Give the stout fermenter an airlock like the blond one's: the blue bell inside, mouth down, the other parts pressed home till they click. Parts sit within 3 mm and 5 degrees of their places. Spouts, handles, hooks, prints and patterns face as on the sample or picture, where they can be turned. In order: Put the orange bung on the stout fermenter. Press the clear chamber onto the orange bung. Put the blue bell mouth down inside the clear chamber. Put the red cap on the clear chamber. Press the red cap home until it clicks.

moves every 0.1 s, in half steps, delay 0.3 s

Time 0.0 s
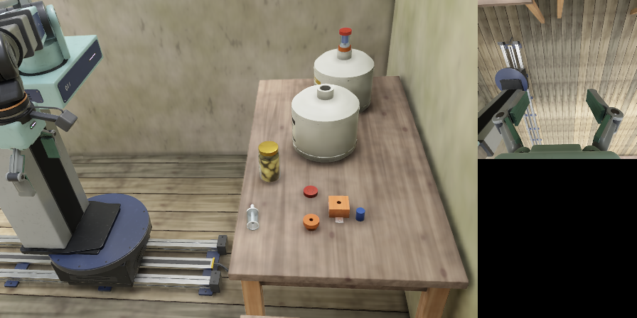C538 R399618405500600500488500401096e390568427

hold
B501500504
B503500513
B506500527
B509500541
B512500554
B514499564
B515498571
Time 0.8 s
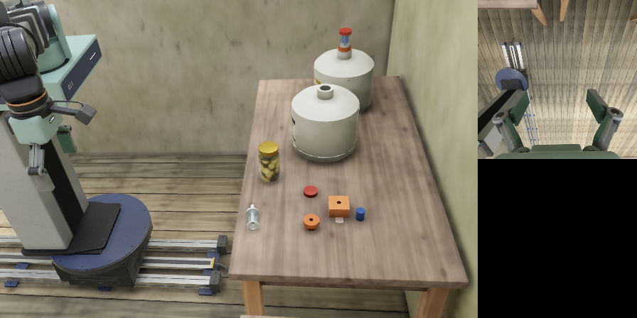C538 R413618410500600500494500400096e402568432

B516497576
B517496578
B517496578
B516495575
B514494570
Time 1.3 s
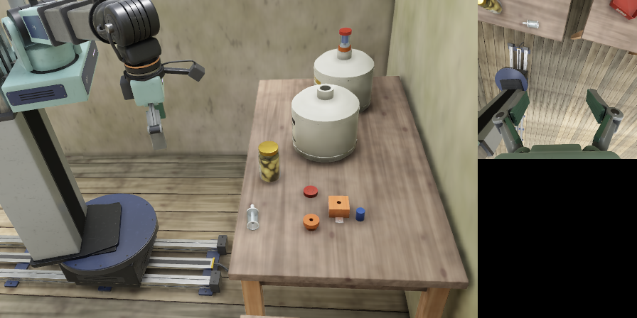C538 R460618438500600500520500402096e444568456

B512494562
B510495551
B508496539
B505497525
B502499512
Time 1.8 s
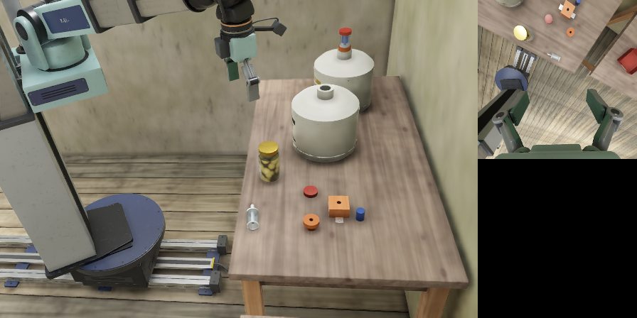C538 R497618472500600500542500409096e477568486

hold
hold
hold
hold
hold
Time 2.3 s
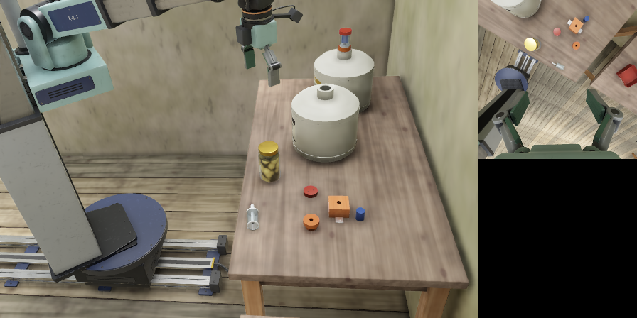C538 R502618480500600500547500412096e482568493

R507516496
R514534488
R526564481500508500500
R534588475500516500500
R540612471500524500500
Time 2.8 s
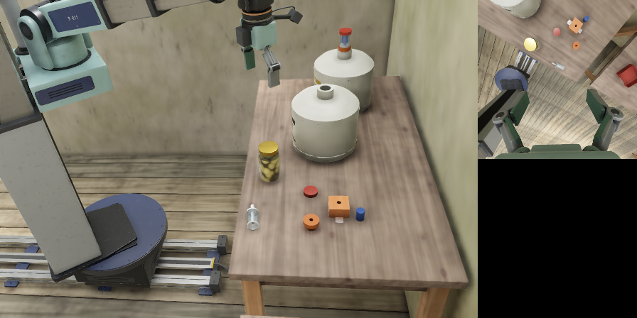C538 R503620479500600500547500412096e483570492

R542626469500530500500
R543632467500534500500
R541634468500536500472
R542634469500538500500
R542634469500540500500
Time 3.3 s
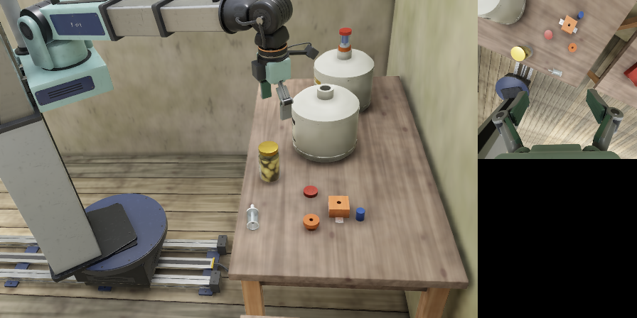C538 R511643473500600500531500405096e491589487

R542634469499540498500
R540636471499538498500
R539636472499538498500
R539636472500538500500
R537636473500538500500
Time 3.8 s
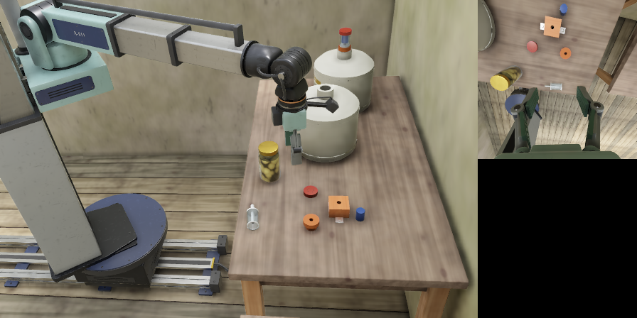C538 R520671467500600500504500400068e499614480

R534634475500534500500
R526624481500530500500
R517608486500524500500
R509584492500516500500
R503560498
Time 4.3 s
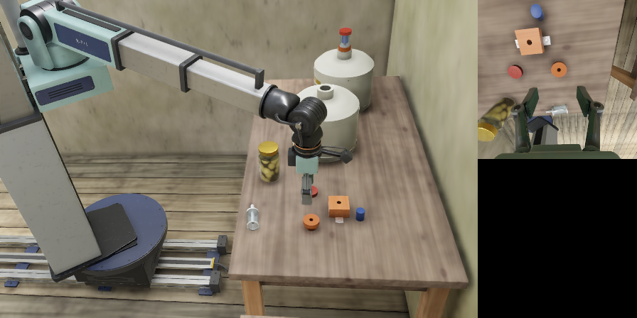C538 R528699462500600500478500402068e507639475

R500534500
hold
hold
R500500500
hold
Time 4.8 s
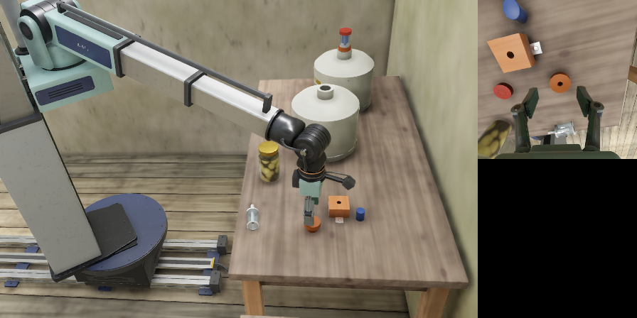C538 R529712461500600500471500404068e508650474

hold
R502484496
R504468488
R508456466
R514462445499502498500
R517488431
R517518431
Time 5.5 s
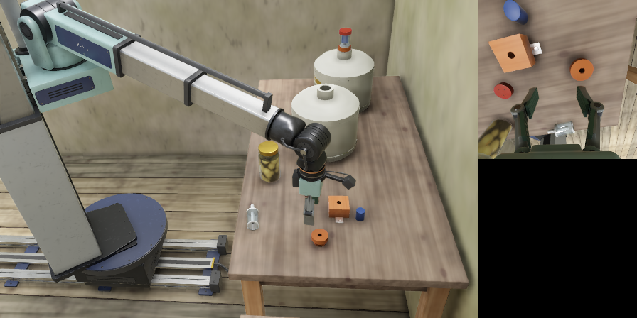C538 R529709460500600500471500404068e509646472

R513536448
R509540470
R504528488
R501516497
hold
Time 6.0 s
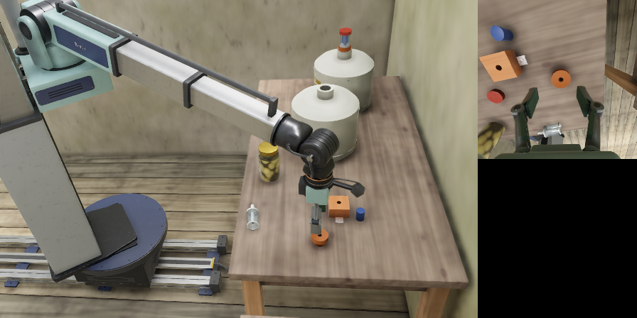C538 R533710447500600500470500405068e512648461

hold
hold
R498506501
R498512501
R498522501
R498526501
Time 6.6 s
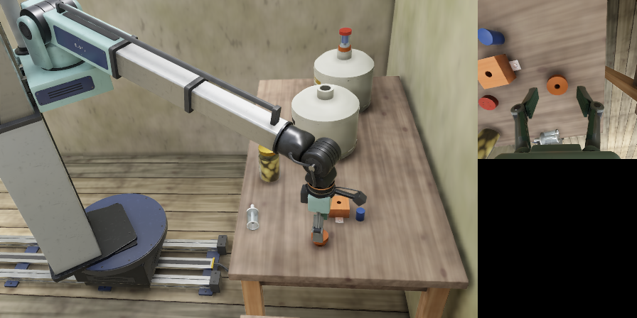C538 R533712447500600500470500405068e512650461

R500526500
R500524500
R500520500
R498516501
hold
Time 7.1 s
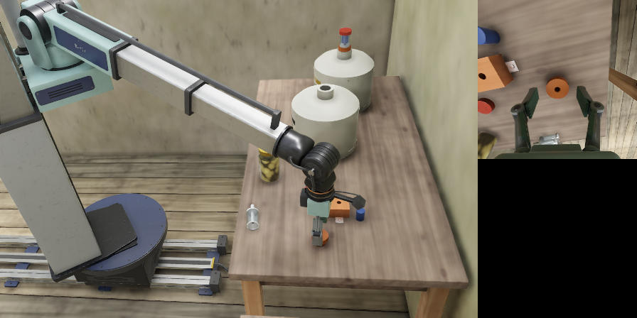C538 R532716447501600500470500405068e512654461

R500504500
hold
R500500500501500502461
R500500500
hold
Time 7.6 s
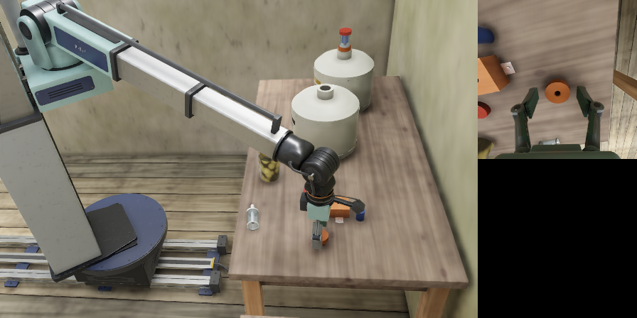C538 R532719447500600500470500405068e512656461

hold
hold
hold
hold
hold
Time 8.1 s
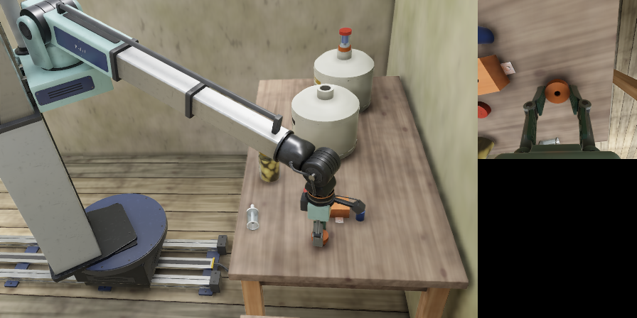C538 R532719447500600500470500405042e513656461

R500484500
R501464502
R503436515
R506418534
R511408560
R516402581
R520406595
R520410602
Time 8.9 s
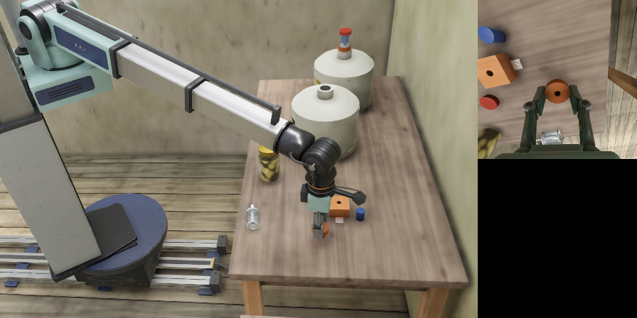C538 R533708450500600500470500405042e513645465

R521416606
R522416608500500500500
R523418610
R521418611
R521422611
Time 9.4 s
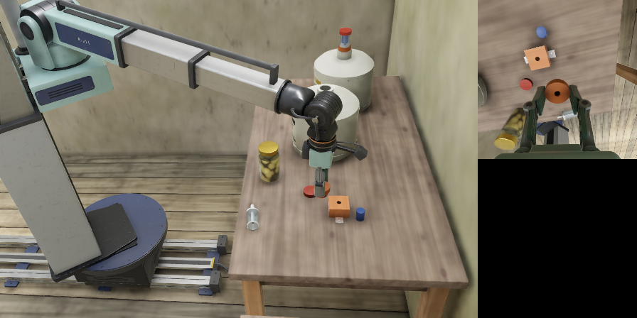C538 R537689470500600500470500405042e515628484

R522422613
R522424613
R522424613
R522428615
R523430617
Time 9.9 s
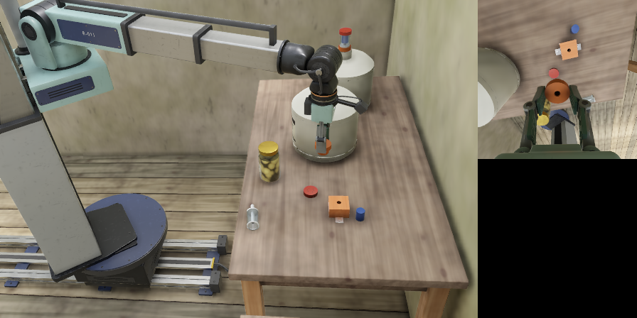C538 R541673493500600500470500405042e518613506

R524434619
R524436619
R524442623
R524450626
R523464629
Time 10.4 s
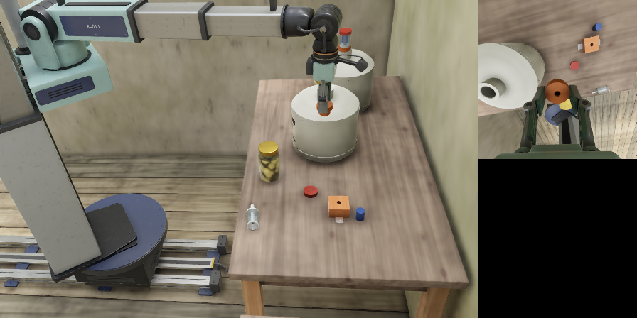C538 R545658518500600500470500404042e522601527

R524480626
R520506609
R516528585
R511542553
R505540526
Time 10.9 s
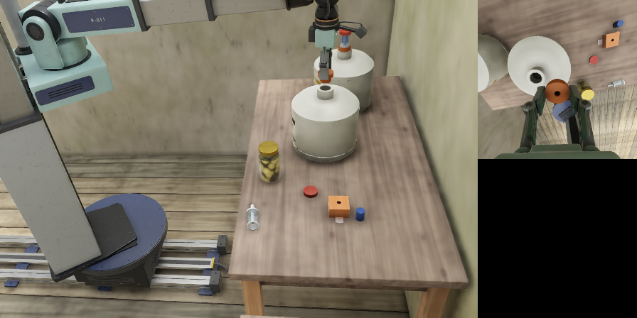C538 R550649544500600500470500404042e526595550

R501528509
hold
R500504500
hold
hold
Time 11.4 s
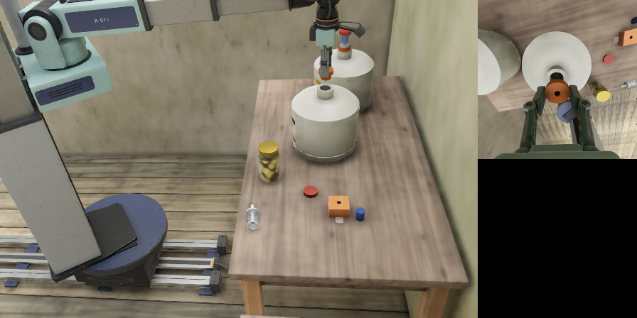C538 R551656553500600500470500405042e527601556

R501508502
R501516502
R501526502
R503532501
R500534500
R500534500
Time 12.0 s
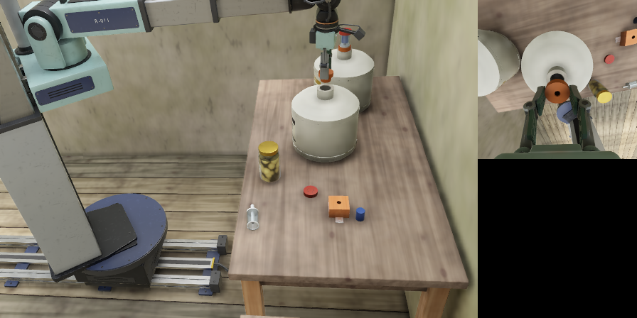C538 R552658553500600500470500404042e527602556

R500530500
R500528500
R500524500
R502526499
R503530498
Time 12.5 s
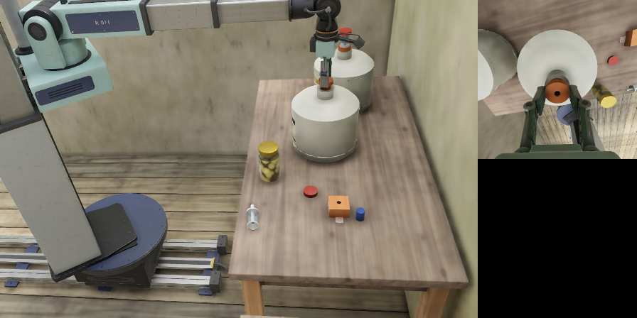C538 R552665553500600500470500404042e527608556

R505530497
R508532497
R508538497
R508538497498500501500
R505532497
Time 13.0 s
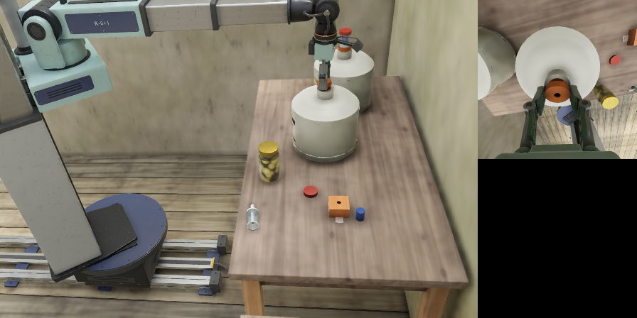C538 R551666554500600501471500404042e527610556

hold
hold
R502512499
R500502500
hold
R500500500501502502510
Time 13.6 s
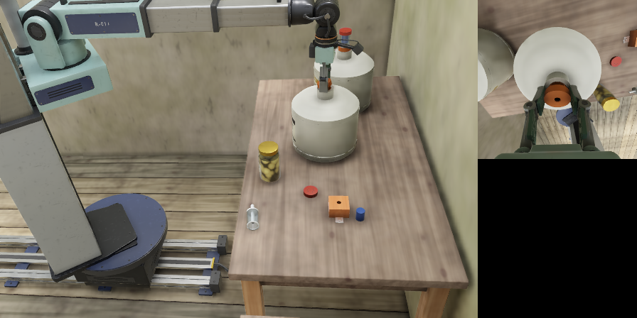C538 R551669553500600500471500404041e527612557

hold
hold
R500502500500500500500
R500498500
R500486500
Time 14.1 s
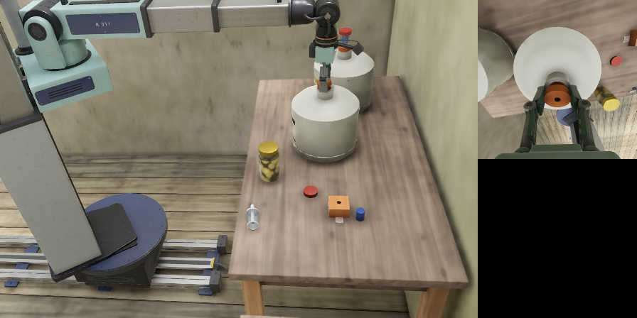C538 R551669553499600500470500404047e527612556

R502472499
R502466499
R502472499
R500484500
hold
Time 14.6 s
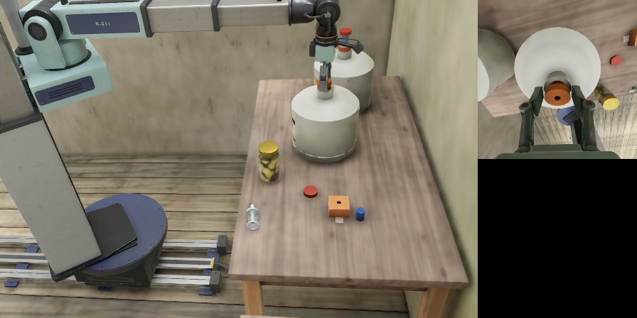C538 R551666553499600500471500404051e527608556

hold
R500500500499500498471
hold
hold
hold
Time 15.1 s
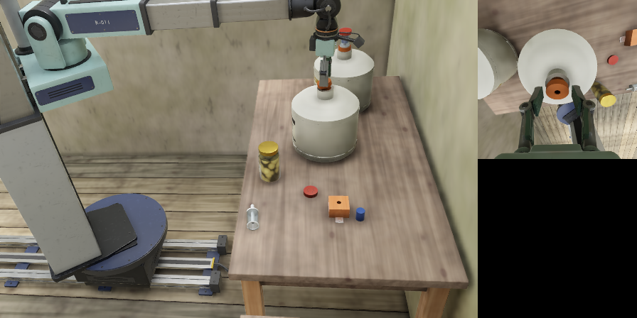C538 R551663553499600500471500404051e527607556

hold
hold
R502508503
R502512503
R502518503
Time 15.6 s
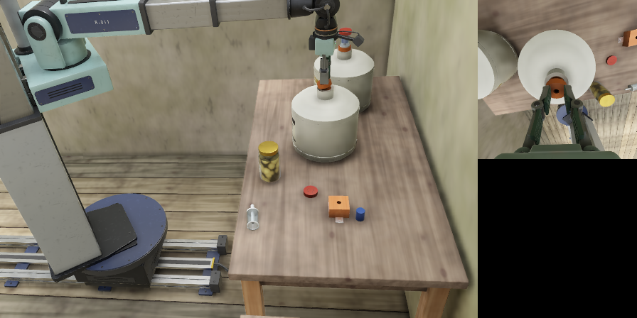C538 R551662553500600500470500404023e526606556

R502524503
R502530503
R501536502
R501542502
R501546502
R501552502
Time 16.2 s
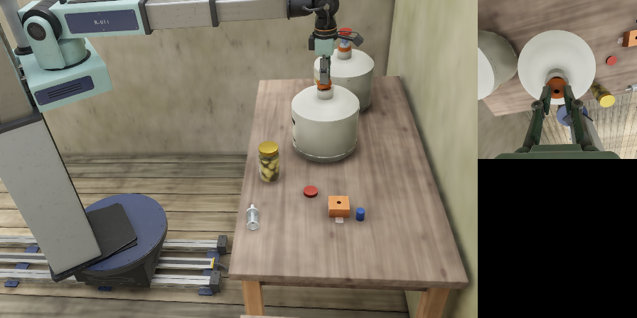C538 R551663553501600499470500404024e526607557

R502556503502500506500
R502558503
R502558503501500509505
hold
R507508500500500500500
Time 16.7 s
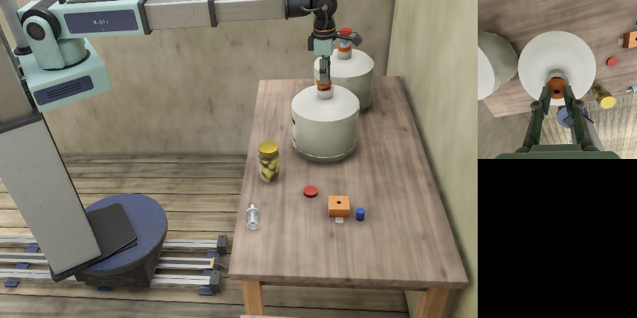C538 R551663553503600499471500404025e526607557

hold
R507508500501500502508
R504506499
R500496500
hold
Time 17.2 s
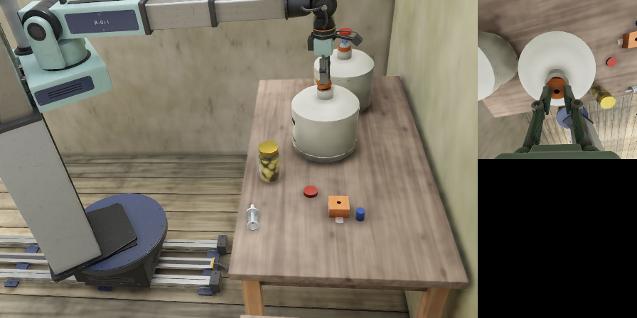C538 R552664553503600499471500404021e525607557

R498502501499500503500
R498506501501500504500
R498510501502500506500
R500514500
R500516500
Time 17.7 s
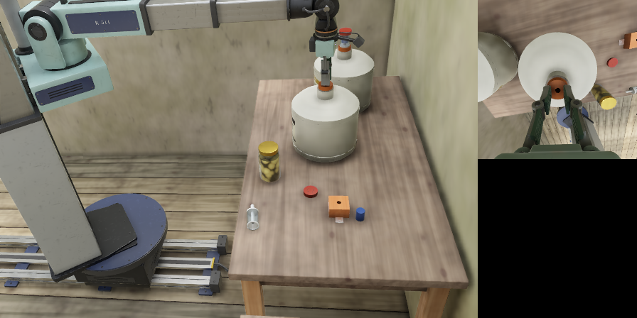C538 R552664553502600499471500404022e526607557

R500518500
R500522500
R500528500
R500532500
R500534500
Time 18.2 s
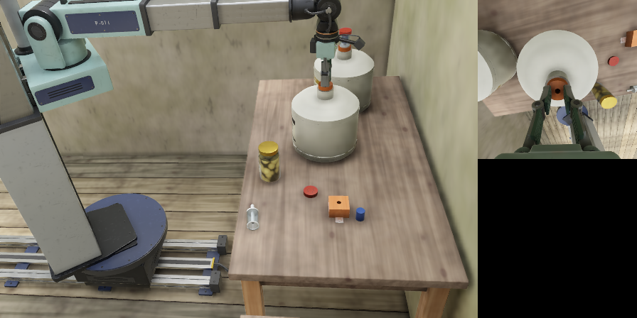C538 R552665553500600500471500404022e527608556

R500536500
R500538500
hold
hold
R500518500
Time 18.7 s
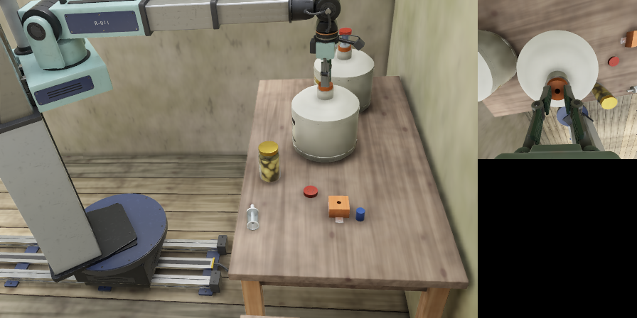C538 R552665553500600500471500404023e528609556

R500502500498500501513
R500496500
R499490498500500500500
R499476498501502502500
R496460493502506503500
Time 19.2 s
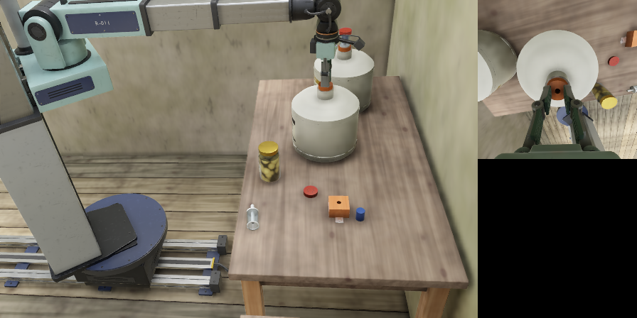C538 R552665553500600500471500404022e527608557

R484450477502512506500
R468448452504518509500
R449464421506526513500
R435484399508530516500
R426506386511534519500
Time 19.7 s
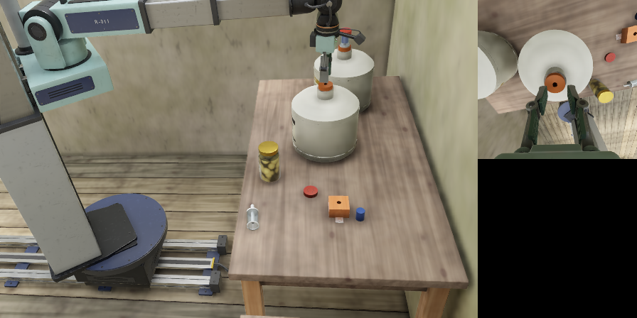C538 R550657550497600501465500406036e527602553

R425520384512536521500
R425532384512538521500
R426538386513540520522
R426542386515542519500
R426546389517542518500
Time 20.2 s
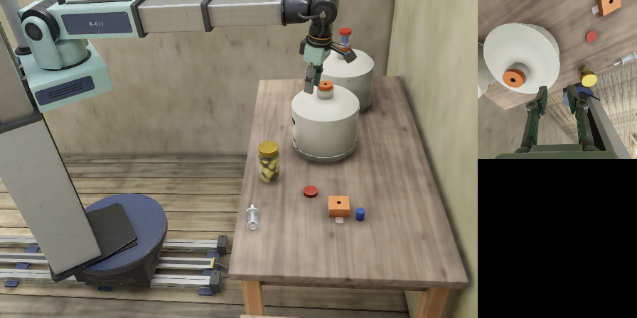C538 R536658527485598510444500417036e520603529

R427548390517542518500
R428552392518542517500
R429554394520542516500
R431556392522542514500
R429560394523540513500
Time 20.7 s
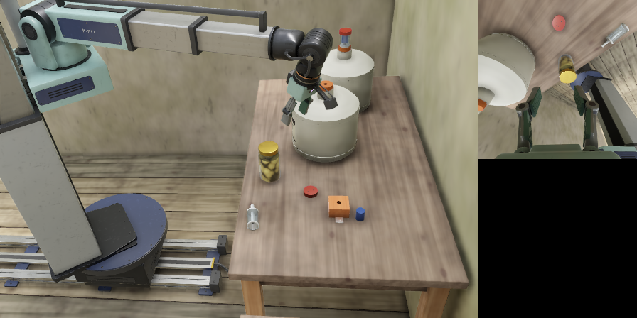C538 R521667504478594527422500438058e511613499

R430560395522540512500
R431564397523540509500
R432566399522540507500
R432572401522540507500
R431576404521538506500
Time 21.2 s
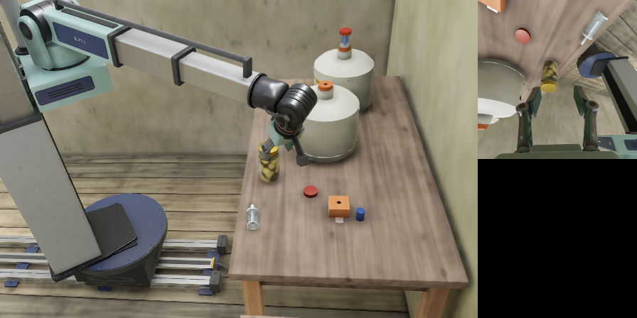C538 R506680482481585548407500464058e497628469

R434582412522536504500
R438588421521534503500
R451590448518530502500
R464588476514526500500
R481572501509518499500
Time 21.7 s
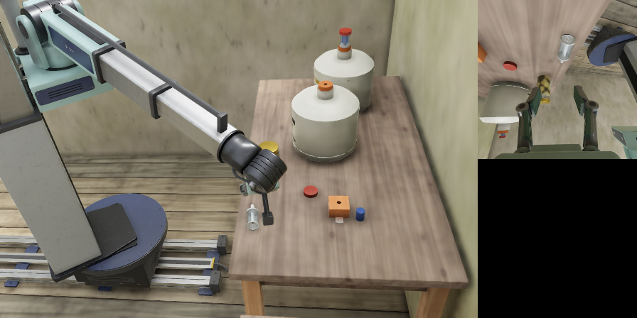C538 R493696462494576565400500491058e479648443

R493552512504510499500
R498530511
hold
hold
hold
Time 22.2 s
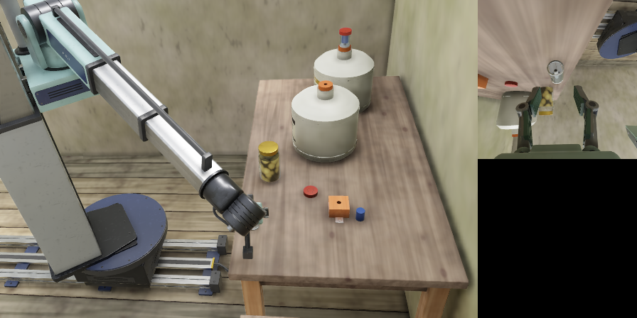C538 R488710460502571571400500503058e471663438

hold
R502512506
R504524514500498500500
R504538521
R505544526500496500500
R502544525
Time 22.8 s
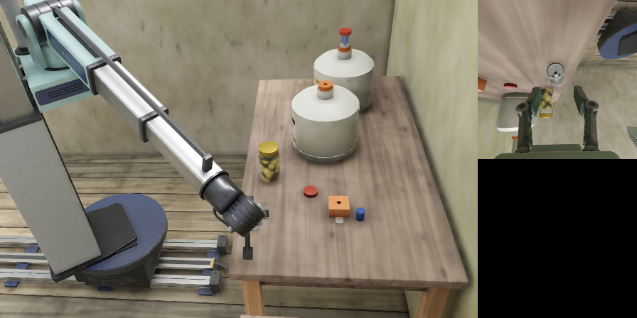C538 R488712461502571570400500503058e471664439

R501540523
R501532519
R500522514
R501514509
hold
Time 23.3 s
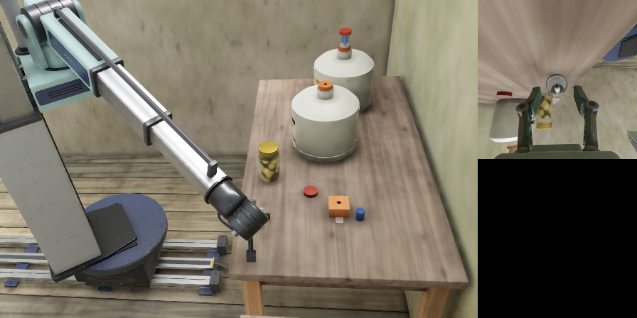C538 R489720466501571571400500501058e472672443

hold
hold
R500500500500500500462
hold
hold
hold
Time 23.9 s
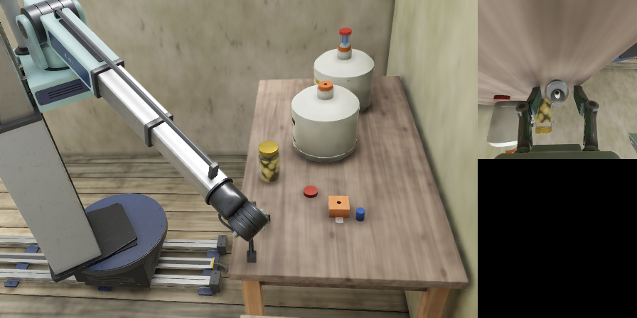C538 R489722467501571571400500501058e472673445

hold
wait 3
R500482500
R502462503496500501500
R511432512488498501500
R522410526477496501500
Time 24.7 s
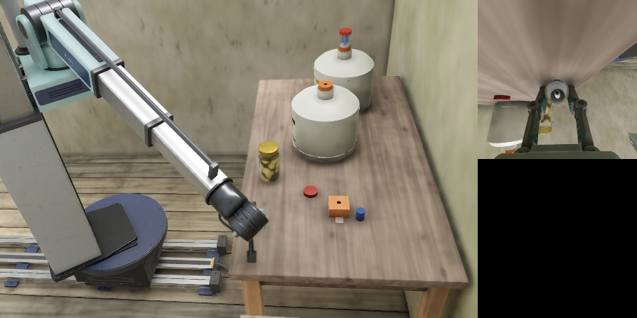C538 R489722467501571571400500501034e472673445

R536398543467494501500
R547392560461494499500
R556396573458494499500
R561400580457494500500
R563404583456494498500
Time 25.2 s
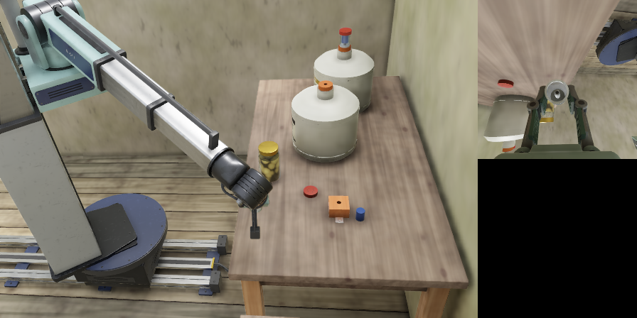C538 R494704473499582558400500499034e477652457

R565406584453494498500
R567408585452492496500
R566410588452492496500
R566412588452492496500
R565412591452492496500
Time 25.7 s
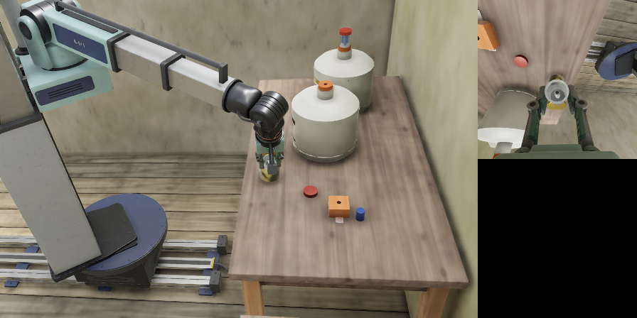C538 R507684490498596528400500494034e487626488

R568414591451492494500
R568416591451492494500
R568420594451492494500
R569422596451494494500
R571424599452494493500
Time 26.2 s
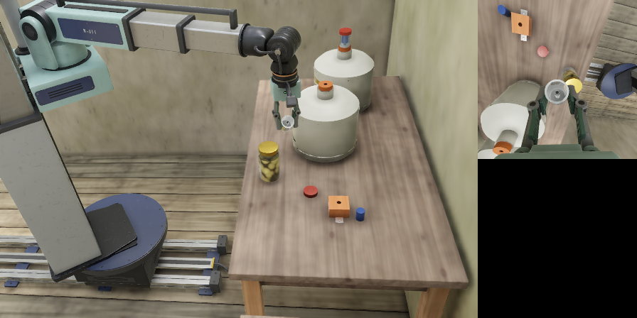C538 R520665509501600493401500488034e497609523

R572428601451492492500
R576434603454492492500
R577442608454492492500
R578456609457494493500
R578474609458494492500
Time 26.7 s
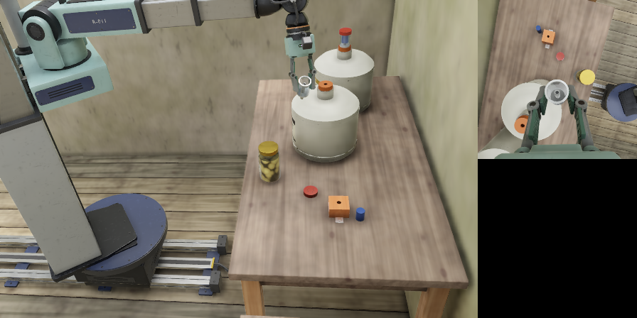C538 R535650530507591459401500483034e506600557

R568502594464494493500
R554528574469494494500
R533542545478496496500
R517544522485498496500
R506530508
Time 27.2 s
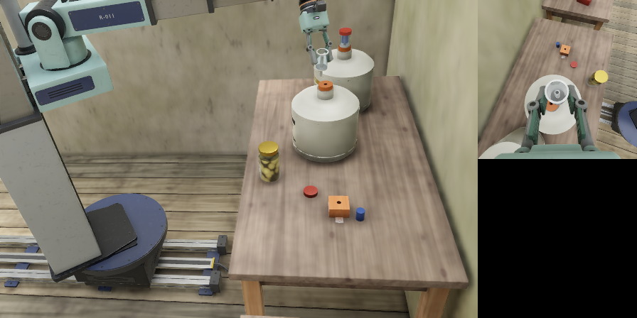C538 R550646551514575435402500479034e517604587

hold
hold
hold
R500504500
R499510498
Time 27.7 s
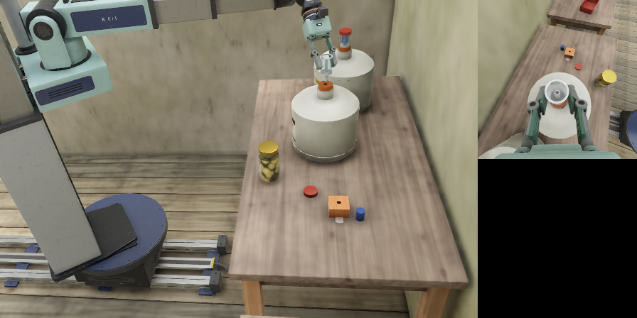C538 R552652554516570431402500478034e518611592

R499516498
R499518498
R500518500
R500518500
R500514500
R500514500
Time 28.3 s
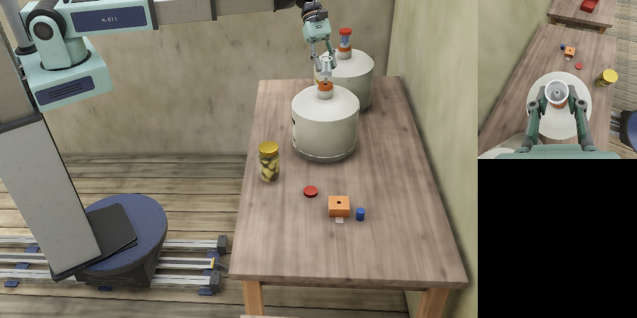C538 R552654554516570431402500478034e518614592

hold
hold
hold
R500508500
R500516500
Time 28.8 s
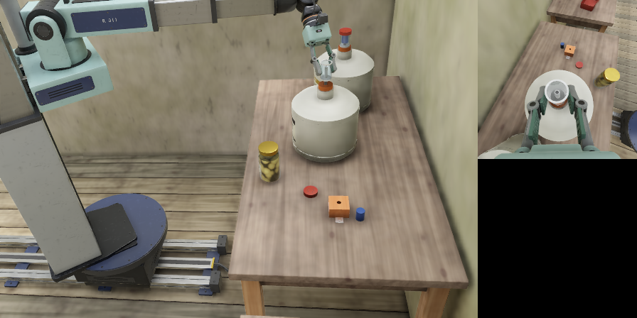C538 R552656554516570431402500478034e518615592

R500524500
R500528500
R500526500
R500522500
R500520500
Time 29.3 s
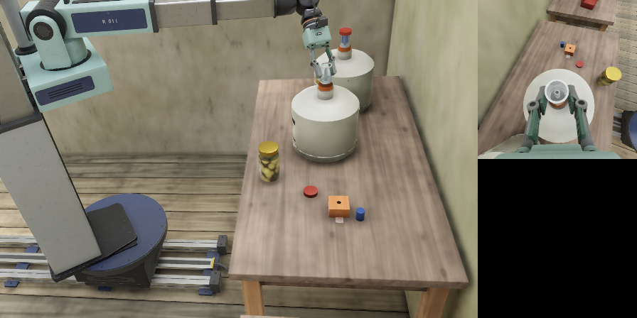C538 R552660554516570431402500478034e518618592

R500524500
hold
hold
R502512499
R500502500
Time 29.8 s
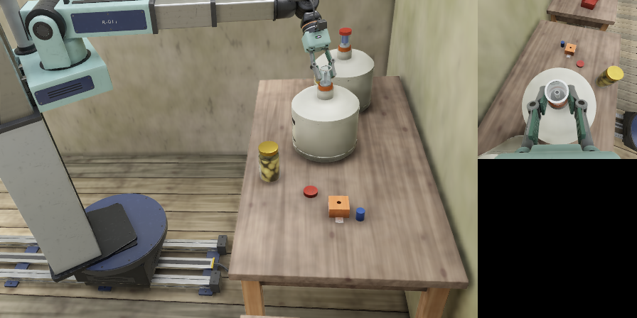C538 R552661554516569430402501478034e518620592

R500500500
R500500500502500503523
hold
hold
hold
hold
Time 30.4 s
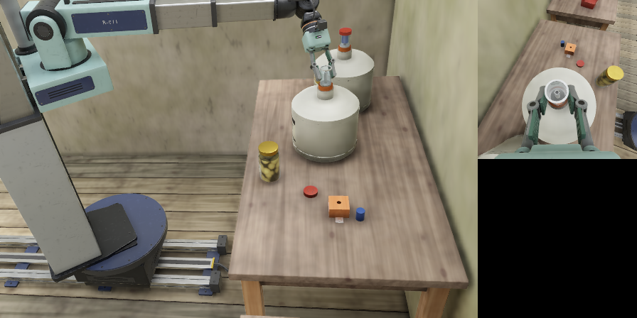C538 R552661554516570430402500478035e518620592

hold
R500498500
R498486508
R497468514
R496446522502498499500
R493430519504496499500
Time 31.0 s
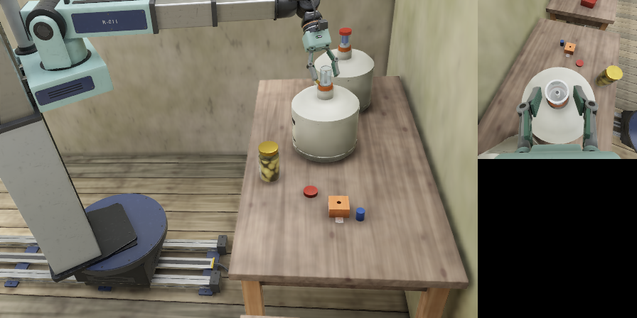C538 R552661554515571431402499478057e518619592

R497428495508490502500
R501438458512484504500
R508464418518478505500
R512490388522474507500
R515518375524472508500
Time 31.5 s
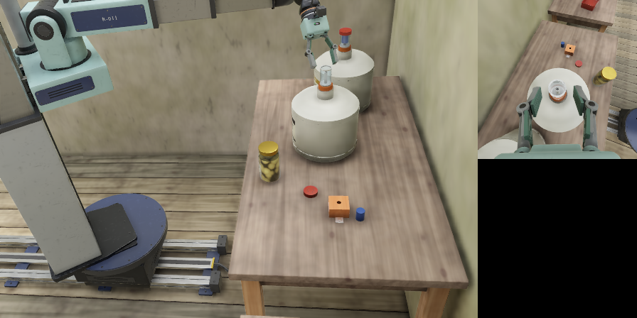C538 R551649556517573433403500475057e516606591

R515538372527468511491
R516554376527468511500
R515564379526466514500
R515570382527466516500
R514574385526464517500
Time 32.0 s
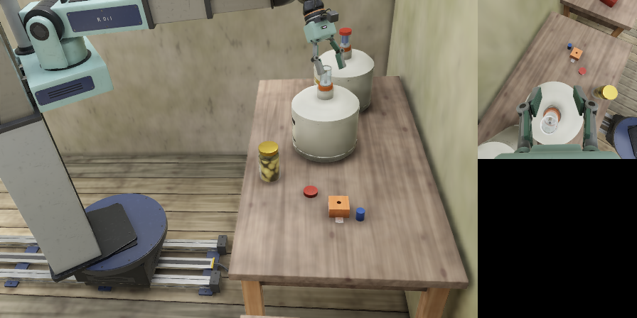C538 R554650533523584450410499457057e516603561

R514576387527464518500
R515580389525464519500
R513582390523466521500
R513582390522466522500
R512584391520466523500
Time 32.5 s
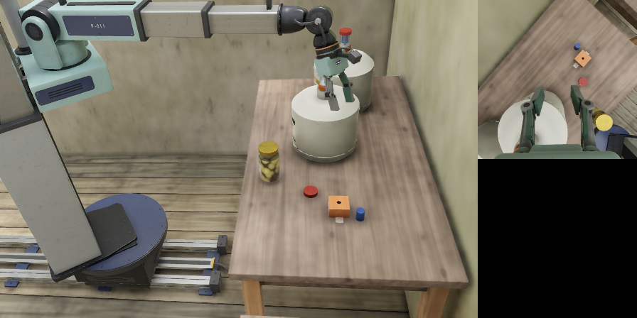C538 R557665509522594473424500435048e521612528

R513584393517468522500
R513588393517470522500
R510590397514472522500
R510592400512476518500
R509596410508480516500
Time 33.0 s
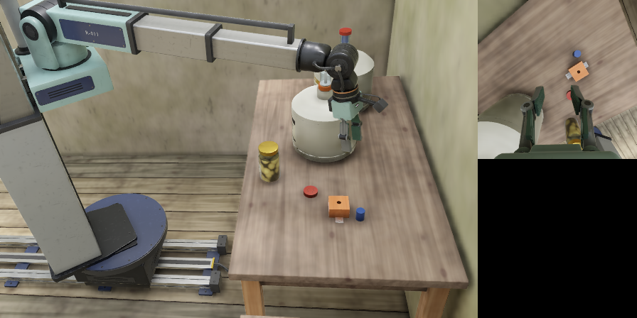C538 R560682486511599492442500419048e532626498

R507594428
R506590451
R502574474
R501556490
R501532497
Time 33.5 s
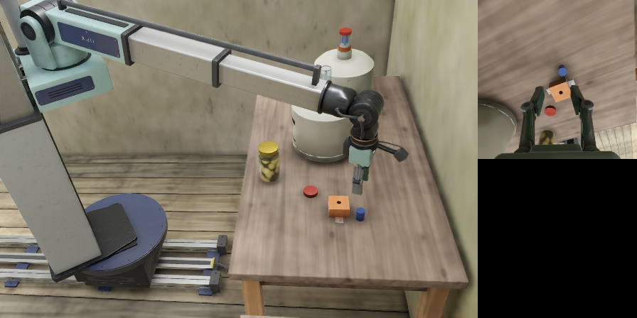C538 R562702468500600500454500411048e541643478

R500514500
hold
hold
hold
R501508502
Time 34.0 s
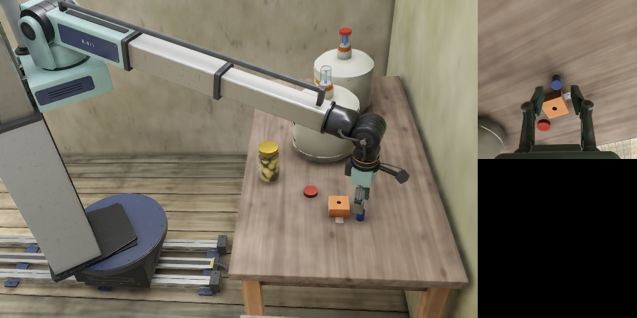C538 R563711465500600500454500411048e541650477

R502518503
R502526503
R501528502
R501524502
R500520500
hold
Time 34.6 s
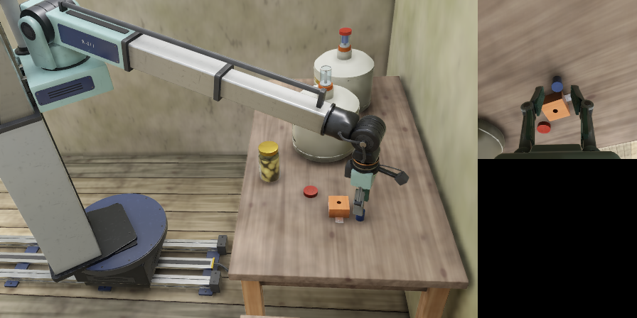C538 R563714466500600500454500411048e541653477

R500508500
hold
R500502500502500499472
hold
hold
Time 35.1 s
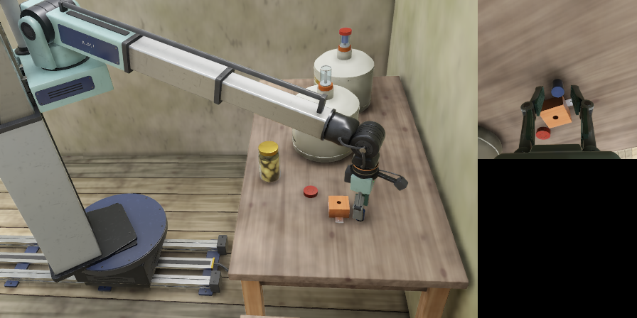C538 R563717466500600500454500411048e541655477

hold
hold
hold
hold
hold
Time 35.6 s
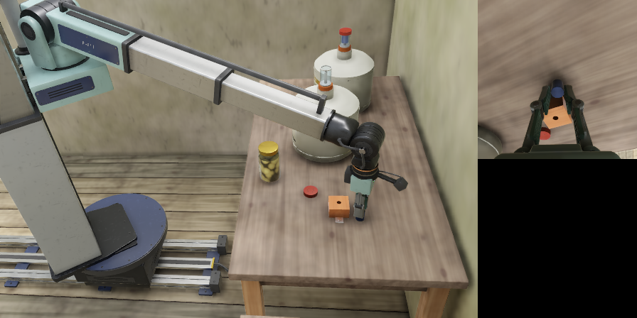C538 R563717466500600500454500411023e541655477

R500482500
R504462502
R512430511
R520408523
R521390542
R519382557
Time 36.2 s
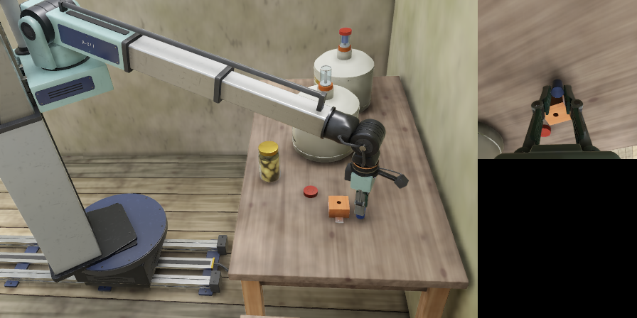C538 R563712466500600500454500411023e542651477

R509380571
R503382580
R496386587
R491388590
R488392594
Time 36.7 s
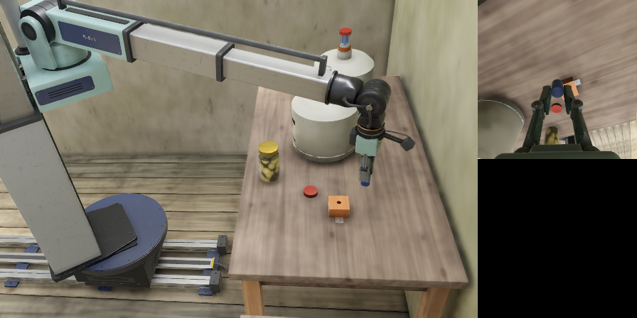C538 R567688478500600500454500411023e544629488

R483396598
R481400602
R480404603
R477406607
R477410607
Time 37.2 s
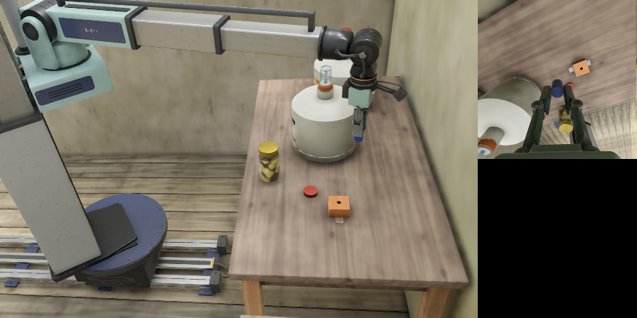C538 R564666498500600500454500411023e540609506

R476414612
R476418615
R475424620
R473430621
R473444626
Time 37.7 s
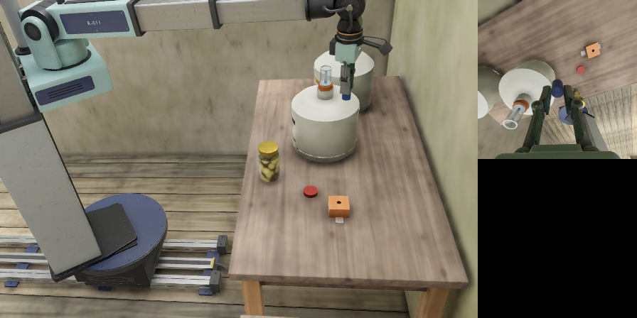C538 R559647520500600500454500411023e534592527

R475460628
R479490613
R485518589
R493536555
R497540528
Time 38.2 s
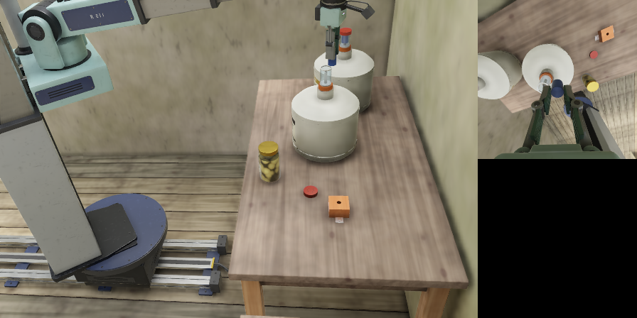C538 R553636546500600500454500411023e528583550

R499530510
hold
hold
hold
hold
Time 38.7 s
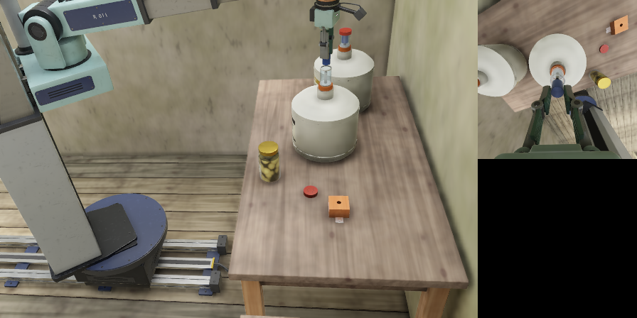C538 R552642553500600500454500411023e527588556

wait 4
R501504497
R502510499498500501500
R502518499
R500526500
R500530500
R500534500
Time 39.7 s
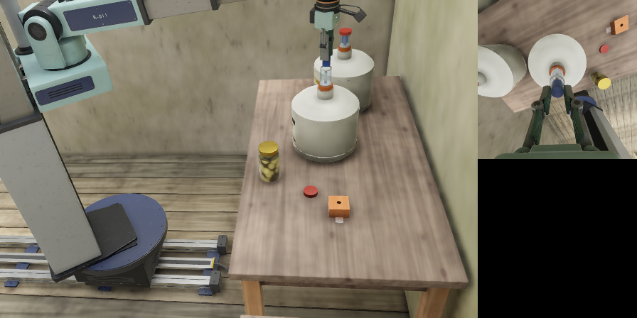C538 R552644553500600500454500411023e527590556

R500532500
R500526500
R500518500
R500510500
R500506500
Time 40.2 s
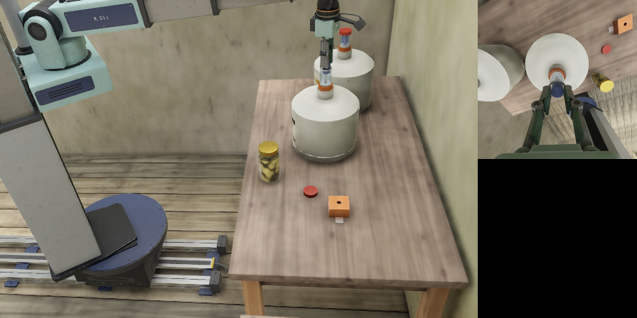C538 R552650553500600500454500411023e527595556

hold
hold
R500502500500500500510
hold
hold
hold
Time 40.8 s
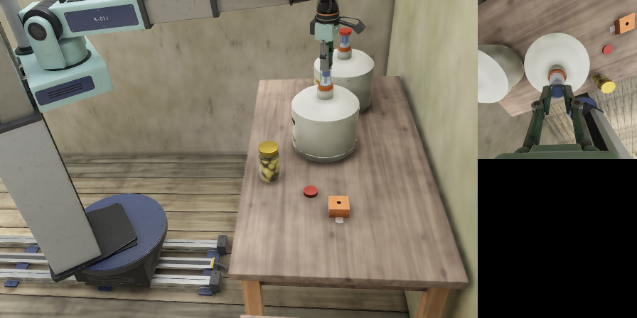C538 R552651553500600500454500411023e527596556

R500498500
R499484498
R497468492
R490456471500498500500
R482458447500494500500
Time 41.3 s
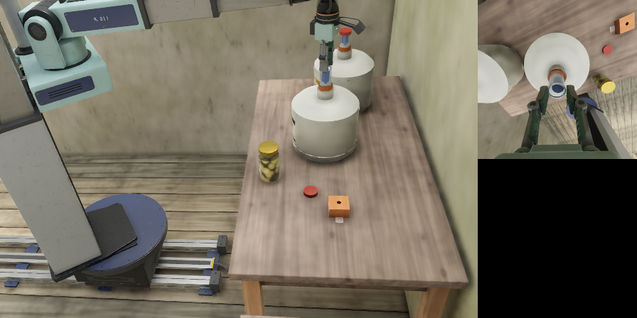C538 R552651553500600500454500411033e527596556

R472484418500488500500
R464518399500482500500
R462552389500478500500
R464576392500474500533
R468592401500472500500
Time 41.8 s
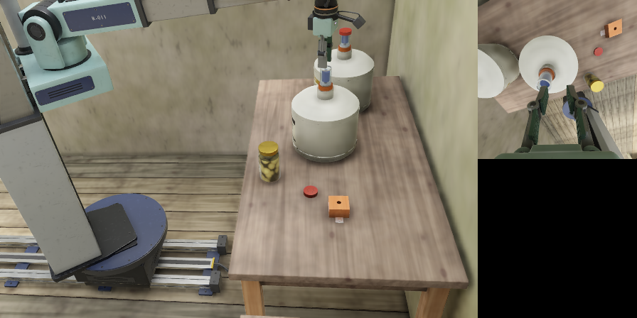C538 R548646541500600500459500409033e524591546

R469602407500470500500
R471610413500470500500
R472614418500470500500
R474614421500472500500
R473616424500472500500
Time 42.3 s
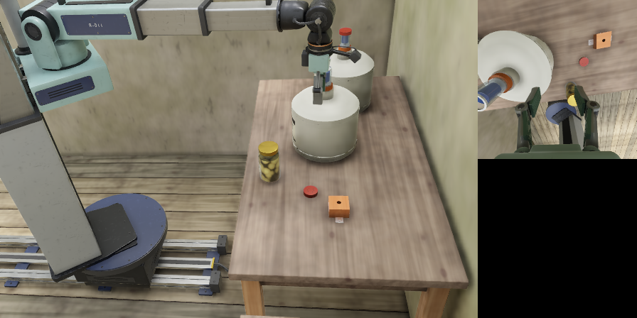C538 R541664520500600500478500402066e517608527

R474618426500472500500
R476620427497474499500
R476620432497480499500
R478620438497486499500
R483612453500492500500
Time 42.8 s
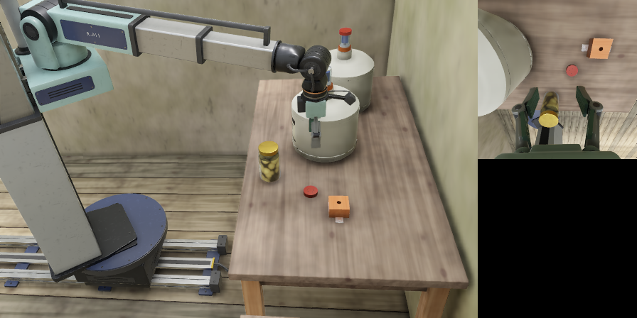C538 R536689504500600501499501400066e513629513

R488602467
R493580483
R497558492
R499534498
hold
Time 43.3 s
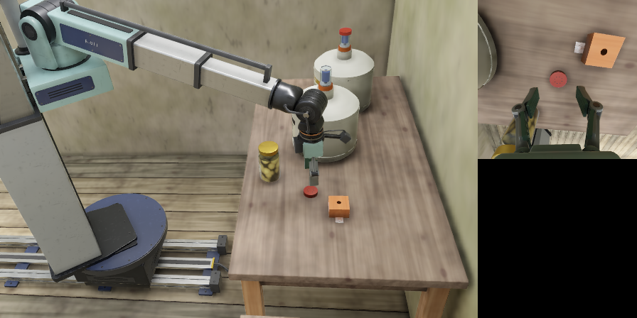C538 R533712495500600500505500400066e511649505

hold
hold
R500506500
R499514503
R499522503
R499528503
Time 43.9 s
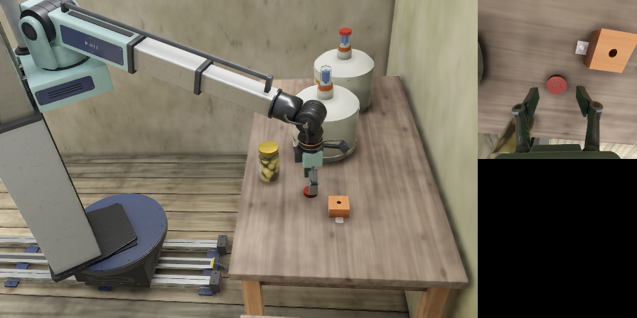C538 R533716494500600500505500400066e511653505

R499528503
R500526500
R500520500
R500514500
R500508500
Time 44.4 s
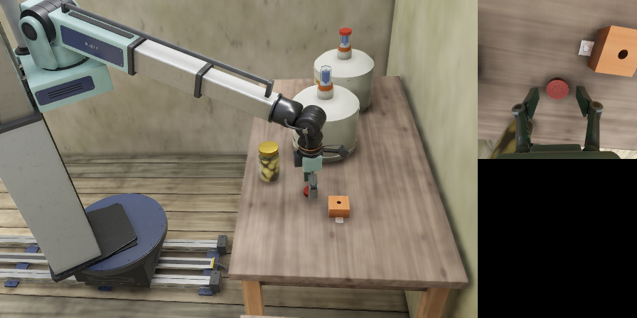C538 R533721495500600500505500400066e511658505

R500504500
R500502500500500500462
hold
hold
hold
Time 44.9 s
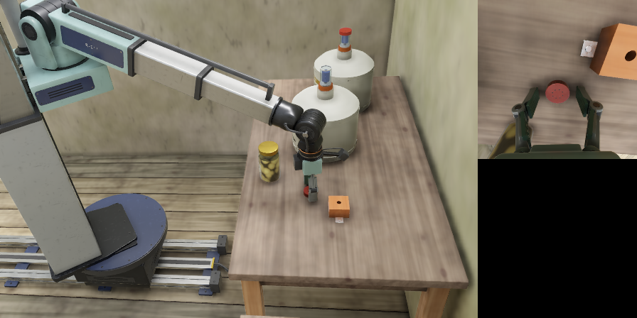C538 R533723495500600500505500400066e511660505

hold
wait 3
R500484500
R501466502
R502434503
R504410509
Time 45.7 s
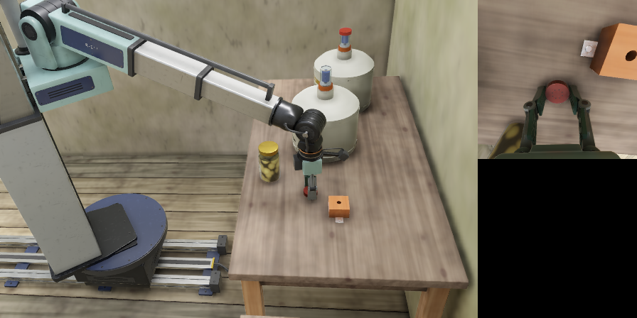C538 R533723495500600500505500400042e511659505

R506390520
R510378529
R514376543
R517376551
R521380560500502500500
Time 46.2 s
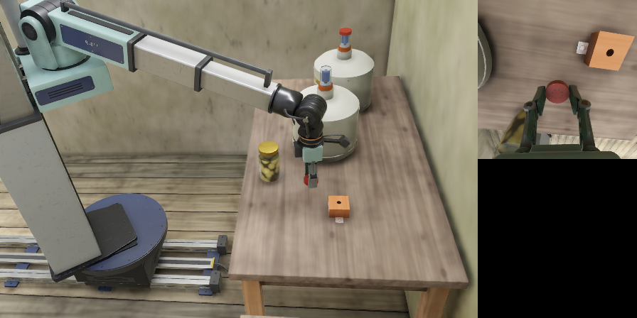C538 R533707497500600500505500400042e511643507

R523382567
R526386572500504500500
R526390574
R527392576500504500500
R526392579
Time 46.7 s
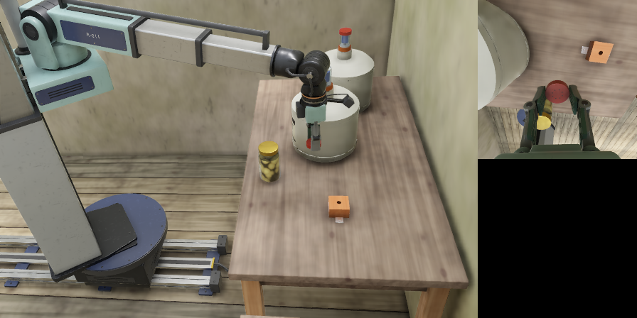C538 R537682508500600500504500400042e514621519

R527394580500504500500
R528396585
R530400588501504502500
R532408594503504501500
R533426600
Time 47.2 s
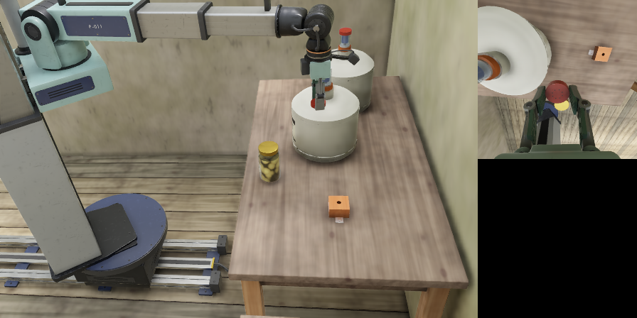C538 R543657526500600499502499400042e519601533

R533448603502504499500
R532484594
R527512576500502500500
R516532549
R509536525
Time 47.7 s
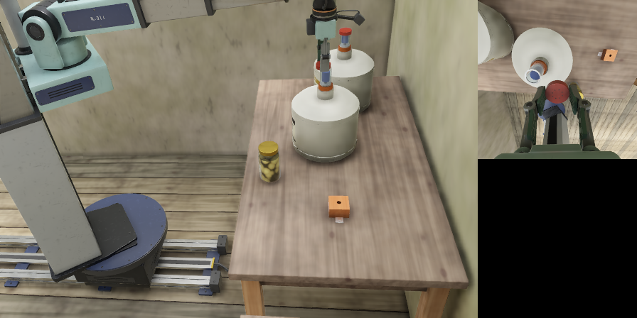C538 R549643545500600500499500400042e525588551

R502528511
hold
hold
hold
hold
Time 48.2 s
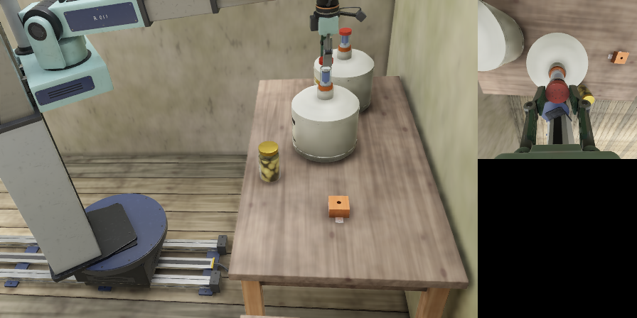C538 R552648553500600500499500400042e527593557

R501504497
R501510497
R501516497
R501520497
R500522500
R500524500
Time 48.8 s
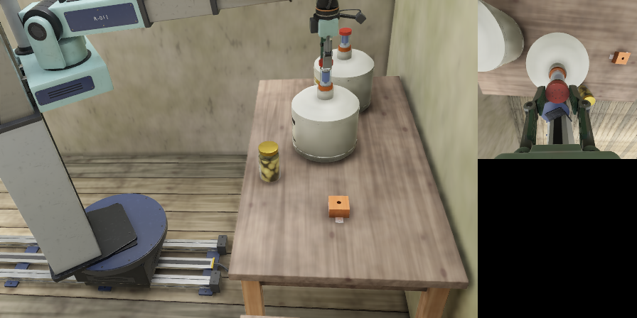C538 R552649553500600500499500400042e527595556

R500522500
R502524499
R500520500
R500524500
R500526500
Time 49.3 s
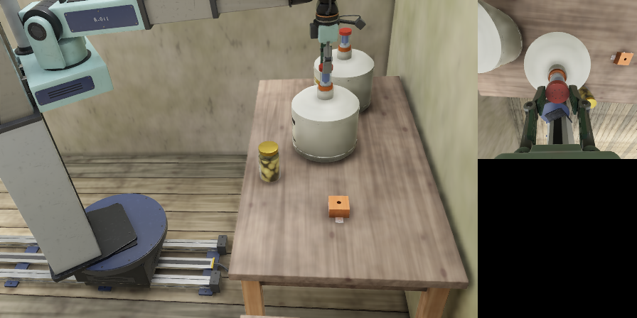C538 R552653553500600500499500400042e527598556

hold
hold
hold
hold
R502506499
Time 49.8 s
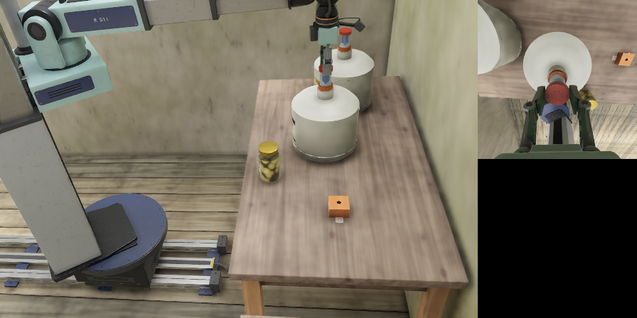C538 R552655553500600500499500400042e527600556

R499500498
hold
R499500498500500500510
R500500500500500500508
hold
hold
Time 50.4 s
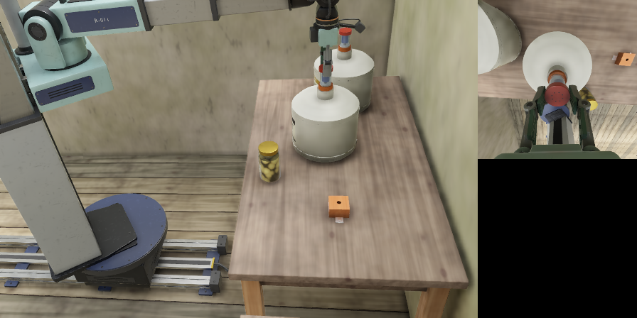C538 R552655553500600500499500400041e527600556

R500496500
R500484500
R502470499
R502466499
R502470499
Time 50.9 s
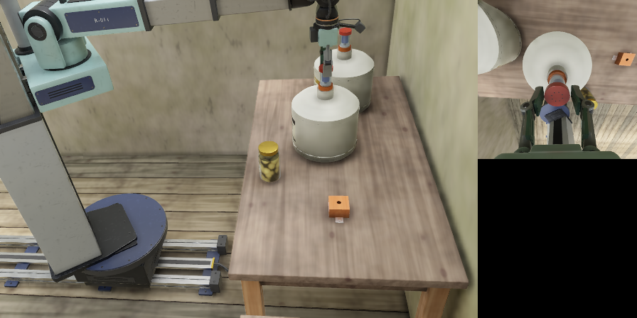C538 R552655553500600500499500400049e527599556

hold
R500492500
hold
R500500500500500500473
hold
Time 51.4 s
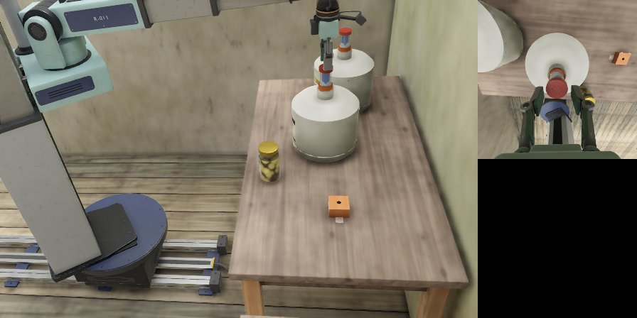C538 R552649553500600500499500400049e527595556

hold
hold
hold
hold
hold
R500504500
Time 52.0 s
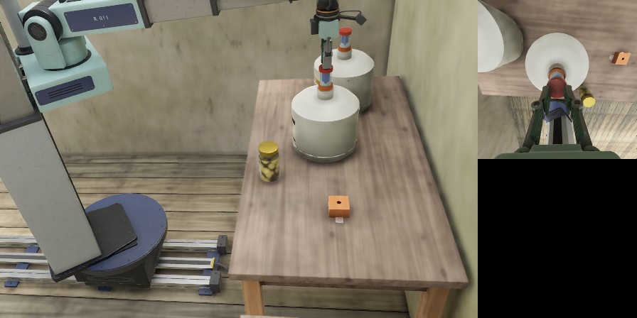C538 R552649553500600500499500400022e527594556

R500510500
R500516500
R500518500
R500520500
R501526502
R501530502
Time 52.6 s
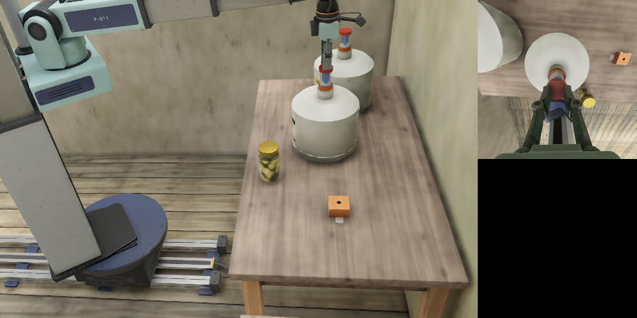C538 R552650553500600500499500400022e527596556

R501534502
R500538500
R500540500
hold
hold
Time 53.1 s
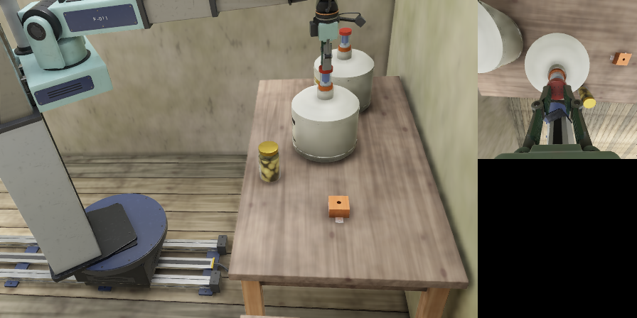C538 R552651553501600500499500400023e527596556

R500520500
R499502498499500503512
R499496498
R499492498
R500486500
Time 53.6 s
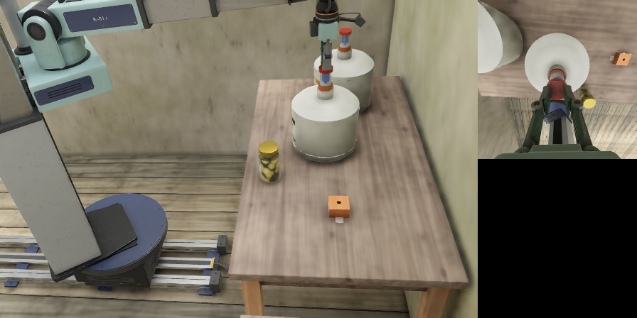C538 R552651553500600500499500400023e527596556

R500474500500500500540
R496460501500500500540
R489446502500500500540
R476436504500500500525
R461434507
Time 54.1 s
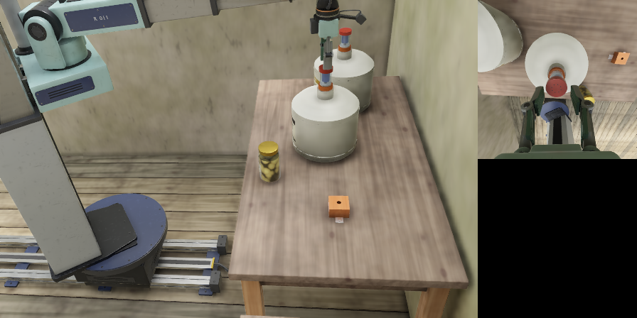C538 R552647553500600500499500400071e527593556

R443440509
R435450510
R436466509
R450478507
R469490504
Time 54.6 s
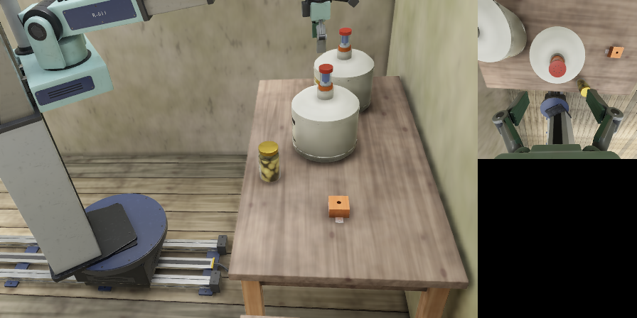C538 R543634554500600500499500400096e519581557

hold
R496500501
hold
hold
hold
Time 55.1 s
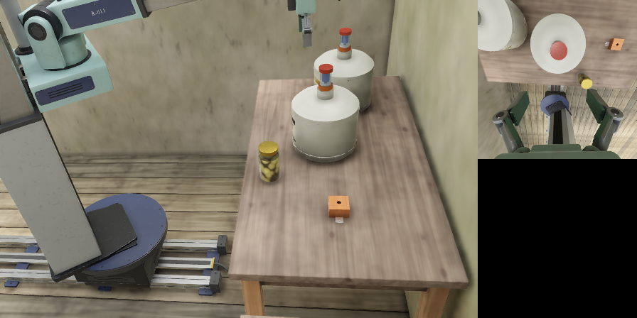C538 R536632555500600500499500400096e512579558

R500500500
hold
hold
hold
hold
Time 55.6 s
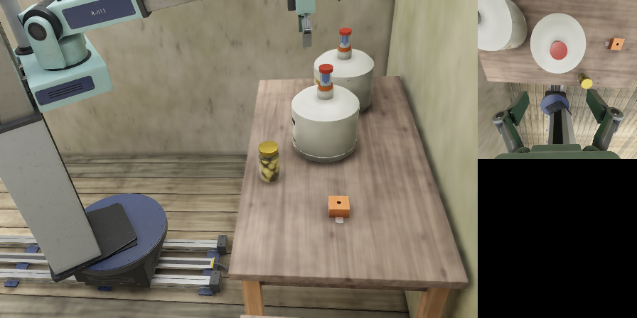C538 R536632555500600500499500400096e512579558

hold
hold
hold
hold
hold
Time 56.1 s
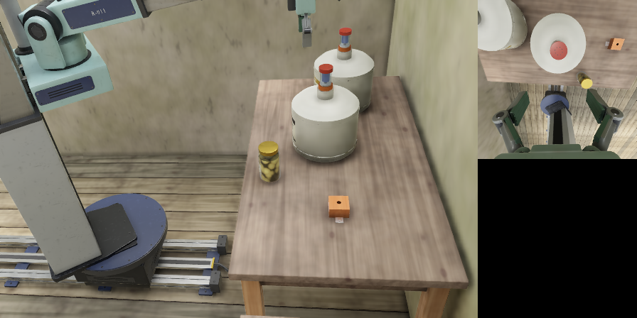C538 R536632555500600500499500400096e512579558

done
